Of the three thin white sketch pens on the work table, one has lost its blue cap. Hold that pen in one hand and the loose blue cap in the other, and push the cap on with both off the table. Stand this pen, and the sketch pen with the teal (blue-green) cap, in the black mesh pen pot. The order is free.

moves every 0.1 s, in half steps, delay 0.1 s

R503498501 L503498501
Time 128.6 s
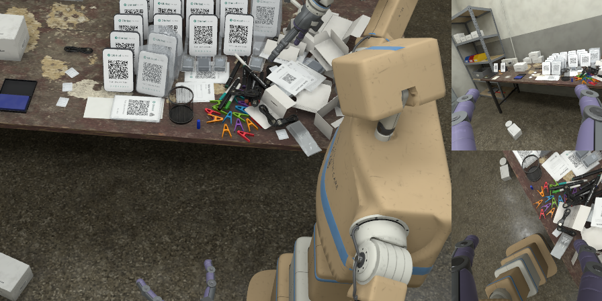C550 R550790582459591495555529579126t500426646i500574647e629742606 L485788408457507590589518541126t500575646i500426647e565808348

hold
R502496499 L503494501
R502484499e497486503 L502482499e498486501
R503466501e495472506 L504464499e497470503
R503452501e497458505 L504450499e497456503
R504448501e497454503 L503448501e496454501
R503452501e497456503 L503452501e496456501
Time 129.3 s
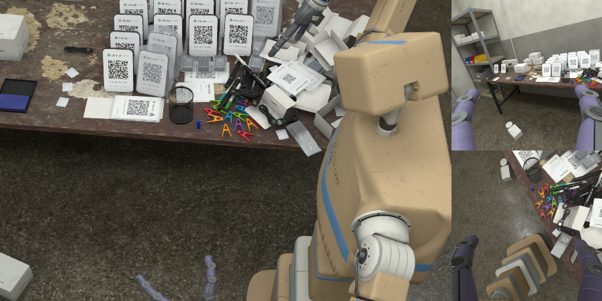C550 R550784582459591495555529579126t500426646i500574647e628737607 L485782408457507590589518541126t500575646i500426647e564803348

R502468499e495466506 L503468501e501466502
R502484499e495482506 Le501482502
hold
hold
hold
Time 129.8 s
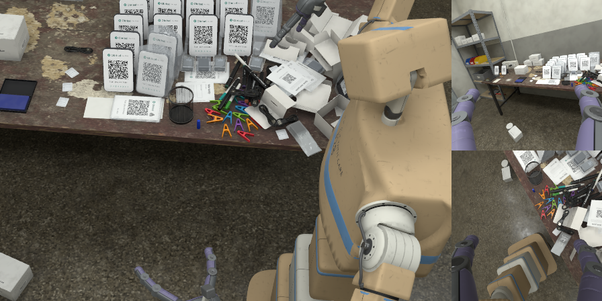C550 R550778582459591495555529579126t500426646i500574647e627731608 L485776408457507590590518541126t500575646i500426647e564796349

hold
R498518520502502499500t500506500i500493500e510494491
R492540542504506499500t500512500i500488500e525478473
R488564567508510498500t500511500i500489500e514482483 L503496501
R484580581510512499500t500509499i500490499e488506510
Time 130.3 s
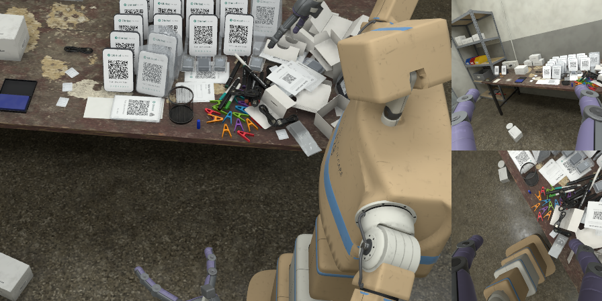C550 R549783587460592498557527578114t500434646i500565647e629729605 L485776408457507590590518541126t500575646i500426647e564796349

R480592590510514499500t500507500i500489500e472524530
R479594593510514499500t500506500i500489500e466528532
R482594594511514496500t500506500i500488500
R483594591513514496500t500506500i500489500
R481594592514514498500t500507500i500489500
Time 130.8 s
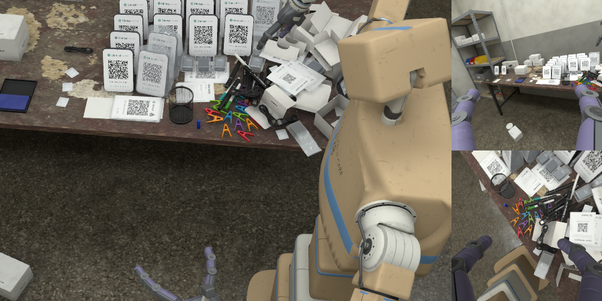C550 R543806610463592509566520573087t500445646i500549647e623734611 L485776408457507590590518541126t500575646i500426647e564796349

R480594590512516498500t500508500i500488500
R480592590512516498500t500508500i500488500
R481594592513514496500t500508500i500488500
R481594592513514496500t500508500i500488500
R480594590512514498500t500508500i500488500
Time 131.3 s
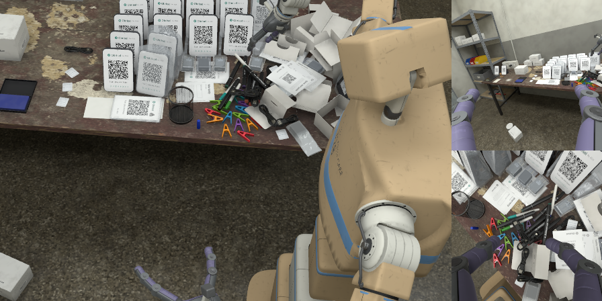C550 R538830633468592521575511566058t500457646i500532647e612745619 L485776408457507590590518541126t500575646i500426647e564796349

R480594590512514498500t500512500i500488500
R480590588512514498500t500512500i500494500
R480592588514514498500t500512500i500495500
R479588586512512498500t500512500
R484576574510512497500t500504499i500491498
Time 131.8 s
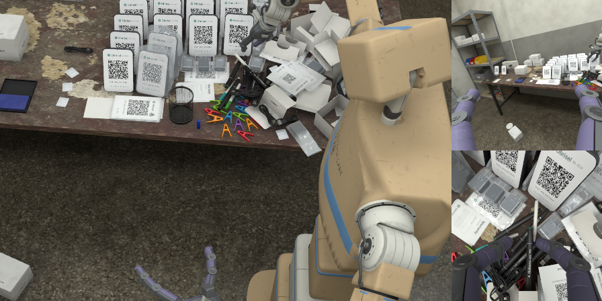C550 R532855656473591533582503557030t500474646i500520647e599762623 L485775408457507590590518541126t500575646i500426647e564796349

R488556554508510498500t500515494i500475489
R493530530t500505499i500494498
R499508509504502501500t500513496i500487494
Rt500496503i500514505
hold
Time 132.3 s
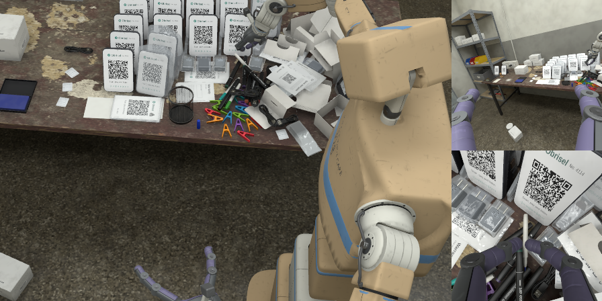C550 R530865666477590538585500552000t500488643i500504641e591775622 L485775409457507590590518541126t500575646i500426647e564796349

hold
hold
R499496498i500503501
R499494498
hold
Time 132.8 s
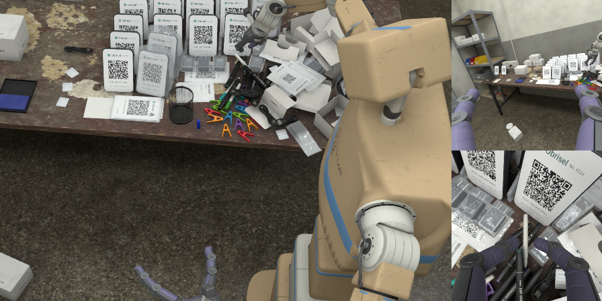C550 R530865666477589538585500552019t500482646i500517646e591775622 L485775409457507590590518541126t500575646i500426647e564796349

hold
R504496499
hold
R499512503500498500500
R492538509
R488556514500496500500
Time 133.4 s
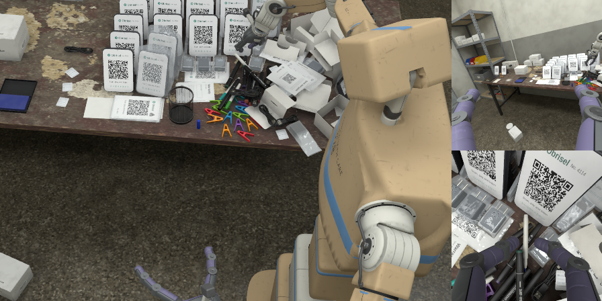C550 R529867666476590538585500553020t500482646i500518647e591775621 L485775408457507590590518541126t500575646i500426647e564796349

R488560516
R490552514503496501500
R493544511
R494532508
R494526506
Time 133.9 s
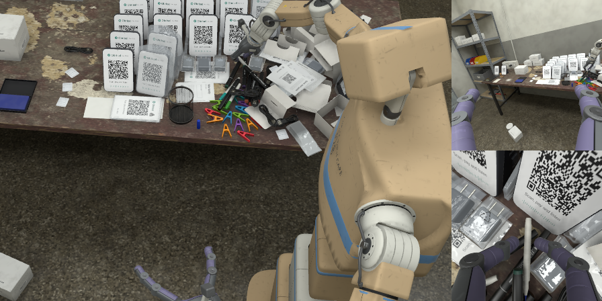C550 R526881670475589537583500555020t500482646i500518647e583787617 L485775409457507590590518541126t500575646i500426647e564796349

R495518504500500500500
hold
hold
hold
Rt500504500i500496500 L504504511497502505500t500496500i500505500
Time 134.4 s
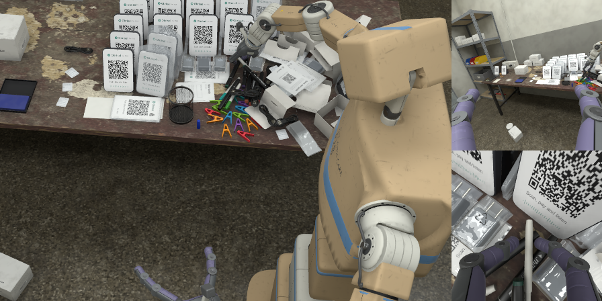C550 R525884671475589537583500555020t500481646i500518646e579791615 L485775408457507590590518541126t500575646i500426647e564796348

Ri500495500 L504510526495504510500t500488500i500512500
Rt500505500 L505516534492504513500t500488500i500512500
Rt500506500i500494500 L505516536490504514500t500490500i500511500
Ri500493499 L508522546488506516500t500493500i500511500
R504498501t500507499i500492499 L509524554488508521500t500495500i500511500
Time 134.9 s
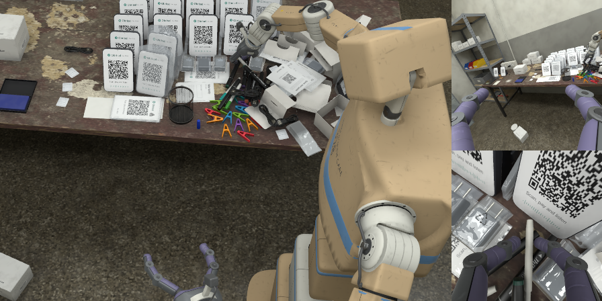C550 R525884671475589538584500555016t500485647i500517648e579791615 L486780417460509591588530536101t500560646i500442647e563799351

R507490502t500508499i500492499 L508528558486508521500t500495500i500511500
R509474503i500492499 L508528558486508521500t500494500i500511500
R509442501i500496499 L507528556486506521500t500493500i500511500
R506410498t500504498i500492497 L507528556486506521500t500492500i500511500
R499396484496498501500t500508496i500486494 L509528556486508521500t500492500i500512500
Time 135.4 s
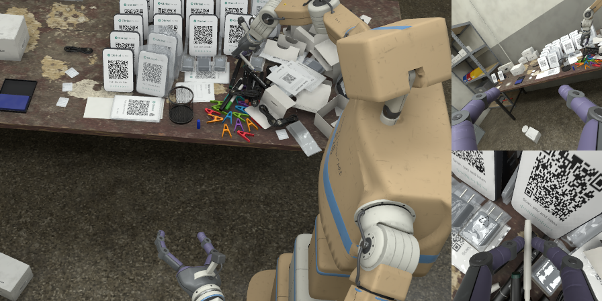C550 R526876672475589538584500555007t500490647i500513648e582787617 L487787431463513592583549526077t500551646i500457647e561802354

R492396463493494504500t500510495i500482492 L507528556486508521500t500492500i500512500
R482418430485488507500t500510495i500483492 L507528554488508521500t500492500i500512500
R473438402482484508500t500511495i500482492 L509528554488508521500t500492500i500512500
R467452384478480511500i500483492 L509528556486508521500t500489500i500506500
R466454379476480512500 L507528556486506521500t500488500i500506500
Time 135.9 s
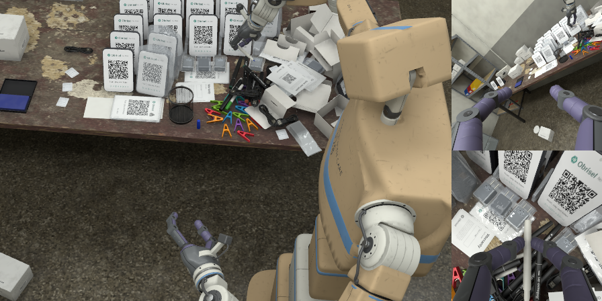C550 R522856656468591527578509562005t500490646i500512647e592772622 L488795446467518593574566513048t500539646i500474647e556806360

R465458377475480512500 L507528556486506521500t500487500
R466460379475480512500 L507528554486508521500t500498499i500504499
R466462379475478512500 L507528554486508521500t500496498i500509497
R464462375475478512500 L507528556486508521500t500497499i500503499
R464466375476478512500 L509528556486506521500t500492499i500506498
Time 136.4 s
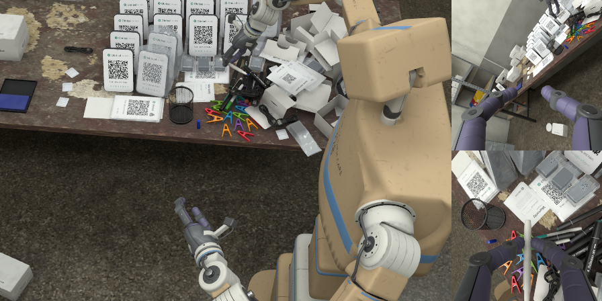C550 R513847626456590502564530570005t500490646i500512647e595766623 L489803461469524592561580500029t500527645i500482645e551810367

R464468373476478512500 L507526556486506521500t500491498i500509497
R464470373475478512500 L507528556486508523500t500499501i500496501
R462472376475478512500 L507528556486508521500
R464474375475478512500 L507528556486506521500
R464476375475480512500 L508526558486506521500
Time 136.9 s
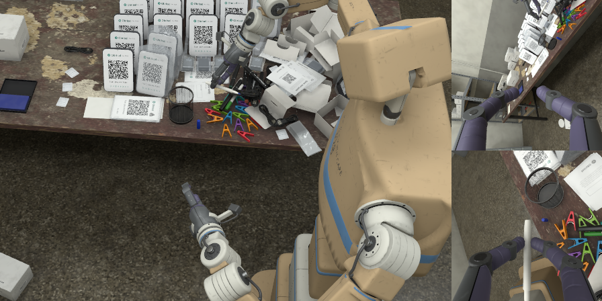C550 R503840593450583475547550573005t500490646i500512647e592770622 L491811476470529591544589486024t500522646i500481646e546813376

R466480379476480512500 L509528556486508521500
R462480376476478512500 L509528556486508521500
R463482377476478512500e445544480 L507528554486506521500
R462484374475478512500 L507528556486506521500
R465488377477480514500 L509526556486508521500
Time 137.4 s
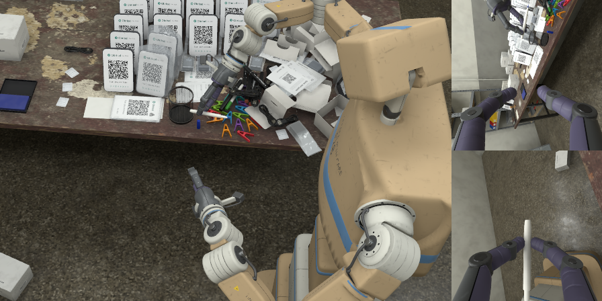C550 R493835562450570449528569567005t500490646i500512647e581781619 L492819491470535589525593472027t500522646i500479646e543816388

R464490375477480514500 L509526554486508521500
R464494375476480512500 L507524548487506519500
R463496377476480512500 L506518540490504516500
R469496397480484510500 L507514534492504513500
R479496423486488509500 L507514527493504511500
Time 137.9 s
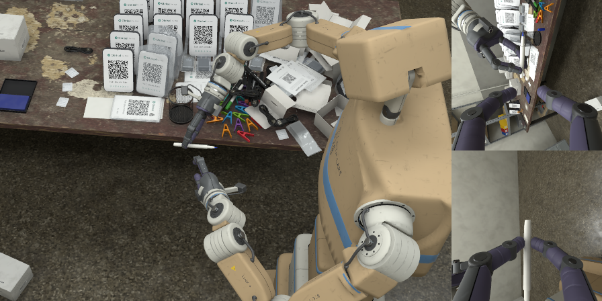C550 R484834530454552428510583555005t500490646i500512647e566794608 L493826504469540586508592461027t500522646i500479646e541818398

R490496457491494505500 L505506517496502508500
R499496484 L504502505
hold
hold
hold
hold
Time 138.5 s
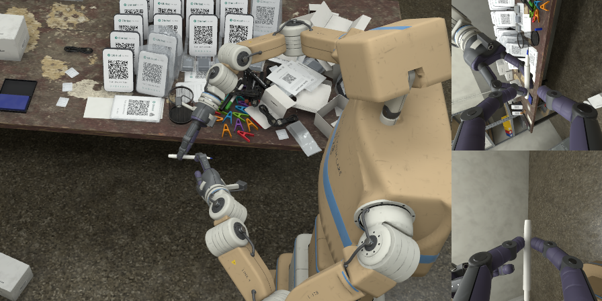C550 R482833522456547424505586550005t500490646i500512647e561798603 L493827507468541586504591458027t500522646i500479646e540818401

L503496497
R504498499 L503494495
hold
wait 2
L500506519499502503500t500499500i500501500
L497516537498502507500t500495499i500506499
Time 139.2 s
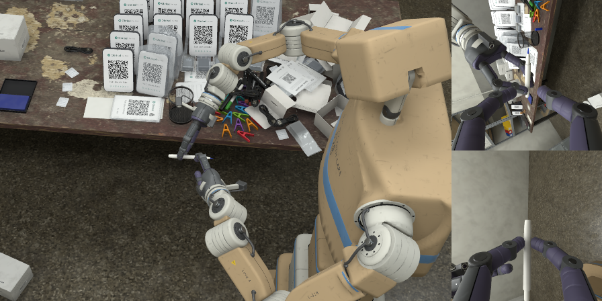C550 R482833522456547424505586550005t500490646i500512647e561798603 L493827507468541586504591458027t500522646i500479646e540818401

L496520545498502507500t500499500i500501500
L496520541497502505500t500495499i500506499
L498514534t500499500i500501500
L498510528501500502500t500495499i500506499
L500506515t500501501i500498501
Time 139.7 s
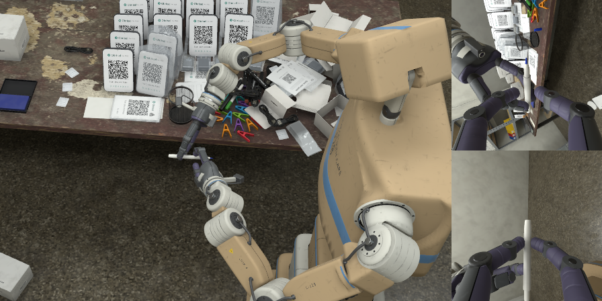C550 R482833522456547424505586550005t500490646i500512647e561798603 L492832517469541585500590456018t500518645i500483645e540819410

L501502504
hold
Lt500501500
Lt500495500i500504500
hold
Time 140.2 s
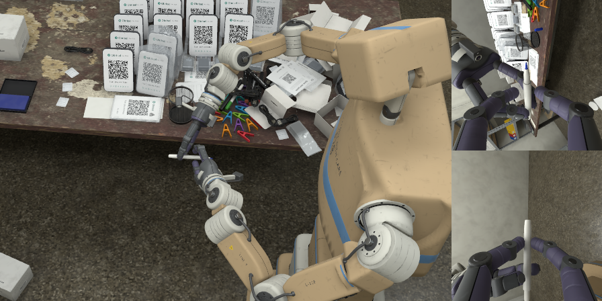C550 R482833522456547424505586550005t500490646i500512647e561798603 L492833519468541586499590457020t500519646i500482646e540819411

Lt500495500i500505500
Lt500495500i500505500
Lt500495500i500504500
Lt500497500i500505500
Lt500497498i500504498
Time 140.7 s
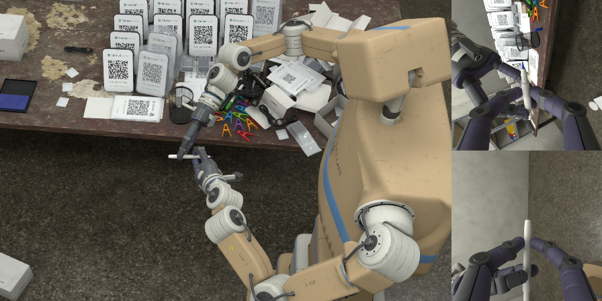C550 R482833522456547424505586550005t500490646i500512647e561798603 L492833519468541586499590457008t500512647i500487647e540819411

Lt500494497i500509496
Lt500490495i500514493
hold
Lt500490495
Lt500490496
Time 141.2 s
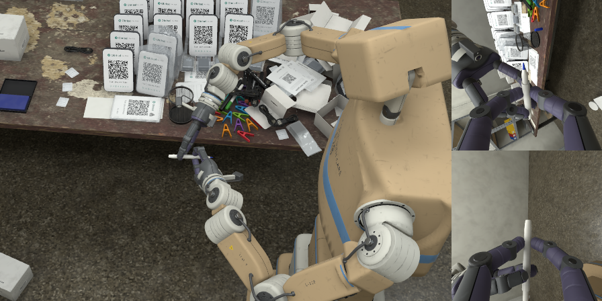C550 R482833522456547424505586550005t500490646i500512647e561798603 L492833519468541586499590457005t500511646i500489646e540819411

hold
hold
Lt500484492i500523489
Lt500475486i500534479
Lt500474485i500536477
hold
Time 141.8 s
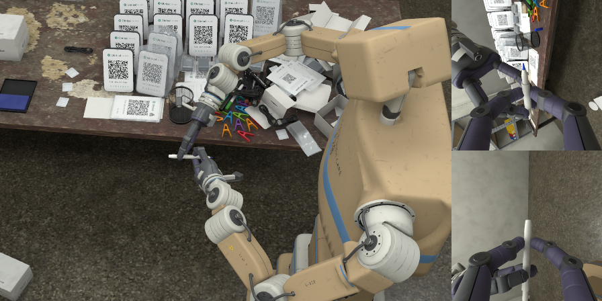C550 R482833522456547424505586550005t500490646i500512647e561798603 L492833519468541586499590457004t500510645i500490646e540819411

hold
Rt500505498i500491497
Rt500499500i500499500
Rt500498500i500502500
Rt500496500i500504500
Rt500490499i500510499
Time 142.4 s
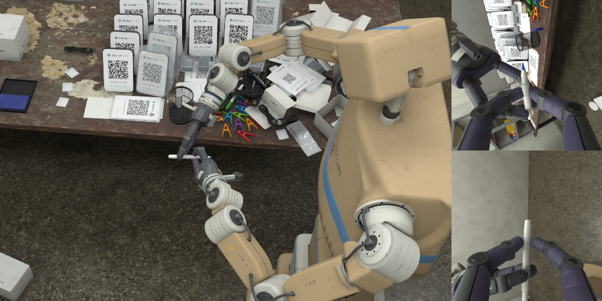C550 R482833522456547424505586550009t500488647i500513648e561798603 L492833519468541586499590457004t500510645i500490646e540819411

Rt500488499i500510499
Rt500492500i500507500
Rt500497500i500503500
hold
Rt500501500
R509488510
R523474533i500499500
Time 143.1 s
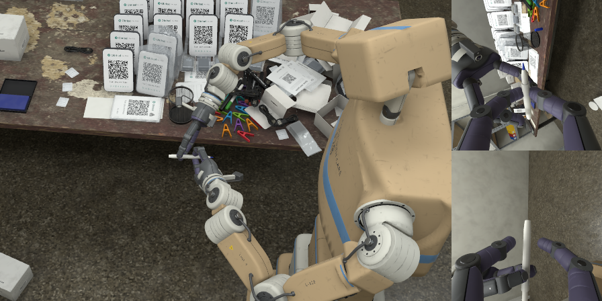C550 R482833522456547424505586550029t500477646i500523647e561798603 L492833519468541586499590457004t500510645i500490646e540819411

R533468552497502499500
R536472560494508495500
R531490559486522488500
R527510559477536480500
R522524556469548474500 L495486497
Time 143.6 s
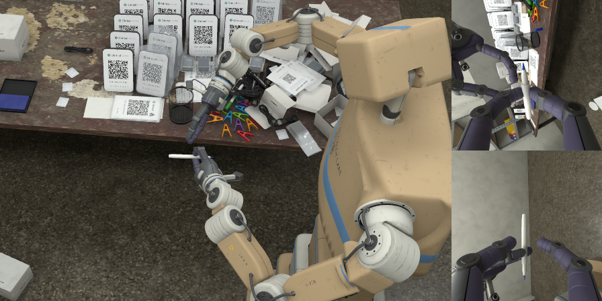C550 R488828535452546425512588546028t500478646i500522647e572793612 L492833520468541586499590457004t500510645i500490646e540819411

R520530557466554471500 L484468497502498499500
R518534557463558470500 L468450498504494501500
R518536557464558472500 L451438497506492500500
R518536557463558470500 L434450498508488499500
R518534555464556472500 L424486499510488499500
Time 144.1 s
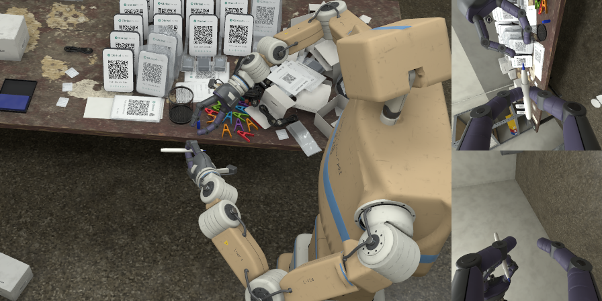C550 R492836551431540440547588504027t500478646i500522647e589792617 L485825519465539586501591459004t500510645i500490646e536815413

R517534553464558472500 L426526498510488499500
R518534555463558470500 L436558495508488499500
R516534558463558470500 L451570497506490500500
R516532556465558469500 L465562496504492501500
R517532553465558469500 L480540498
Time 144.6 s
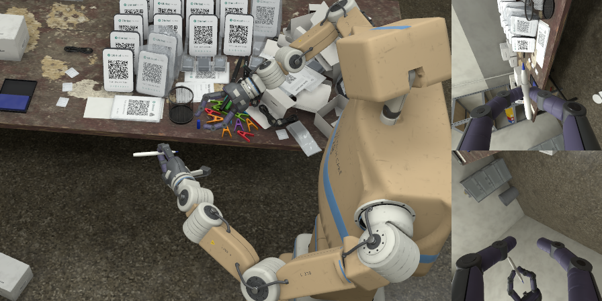C550 R496846566418545465557566451027t500478646i500522647e597790618 L467832519458533585505594466004t500510645i500490646e535813418

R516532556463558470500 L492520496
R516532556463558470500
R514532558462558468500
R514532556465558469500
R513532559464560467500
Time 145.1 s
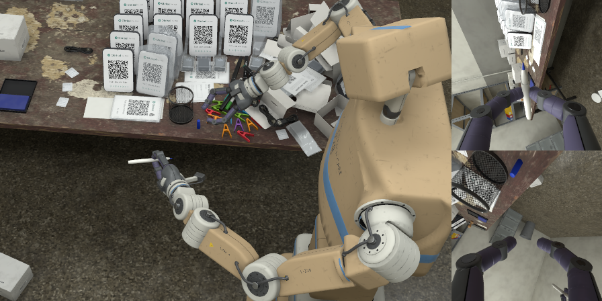C550 R499856582421561489535529411027t500478646i500522647e598789618 L464837519456532584506594467004t500510645i500490646e535813420

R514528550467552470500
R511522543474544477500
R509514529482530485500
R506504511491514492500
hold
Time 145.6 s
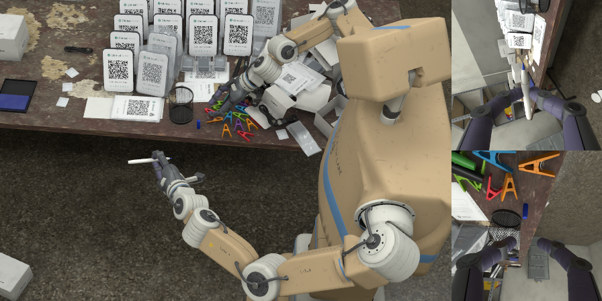C550 R502863594435576502498501400027t500478646i500522647e595790618 L464838519456532584506594467004t500510645i500490646e535813420

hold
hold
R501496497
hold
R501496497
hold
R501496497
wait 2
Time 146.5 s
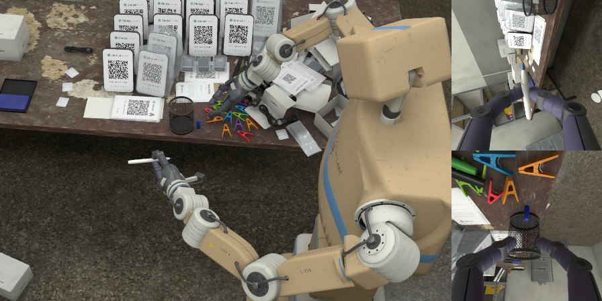C550 R502863595436577502496500400027t500478646i500522647e595790618 L464838519456532584506594467004t500510645i500490646e535813420

R489522499t500502500i500496499
R475550500t500507498i500488497
R468562500t500503499i500495498
R470558499t500499501i500502501
R477548499t500497501
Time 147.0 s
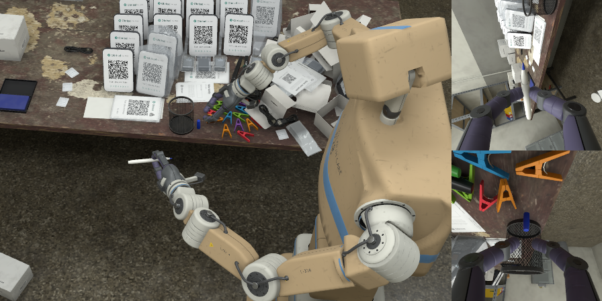C550 R497874595436577502496500400016t500482645i500514645e593798614 L464838519456532584506594467004t500510645i500490646e535813420

R481538500
R485528500
R489522499i500501500
R495512497
hold
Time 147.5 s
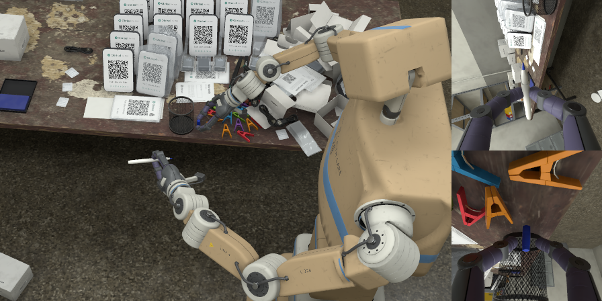C550 R492883595436577502496500400024t500479646i500520647e589807608 L464838519456532584506594467004t500510645i500490646e535813420

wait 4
R502496499
hold
hold
R502496499
hold
Rt500504500i500495500
hold
Rt500504500i500495500
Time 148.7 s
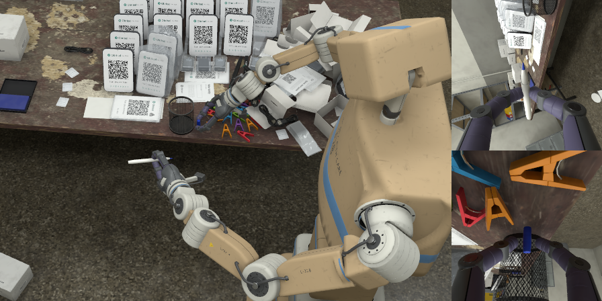C550 R492883595436577502496500400021t500481646i500518647e588807608 L464838519456532584506594467004t500510645i500490646e535813420

Rt500504500i500495500
Rt500504500i500495500
Rt500504500i500495500
Rt500504500i500494500
Rt500504498i500492496
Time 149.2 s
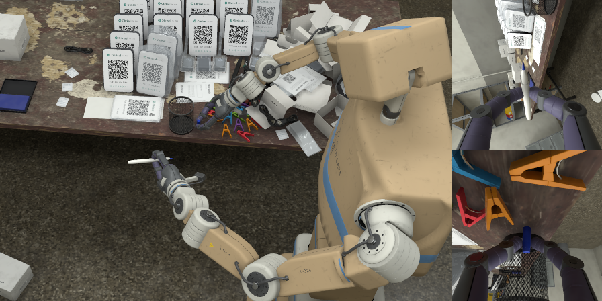C550 R492883595436577502496500400009t500486646i500512647e588807608 L464838519456532584506594467004t500510645i500490646e535813420

Rt500514493i500477488
Rt500524487i500466478
Rt500526485i500464476
Ri500464476
hold
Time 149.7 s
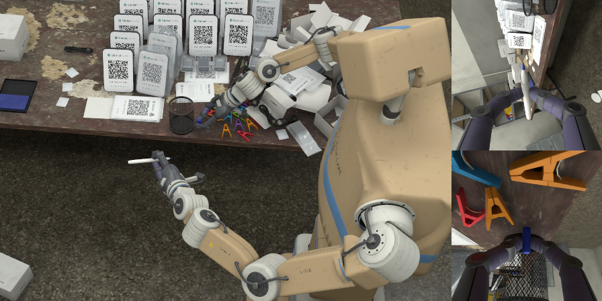C550 R492883595436577502496500400005t500489645i500510646e588807608 L464838519456532584506594467004t500510645i500490646e535813420

hold
R504492499
R504472499
R506446498
R511412496
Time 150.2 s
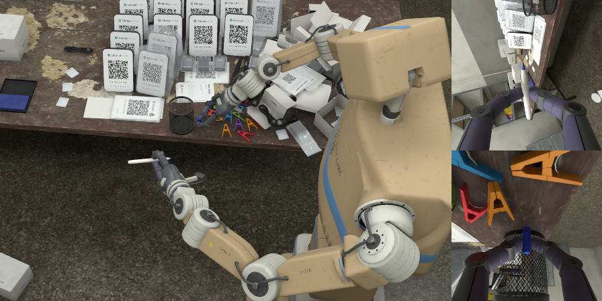C550 R492880595436577502496500400005t500489645i500510646e589806609 L464838519456532584506594467004t500510645i500490646e535813420

R515386495503496501500
R514388483510488505500
R509408470521478508500
R503436449536462514500
R498458434548448518500
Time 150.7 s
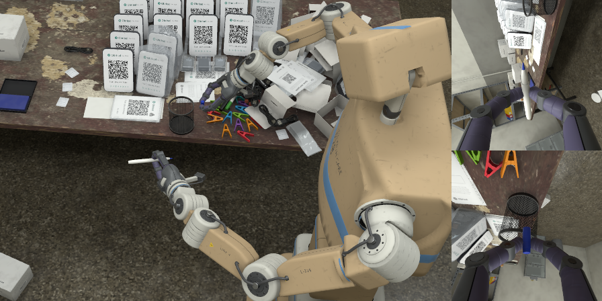C550 R495856592432573503506510401005t500489645i500510646e591793617 L464838519456532584506594467004t500510645i500490646e535813420

R497474423555440522500
R496478422556438524500
R496478422556440524500
R493476420558438525500
R492478423558438524500
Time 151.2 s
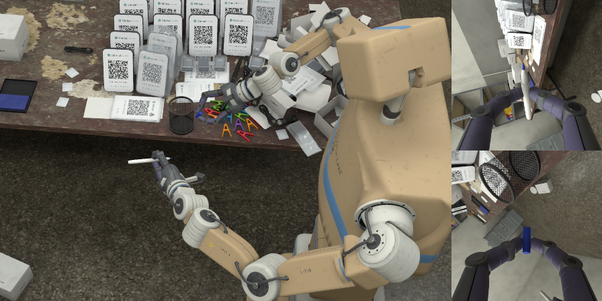C550 R493849572419559496545557432005t500489645i500510646e593797615 L464838519456532584506594467004t500510645i500490646e535813420

R492478423558438525500
R493478425558438525500
R495478424558438525500
R492476423558438524500
R492476421560438523500
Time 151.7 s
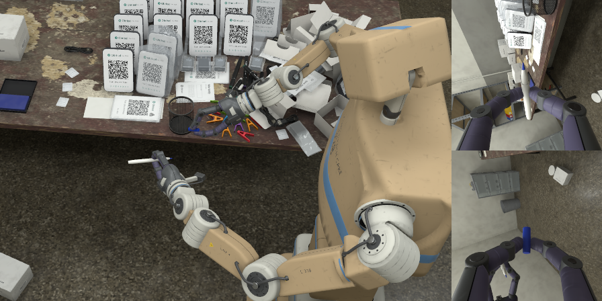C550 R491844553415548477549587497005t500489645i500510646e591803611 L464837519456532584506594467004t500510645i500490646e535813420

R492476423558438524500
R492476423558436524500
R492476423558436524500
R491476425558440524500
R494480437548450520500
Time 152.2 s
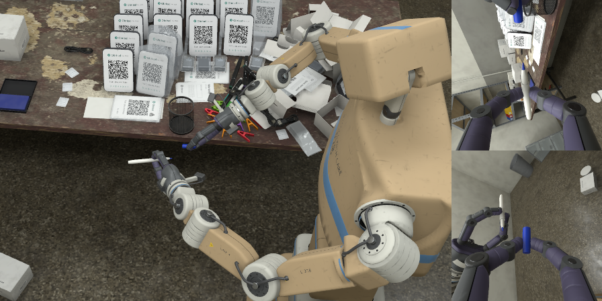C550 R488839533423547457515579560005t500489645i500510646e580804608 L464838519456532584506594467004t500510645i500490646e535813420

R495484451536460514500
R500490473519478507500 Li500536476
hold
R503496497502498499500
hold
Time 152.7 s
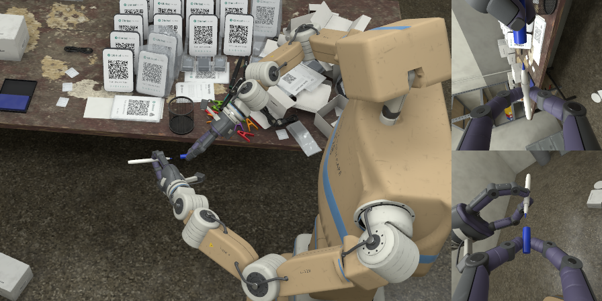C550 R487837525430551450492564577005t500489645i500510646e571803605 L464838519456532584506594467004t500510645i500490646e535813420

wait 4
R503498497
hold
hold
R501498497
hold
R499496496
R492496494501502496500
R486494494500504494500
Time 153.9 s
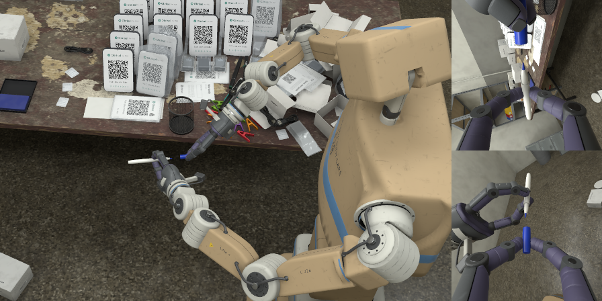C550 R487837524430551450492564577005t500489645i500510646e570803605 L464838519456532584506594467004t500510645i500490646e535813420

R483494493502504493500
R483496493501504496500
R483496493501502497500
R479498494
R475498495
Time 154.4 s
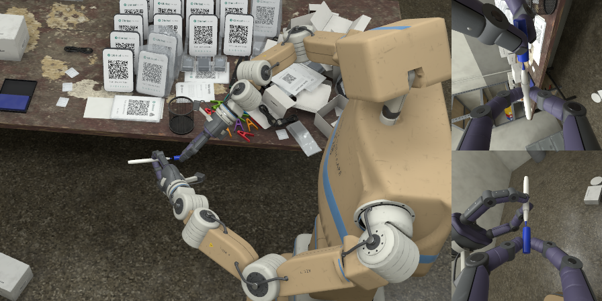C550 R483837523431555453497564577005t500489645i500510646e565803602 L464838519456532584506594467004t500510645i500490646e535813420

R475498495
R477498495500500500500
R482498497
R484498497
R489496497
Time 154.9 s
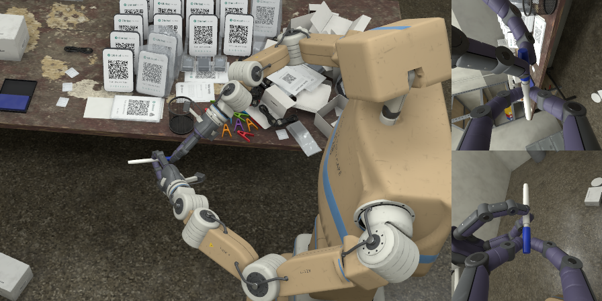C550 R476837522431555452498563577005t500489645i500510646e561803599 L464838519456532584506594467004t500510645i500490646e535813420

R489498497
R489498497
R487498498
R487496498
R484496497
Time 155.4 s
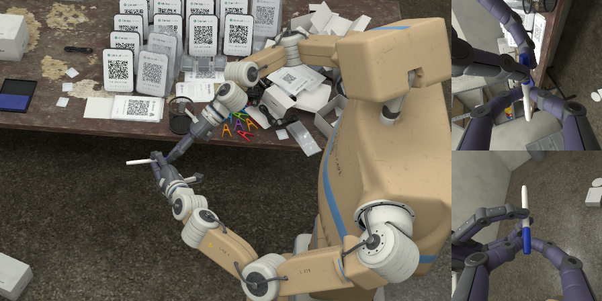C550 R474837522432555452497563577005t500489644i500510646e559803598 L463838519455532584506594467004t500510645i500490646e535813421

R484496497t500523487i500463475
hold
hold
hold
R501494502
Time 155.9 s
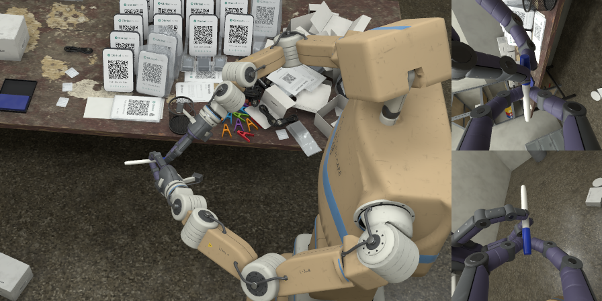C550 R473837522432555452497563577005t500489644i500511646e558803597 L463838519455532583506594467004t500510645i500490646e535812421

R511494501
R515494501
R515496500
R510496499
hold
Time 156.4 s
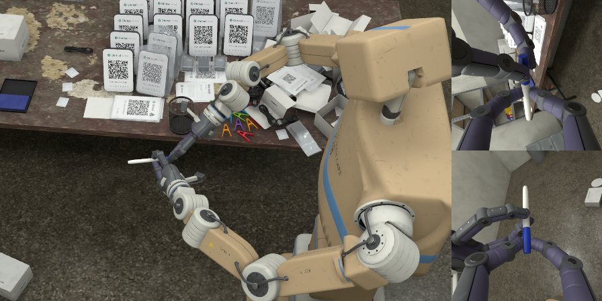C550 R475837522431555453498563577005t500489644i500510646e560803598 L465837519456532584506594467004t500510645i500490646e535813421

hold
Lt500481490i500529483
Lt500493497i500511496
Lt500501500i500499500
Lt500503500i500497500
Lt500505500i500496500
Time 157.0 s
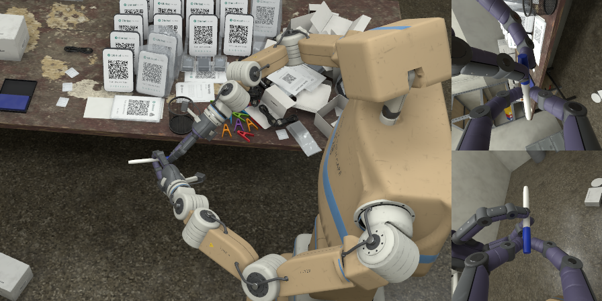C550 R475837522431555453498564577005t500489644i500510646e560803599 L465838519456532584506594467007t500512646i500488646e535813420

Lt500512500i500489500
hold
Li500493500
Lt500502500
hold
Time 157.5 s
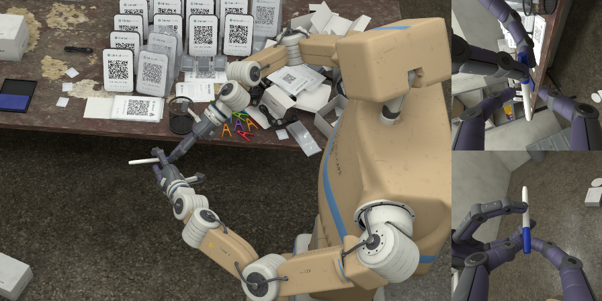C550 R476837522431555453498564577005t500489644i500510646e560803599 L464838519456532584506594467030t500524646i500477646e535813420

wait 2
L505496494
L514488477
L522482457
L527478445
R504496499498502501500 L531480446500498500500
R505490515487514498500t500523488i500462474 L537486457494490502500
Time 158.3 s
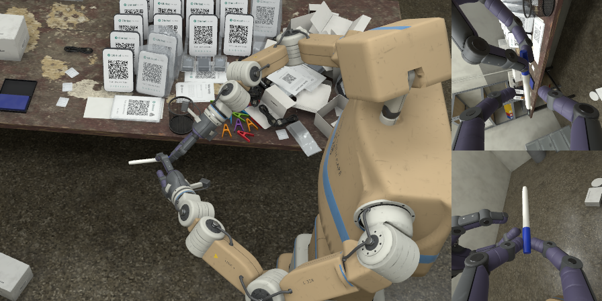C550 R476837522431555452498564577005t500489644i500510646e560803599 L469834511456532584506594467030t500524646i500477646e537816413

R508482533473526494500 L543496471486480502500
R513474555457542491500 L552504485478472503500
R516468569446554488500 L554510491474466504500
R517468572439560488500 L549510495476470503500
R515470573438560488500 L538510494482476502500
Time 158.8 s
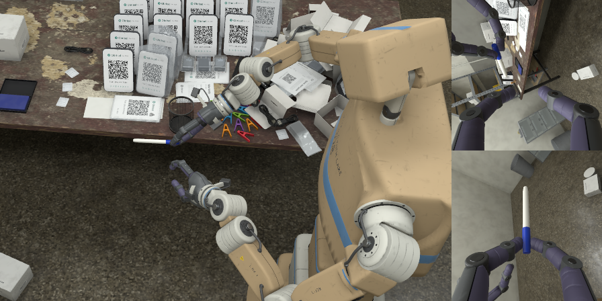C550 R478831535421546460524584549005t500489645i500510646e570804604 L480836506439543567512588454030t500524646i500477646e546824408

R514476571439560488500 L522504495490486501500
R513478574439560486500 L510502497
R514482571439560488500
R512486572439560488500
R515492573439562488500e520490510
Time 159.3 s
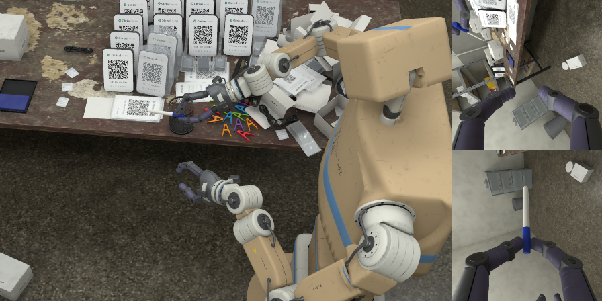C550 R481827554410540482544588481005t500489645i500510646e583803610 L483837505434547559516585450030t500524646i500477646e549825410

R512496572439560488500
R512502572439562486500
R512504572439560486500
R512506572439560486500
R512512572441560487500
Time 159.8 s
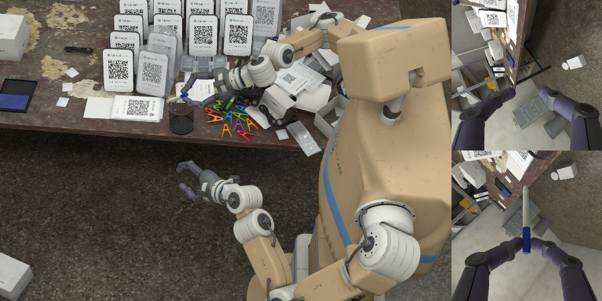C550 R483827574413548505526556422005t500489645i500510646e586799613 L483837505434547559516585450030t500524646i500477646e549825410

R511512561448552489500
R509510548462540491500
R506504525477522495500
hold
R504498499499502498500
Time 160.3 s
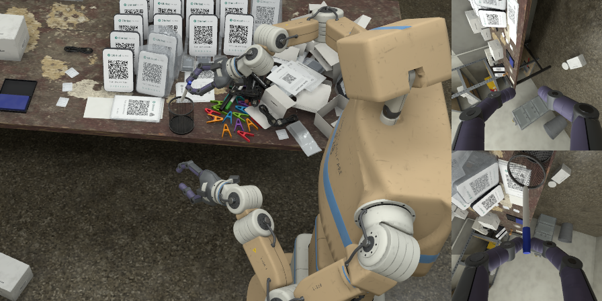C550 R485830586420558516499525403005t500489645i500510646e584795614 L483837505434547559516585450030t500524646i500477646e549825410

R503496497
hold
hold
R496526499
R490556501498498501500
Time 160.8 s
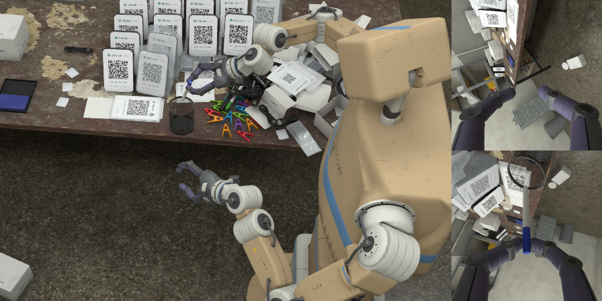C550 R485831586421558516499525403005t500489645i500510646e583795614 L483837505434547559516585450030t500524646i500477646e549825410

R489572506
R490570507
R491570505
R493566504
R493556504
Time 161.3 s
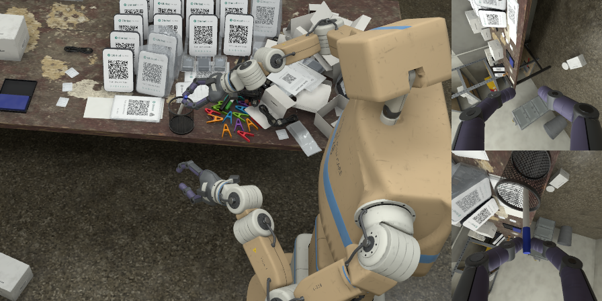C550 R482849588421559515500524403005t500489645i500510646e587803611 L483837505434547559516585450030t500524646i500477646e549825410

R495546504
R497534503
R498528501
R500514500
R501504497
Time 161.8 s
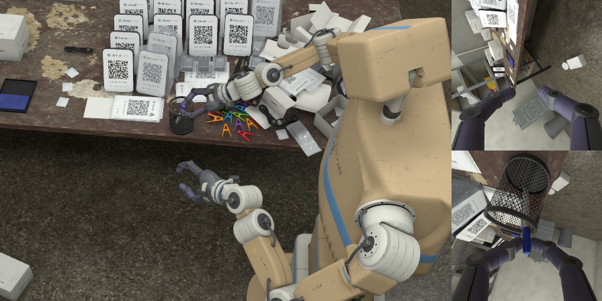C550 R480860589420559515500524403005t500489645i500510646e587808607 L483837505434547559516585450030t500524646i500477646e549825410

hold
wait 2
Rt500513494i500477488
Rt500501499i500497499
Rt500498500i500502500
Rt500497500i500504500
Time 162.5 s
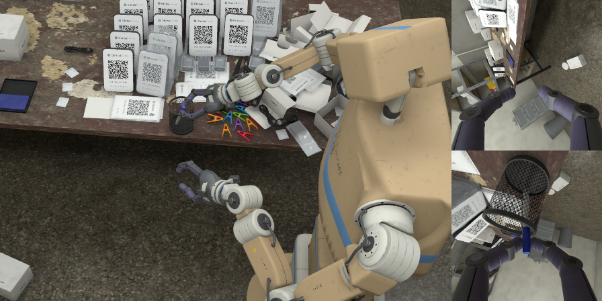C550 R480860589420559515500524403006t500488645i500510646e587809607 L483837505434547559516585450030t500524646i500477646e549825410

Rt500494500i500508500
Rt500492501i500509500
Rt500495501i500506500
hold
R504486499
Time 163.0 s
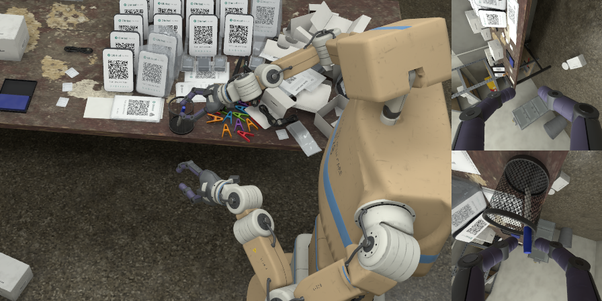C550 R480860589420559515500524403024t500479646i500520646e587809607 L483837505434547559516585450030t500524646i500477646e549825410

R510466497
R517446495
R525430494
R532430496498504501500
R532442500494514500500
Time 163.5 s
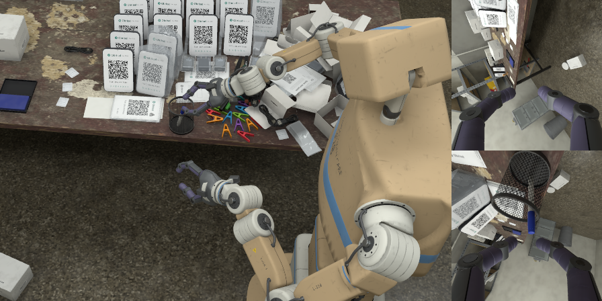C550 R483851588420559515499524403024t500479646i500520646e589804610 L483837505434547559516585450030t500524646i500477646e549825410

R529464512489528499500
R525490526484546497500
R524514534480558498500
R520524538479564498500
R521528539478568497500
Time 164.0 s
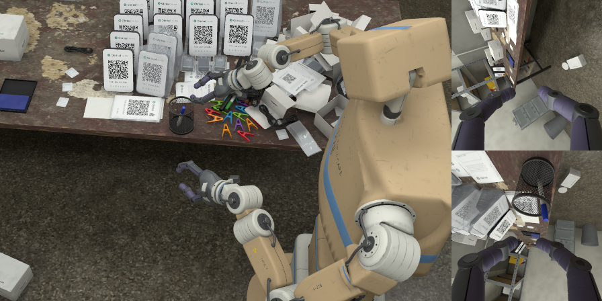C550 R490845593428562531472514405024t500479646i500520646e589804611 L483837505434547559516585450030t500524646i500477646e549825410

R522526541478568497500
R524528541476568497500
R522526541478568497500
R522526541478568497500
R522526541478568497500
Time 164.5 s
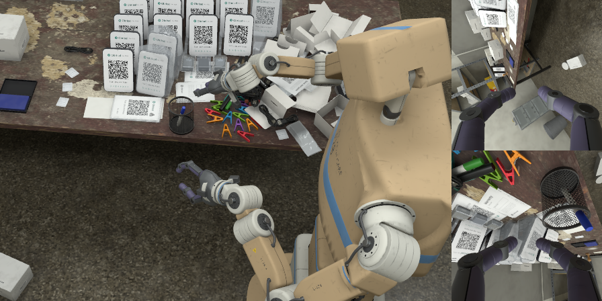C550 R495853605454572552424498435024t500479646i500520646e584821593 L483837505434547559516585450030t500524646i500477646e549825410

R522526541478566497500
R520526542479568498500
R520526544479568498500
R521526546479566498500
R523524545478566497500
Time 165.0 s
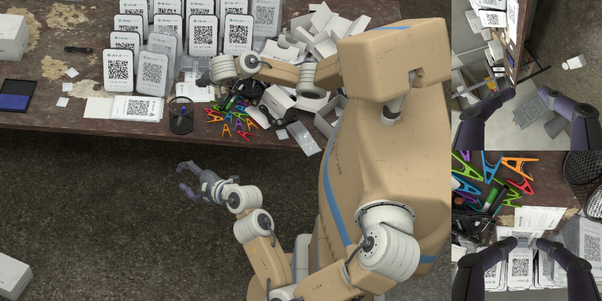C550 R501861617489584553401493490024t500479646i500520646e574823586 L483837505434547559516585450030t500524646i500477646e549825410

R523524545478566497500
R519522540480560498500
R517518532485548499500
R513510521489534499500
R507502510
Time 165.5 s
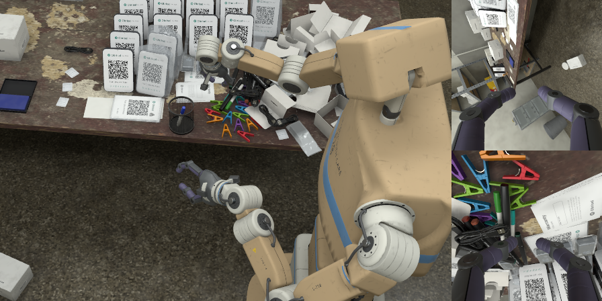C550 R506868627516592535410499543024t500479646i500520646e562817586 L483837505434547559516585450030t500524646i500477646e549825410

hold
hold
hold
R503518495501498502500t500503499i500496499
R502538493501496502500t500512496i500484494
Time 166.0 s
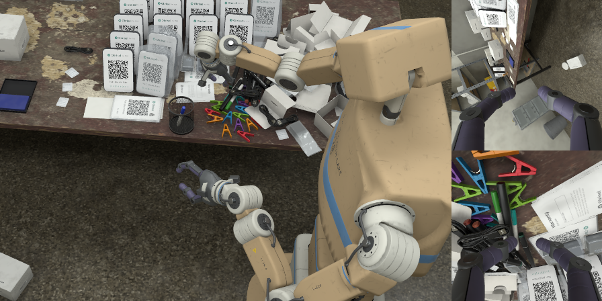C550 R507869629518593532413500550024t500479646i500520646e560815586 L483837505434547559516585450030t500524646i500477646e549825410

R504552492500494500500t500505498i500493498
R502548493500494500500t500513495i500482493
R505538496t500495503i500507504
R510526499501498502500t500494503
R516512499
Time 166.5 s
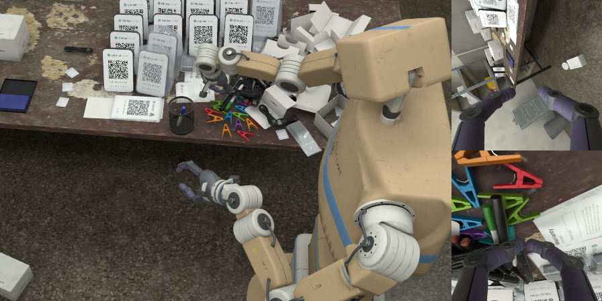C550 R507881628517593532411500546000t500490643i500506642e561816585 L483837505434547559516585450030t500524646i500477646e549825410

R519504494
R518498490i500502500
R518498490
R515500493
R511502496
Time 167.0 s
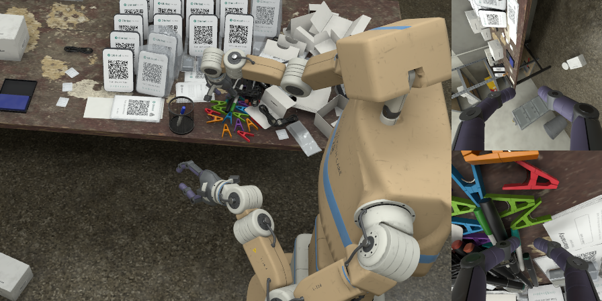C550 R511883627516593533411499546018t500483646i500517647e565819584 L483837505434547559516585450030t500524646i500477646e549825410

R506506500t500498501
R503510503t500497501
R498510507t500496502
R494512508t500494502
R499518509t500495503
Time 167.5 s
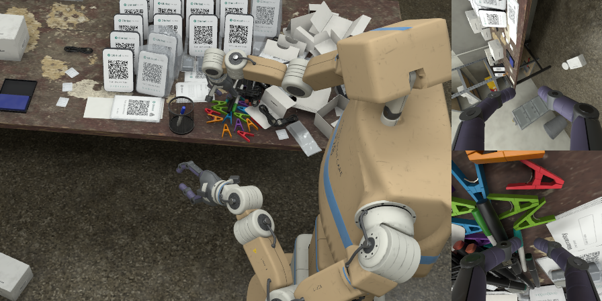C550 R511883627517593532411500546017t500484645i500517647e565819585 L483837504434547559516585450030t500524646i500477646e549825410

R505524509
hold
R507526508
hold
Rt500498503
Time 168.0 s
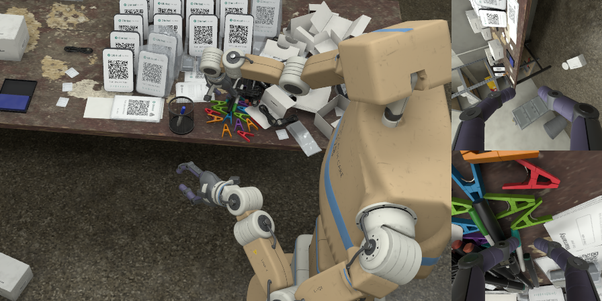C550 R511883627518593532411501547019t500482645i500517647e562817585 L483837504434546559516585450030t500524646i500477646e549825410

R506524506
R505512503
R503504501t500498503
R499502503t500498503
R495502504
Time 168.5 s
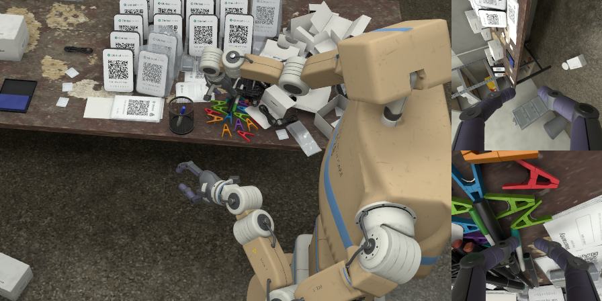C550 R510883627518593532411501546020t500481646i500517647e563818585 L483837505434547559516585450030t500524646i500477646e548825410

R493504504
R490506507t500502500
R490508507t500504499
R489508506t500506498
R489510506t500506498
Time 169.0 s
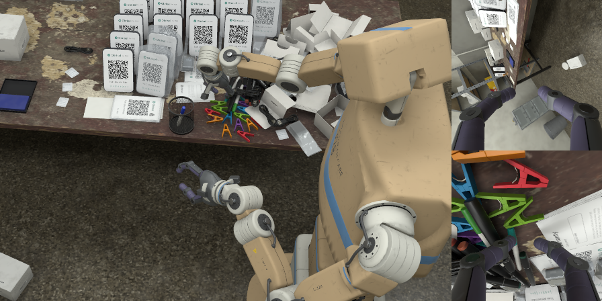C550 R508882628518593532411501546024t500477649i500517647e560816585 L483837505434547559516585450030t500524646i500477646e549825410

R491508505t500506498
R496500501t500506498
R504492499
R513488494
R522488491t500499500
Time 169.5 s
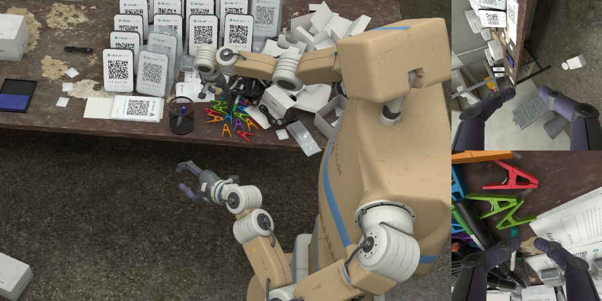C550 R506883629517593532411500546017t500484646i500517647e559814585 L483837505434547559516585450030t500524646i500477646e549825410

R528492489t500498500
R528496489
R518498492t500498500
hold
hold
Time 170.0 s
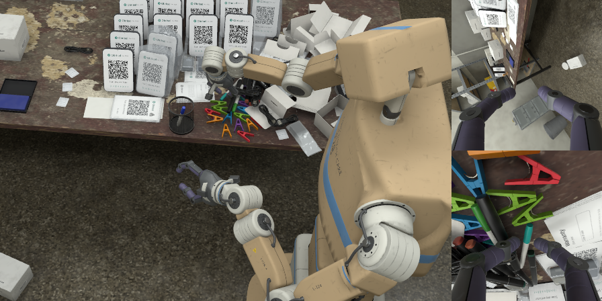C550 R512882628516593533411499546018t500483646i500517647e566820585 L483837505434547559516585450030t500524646i500477646e549825410

R502496499
hold
hold
hold
hold
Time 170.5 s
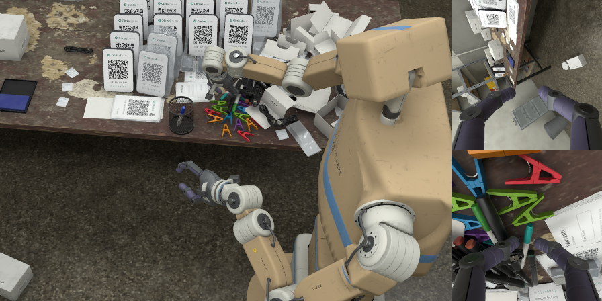C550 R512882628516593533411500546019t500482646i500517647e565820585 L483837505434547559516585450030t500524646i500477646e549825410

hold
R499506498500508500500
R496516501500516500500
R497520503500516500500
R501518504
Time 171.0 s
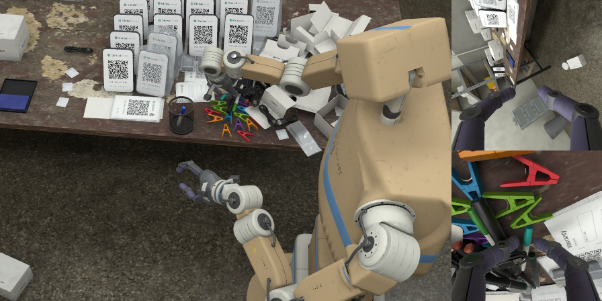C550 R511885628519593531415500552019t500482646i500517647e562817585 L483837505434547559516585450030t500524646i500477646e549825410

hold
R506504498t500500501
Rt500502500i500496499
R504504499t500506498i500489496
Rt500510497i500483494
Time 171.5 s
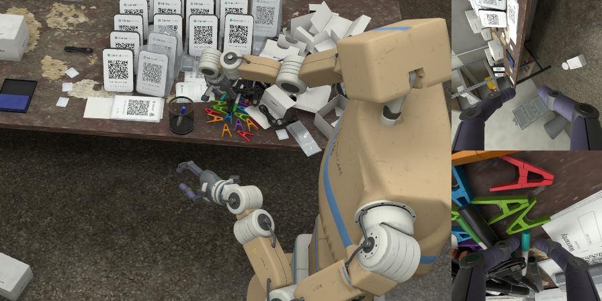C550 R511886629520593531416500554018t500482645i500517646e561816585 L483837505434547559516585450030t500524646i500477646e549825410

Rt500499501i500504501
Rt500497502i500509503
Rt500496502i500510503
Rt500496502i500505502
Rt500502501i500498501
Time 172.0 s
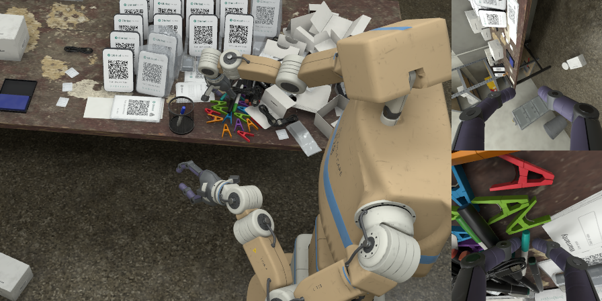C550 R511886629520593531416500554015t500484645i500515646e561816585 L483837505434547559516585450030t500524646i500477646e549825410

R504502499t500503501i500497501
Ri500496501
Rt500505500i500495500
Rt500505500i500494500
Rt500506500i500494500
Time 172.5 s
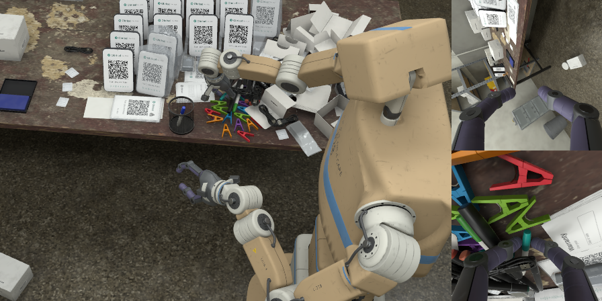C550 R511886629520593531416500554011t500486646i500513647e561816585 L483837505434547559516585450030t500524646i500477646e549825410

Rt500502499i500497499
Rt500505497i500492496
R504500499498500501500t500508496i500488494
R501490497495500504500
R497480497494502506500i500490496
R492474494495504506500t500505498i500493497
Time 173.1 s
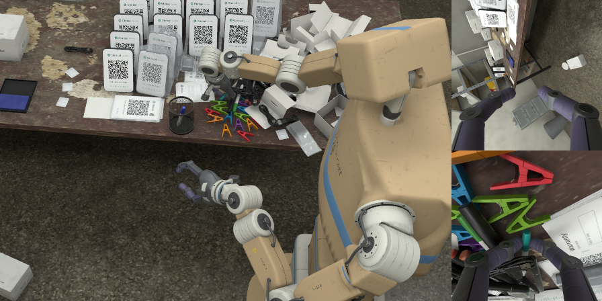C550 R511886629519594529416500554007t500487646i500511646e561816585 L483837505434547559516585450030t500524646i500477646e549825410

R486474490497506503500t500503499i500496499
R478472490498506501500
R477460493498506501500
R482436495499502503500i500495498
R487416494497502505500
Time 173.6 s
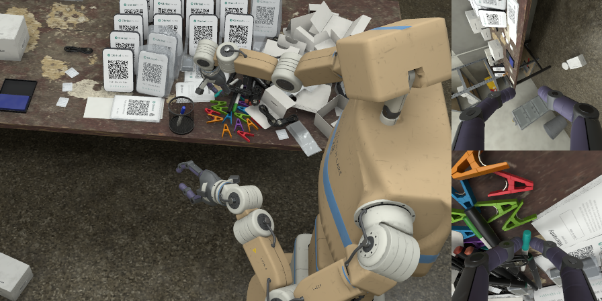C550 R506879627518595525418500558008t500487646i500512647e557814585 L483837505434547559516585450030t500524646i500477646e549825410

R491406490495506510500t500504499i500494498
R484408484493518519500t500505498i500493497
R471424474493534532500i500492497
R457444465492544542500t500506497i500491496
R455454464492550547500t500507498i500490496
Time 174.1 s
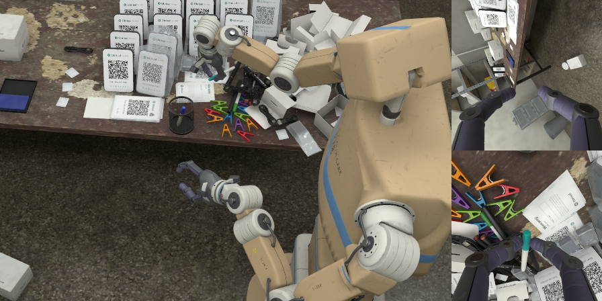C550 R501858624507598519427492568008t500487646i500511647e557814583 L483837505434547559516585450030t500524646i500477646e549825410

R454456462492552549500t500507497i500489495
R452454461492554549500i500490496
R452454461491554549500i500489495
R452456463491552549500
R454458462492552549500
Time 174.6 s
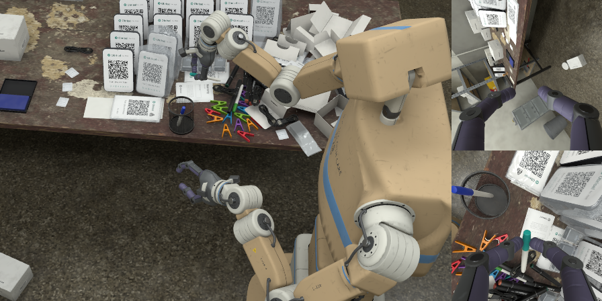C550 R487847615473595517473476593007t500487646i500511646e557819575 L483837505434547559516585450030t500524646i500477646e549825410

R452456461492552549500
R451456459492552549500t500506498i500491497
R451456459492552549500t500505498i500492497
R454458462492550547500i500493498
R463466470494540540500t500504499i500494498
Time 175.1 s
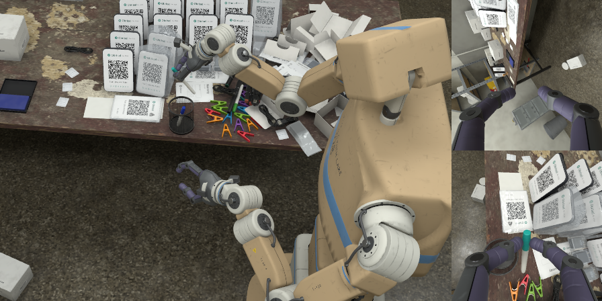C550 R474837606446579529527483595007t500487646i500511646e561824570 L483837505434547559516585450030t500524646i500477646e549825410

R476476478496528528500i500493497
R489486487499514515500t500503499i500495498
hold
hold
hold
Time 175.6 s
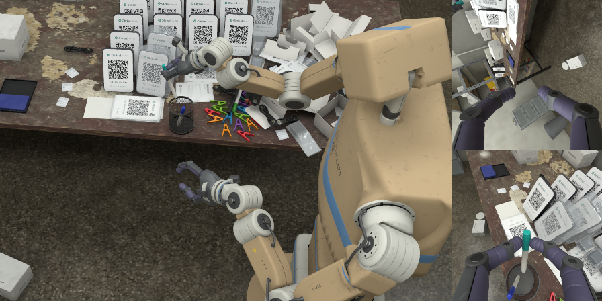C550 R467832602438567540549494587008t500487646i500511647e562823574 L483837505434547559516585450030t500524646i500477646e549825410

R508526498499500496500
R514554498500500494500
R516570499500498494500e526522475
R516568499500498494500e524520478
R518568498500500494500e521518474
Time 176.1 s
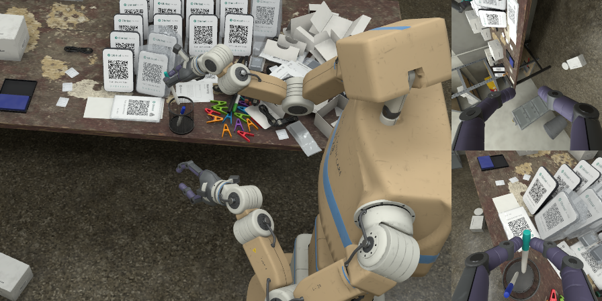C550 R469841602440570539549493587008t500487646i500511647e565826571 L483837505434547559516585450030t500524646i500477646e549825410

R516562499500500494500e515514476
R514554498
R512542498501500497500
R510534499
R508526499
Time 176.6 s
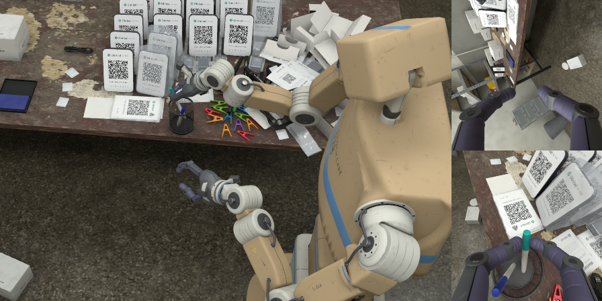C550 R473857602443572539548491587008t500487646i500511647e570829566 L483837505434547559516585450030t500524646i500477646e549825410

R506514498
hold
hold
hold
hold
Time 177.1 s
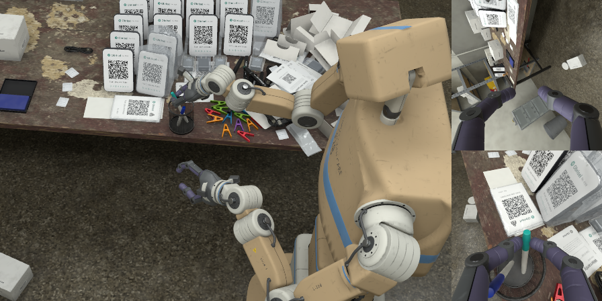C550 R474861602443572539548490587008t500487646i500511647e571830564 L483837505434547559516585450030t500524646i500477646e549825410

hold
R502494499
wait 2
R501496497
hold
Rt500503499i500497499
Rt500501500i500499500
Rt500499500i500501500
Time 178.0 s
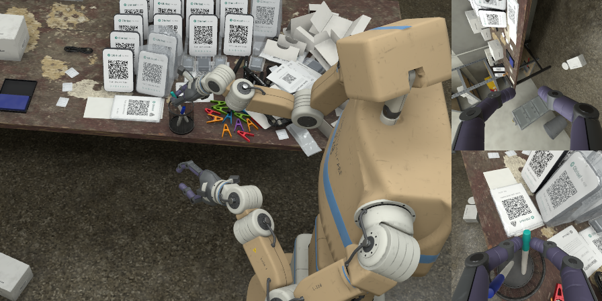C550 R473860602443572539548490587008t500487646i500511647e571830565 L483837505434547559516585450030t500524646i500477646e549825410

Rt500497500i500503500
Rt500495500i500505500
Rt500491500i500509500
Rt500494500
hold
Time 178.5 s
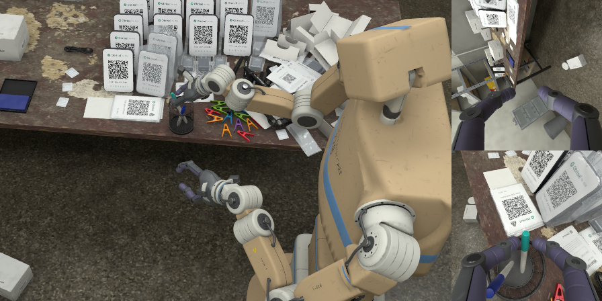C550 R473860602443572539548490587019t500481646i500516647e571830565 L483837505434547559516585450030t500524646i500477646e549825410

hold
hold
R501492497
R505474496
R510454493
R515438489
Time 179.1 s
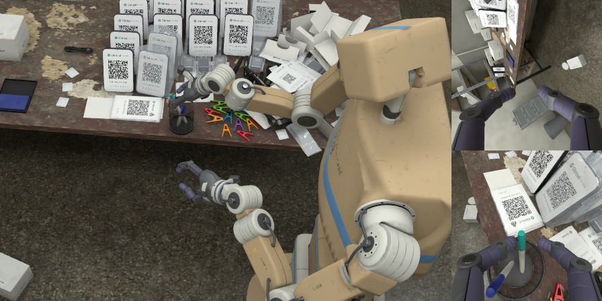C550 R474858602443572539548490587027t500478646i500522647e571830566 L483837505434547559516585450030t500524646i500477646e549825410

R519430488
R527432491497500499500
R538444500497502497500
R552472523491504492500
R564502543488506489500
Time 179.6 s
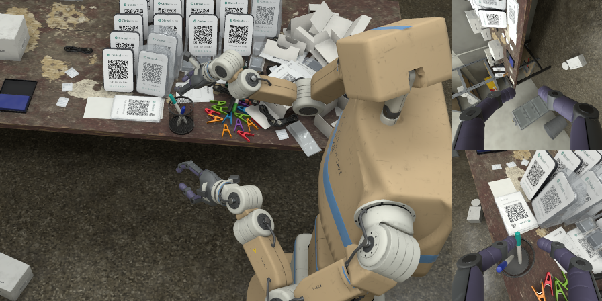C550 R479844600444573539548491587027t500478646i500522647e572827575 L483837505434547559516585450030t500524646i500477646e549825410

R575522556486508488500
R578530561486508488500
R579534563485508486500
R576534562485508486500
R572536561488508487500
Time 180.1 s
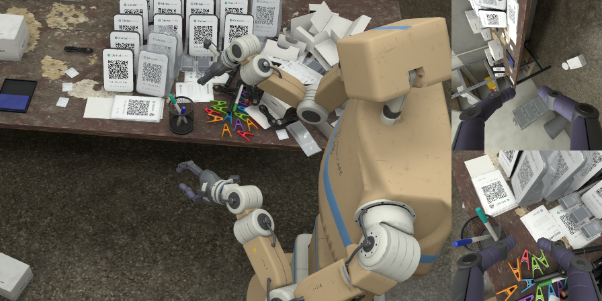C550 R497849614453583532552497585027t500478646i500522647e577831569 L483837505434547559516585450030t500524646i500477646e549825410

R565542559489508491500
R555550554494506494500
R541556544
R532550534
R522538522
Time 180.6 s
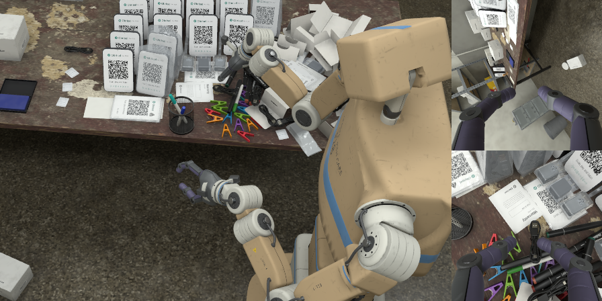C550 R512862629460588526556501583027t500478646i500522647e573832563 L483837505434547559516585450030t500524646i500477646e549825410

R512520513
hold
hold
hold
R498518501500500500500
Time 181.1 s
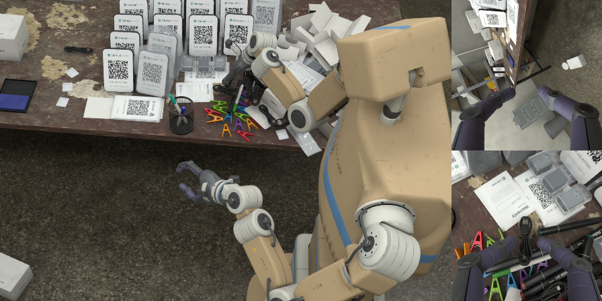C550 R515868632461588527556500583027t500478646i500522647e571831560 L483837505434547559516585450030t500524646i500477646e549825410

R494540502500498500500
R494548502
R496542499500498500500
R498532501
R498526501
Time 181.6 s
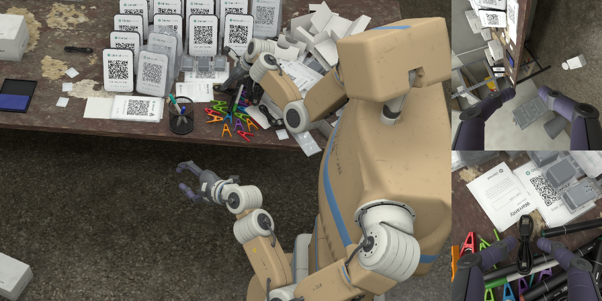C550 R514877633461588526555500583027t500478646i500522647e567830558 L483837505434547559516585450030t500524646i500477646e549825410

R498522501
R497518499
R499508498
R501500497
hold
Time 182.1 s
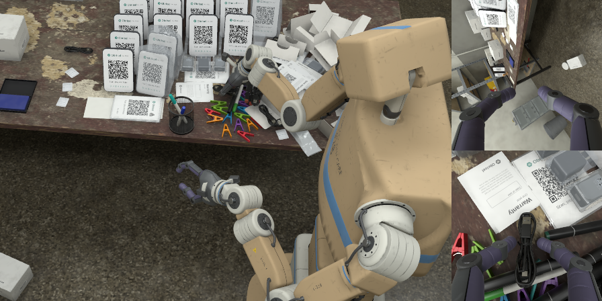C550 R513883633461588526555500583027t500478646i500522647e565829557 L483837505434547559516585450030t500524646i500477646e549825410

hold
Rt500506500i500494500
R502498499
Rt500506500i500494500
Rt500506500i500494500
Rt500506500i500494500
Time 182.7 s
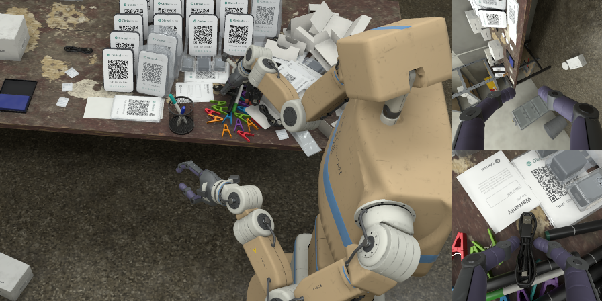C550 R513883633461588526555500583017t500483646i500517647e565829557 L483837505434547559516585450030t500524646i500477646e549825410

Rt500501499i500498499
Rt500504498i500493497
R501496497t500508496i500487494
R503484497t500511495i500484493
R505470496501498502500t500510496i500485494
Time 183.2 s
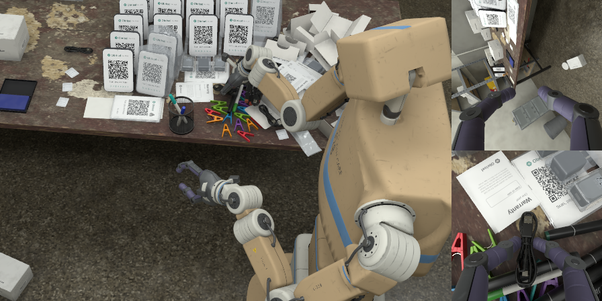C550 R513883633461588526555500583012t500486646i500514647e565829557 L483837505434547559516585450030t500524646i500477646e549825410

R511458494504492505500
R517454488505486509500
R534464481505478509500
R547478477504472505500
R557492474501468504500
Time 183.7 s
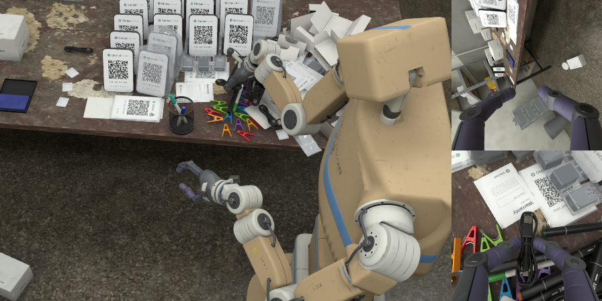C550 R516875631454585525548500588010t500487646i500514646e565829553 L483837505434547559516585450030t500524646i500477646e549825410

R555500474501468504500
R538510482501476504500
R520518490
R507514496500496500500
hold
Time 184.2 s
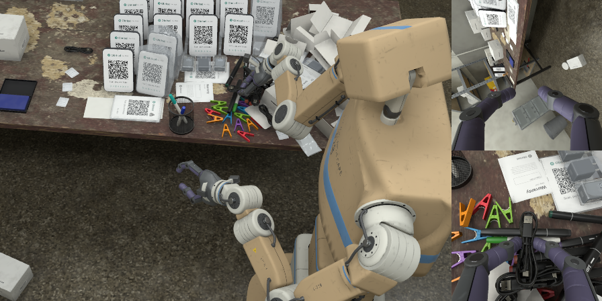C550 R527876626447583515527500596011t500487646i500514647e558826549 L483837505434547559516585450030t500524646i500477646e549825410

hold
hold
R503500497
R505506496
R505508496
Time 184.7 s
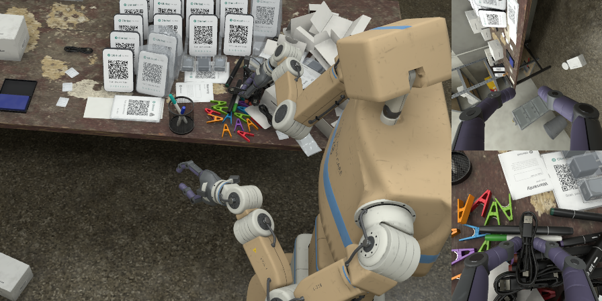C550 R527878626447584515527500596011t500487646i500514647e559826549 L483837505434547559516585450030t500524646i500477646e549825410

R505508496
hold
R503500497
hold
hold
Rt500504498i500492497
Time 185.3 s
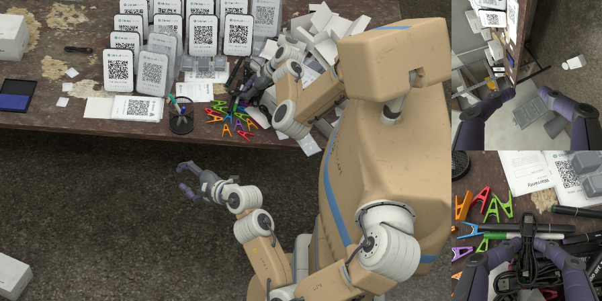C550 R528879626447584515526500596010t500487645i500514647e558825549 L483837505434547559516585450030t500524646i500477646e549825410

R502498499t500499500i500499500
Rt500498500i500502500
R503494497t500496500i500504500
R503480497t500490500i500511500
R503462497t500489500
R499446492t500493500i500507500
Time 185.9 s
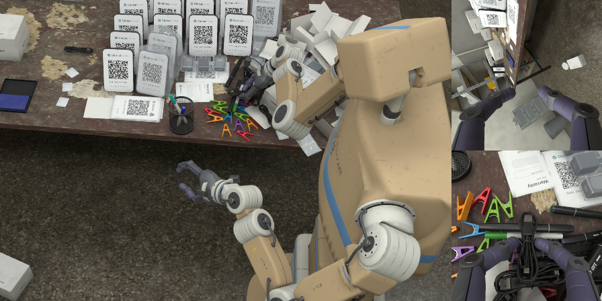C550 R528877625447584515527500596025t500479646i500521647e558826549 L483837505434547559516585450030t500524646i500477646e549825410

R493436485
R484424478
R476410472
R473406469
R473408469e505504509
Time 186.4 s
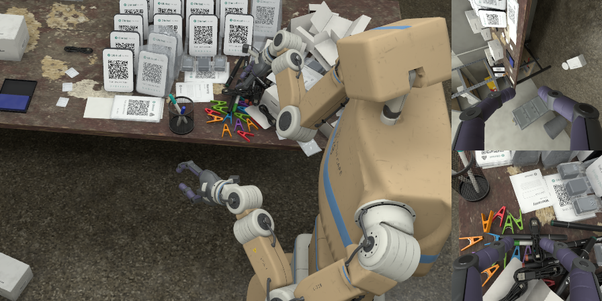C550 R524859621448584515527499596034t500475646i500525647e561827547 L483837505434547559516585450030t500524646i500477646e549825410

R479422473
R485440480
R492466488
hold
hold
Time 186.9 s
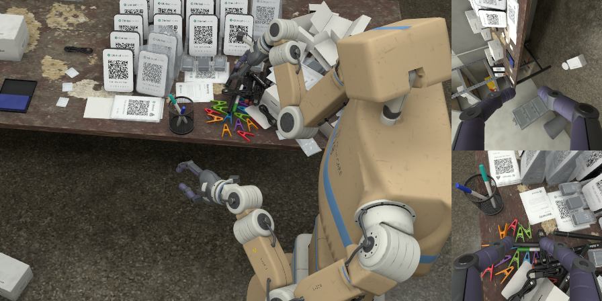C550 R520845616448584515527500596034t500475646i500525647e562828549 L483837505434547559516585450030t500524646i500477646e549825410

R501496497
hold
hold
hold
hold
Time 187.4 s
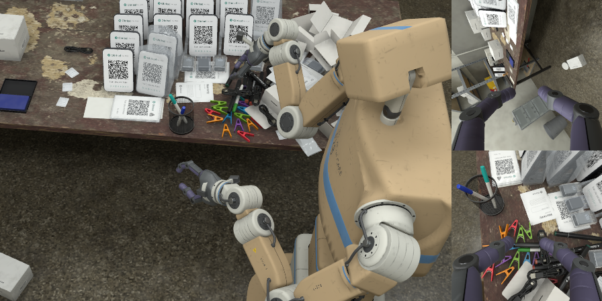C550 R520845616447584515527500596034t500475646i500525647e562828549 L483837505434547559516585450030t500524646i500477646e549825410

hold
hold
hold
hold
hold
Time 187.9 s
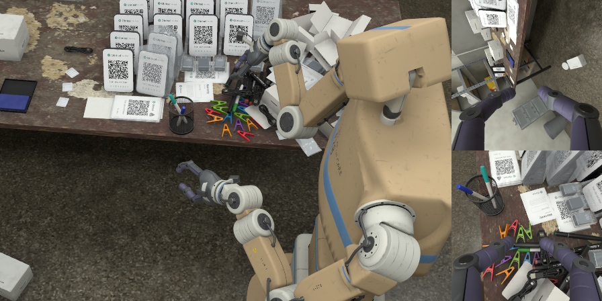C550 R520845616447584515527500596034t500475646i500525647e562828549 L483837505434547559516585450030t500524646i500477646e549825410

done
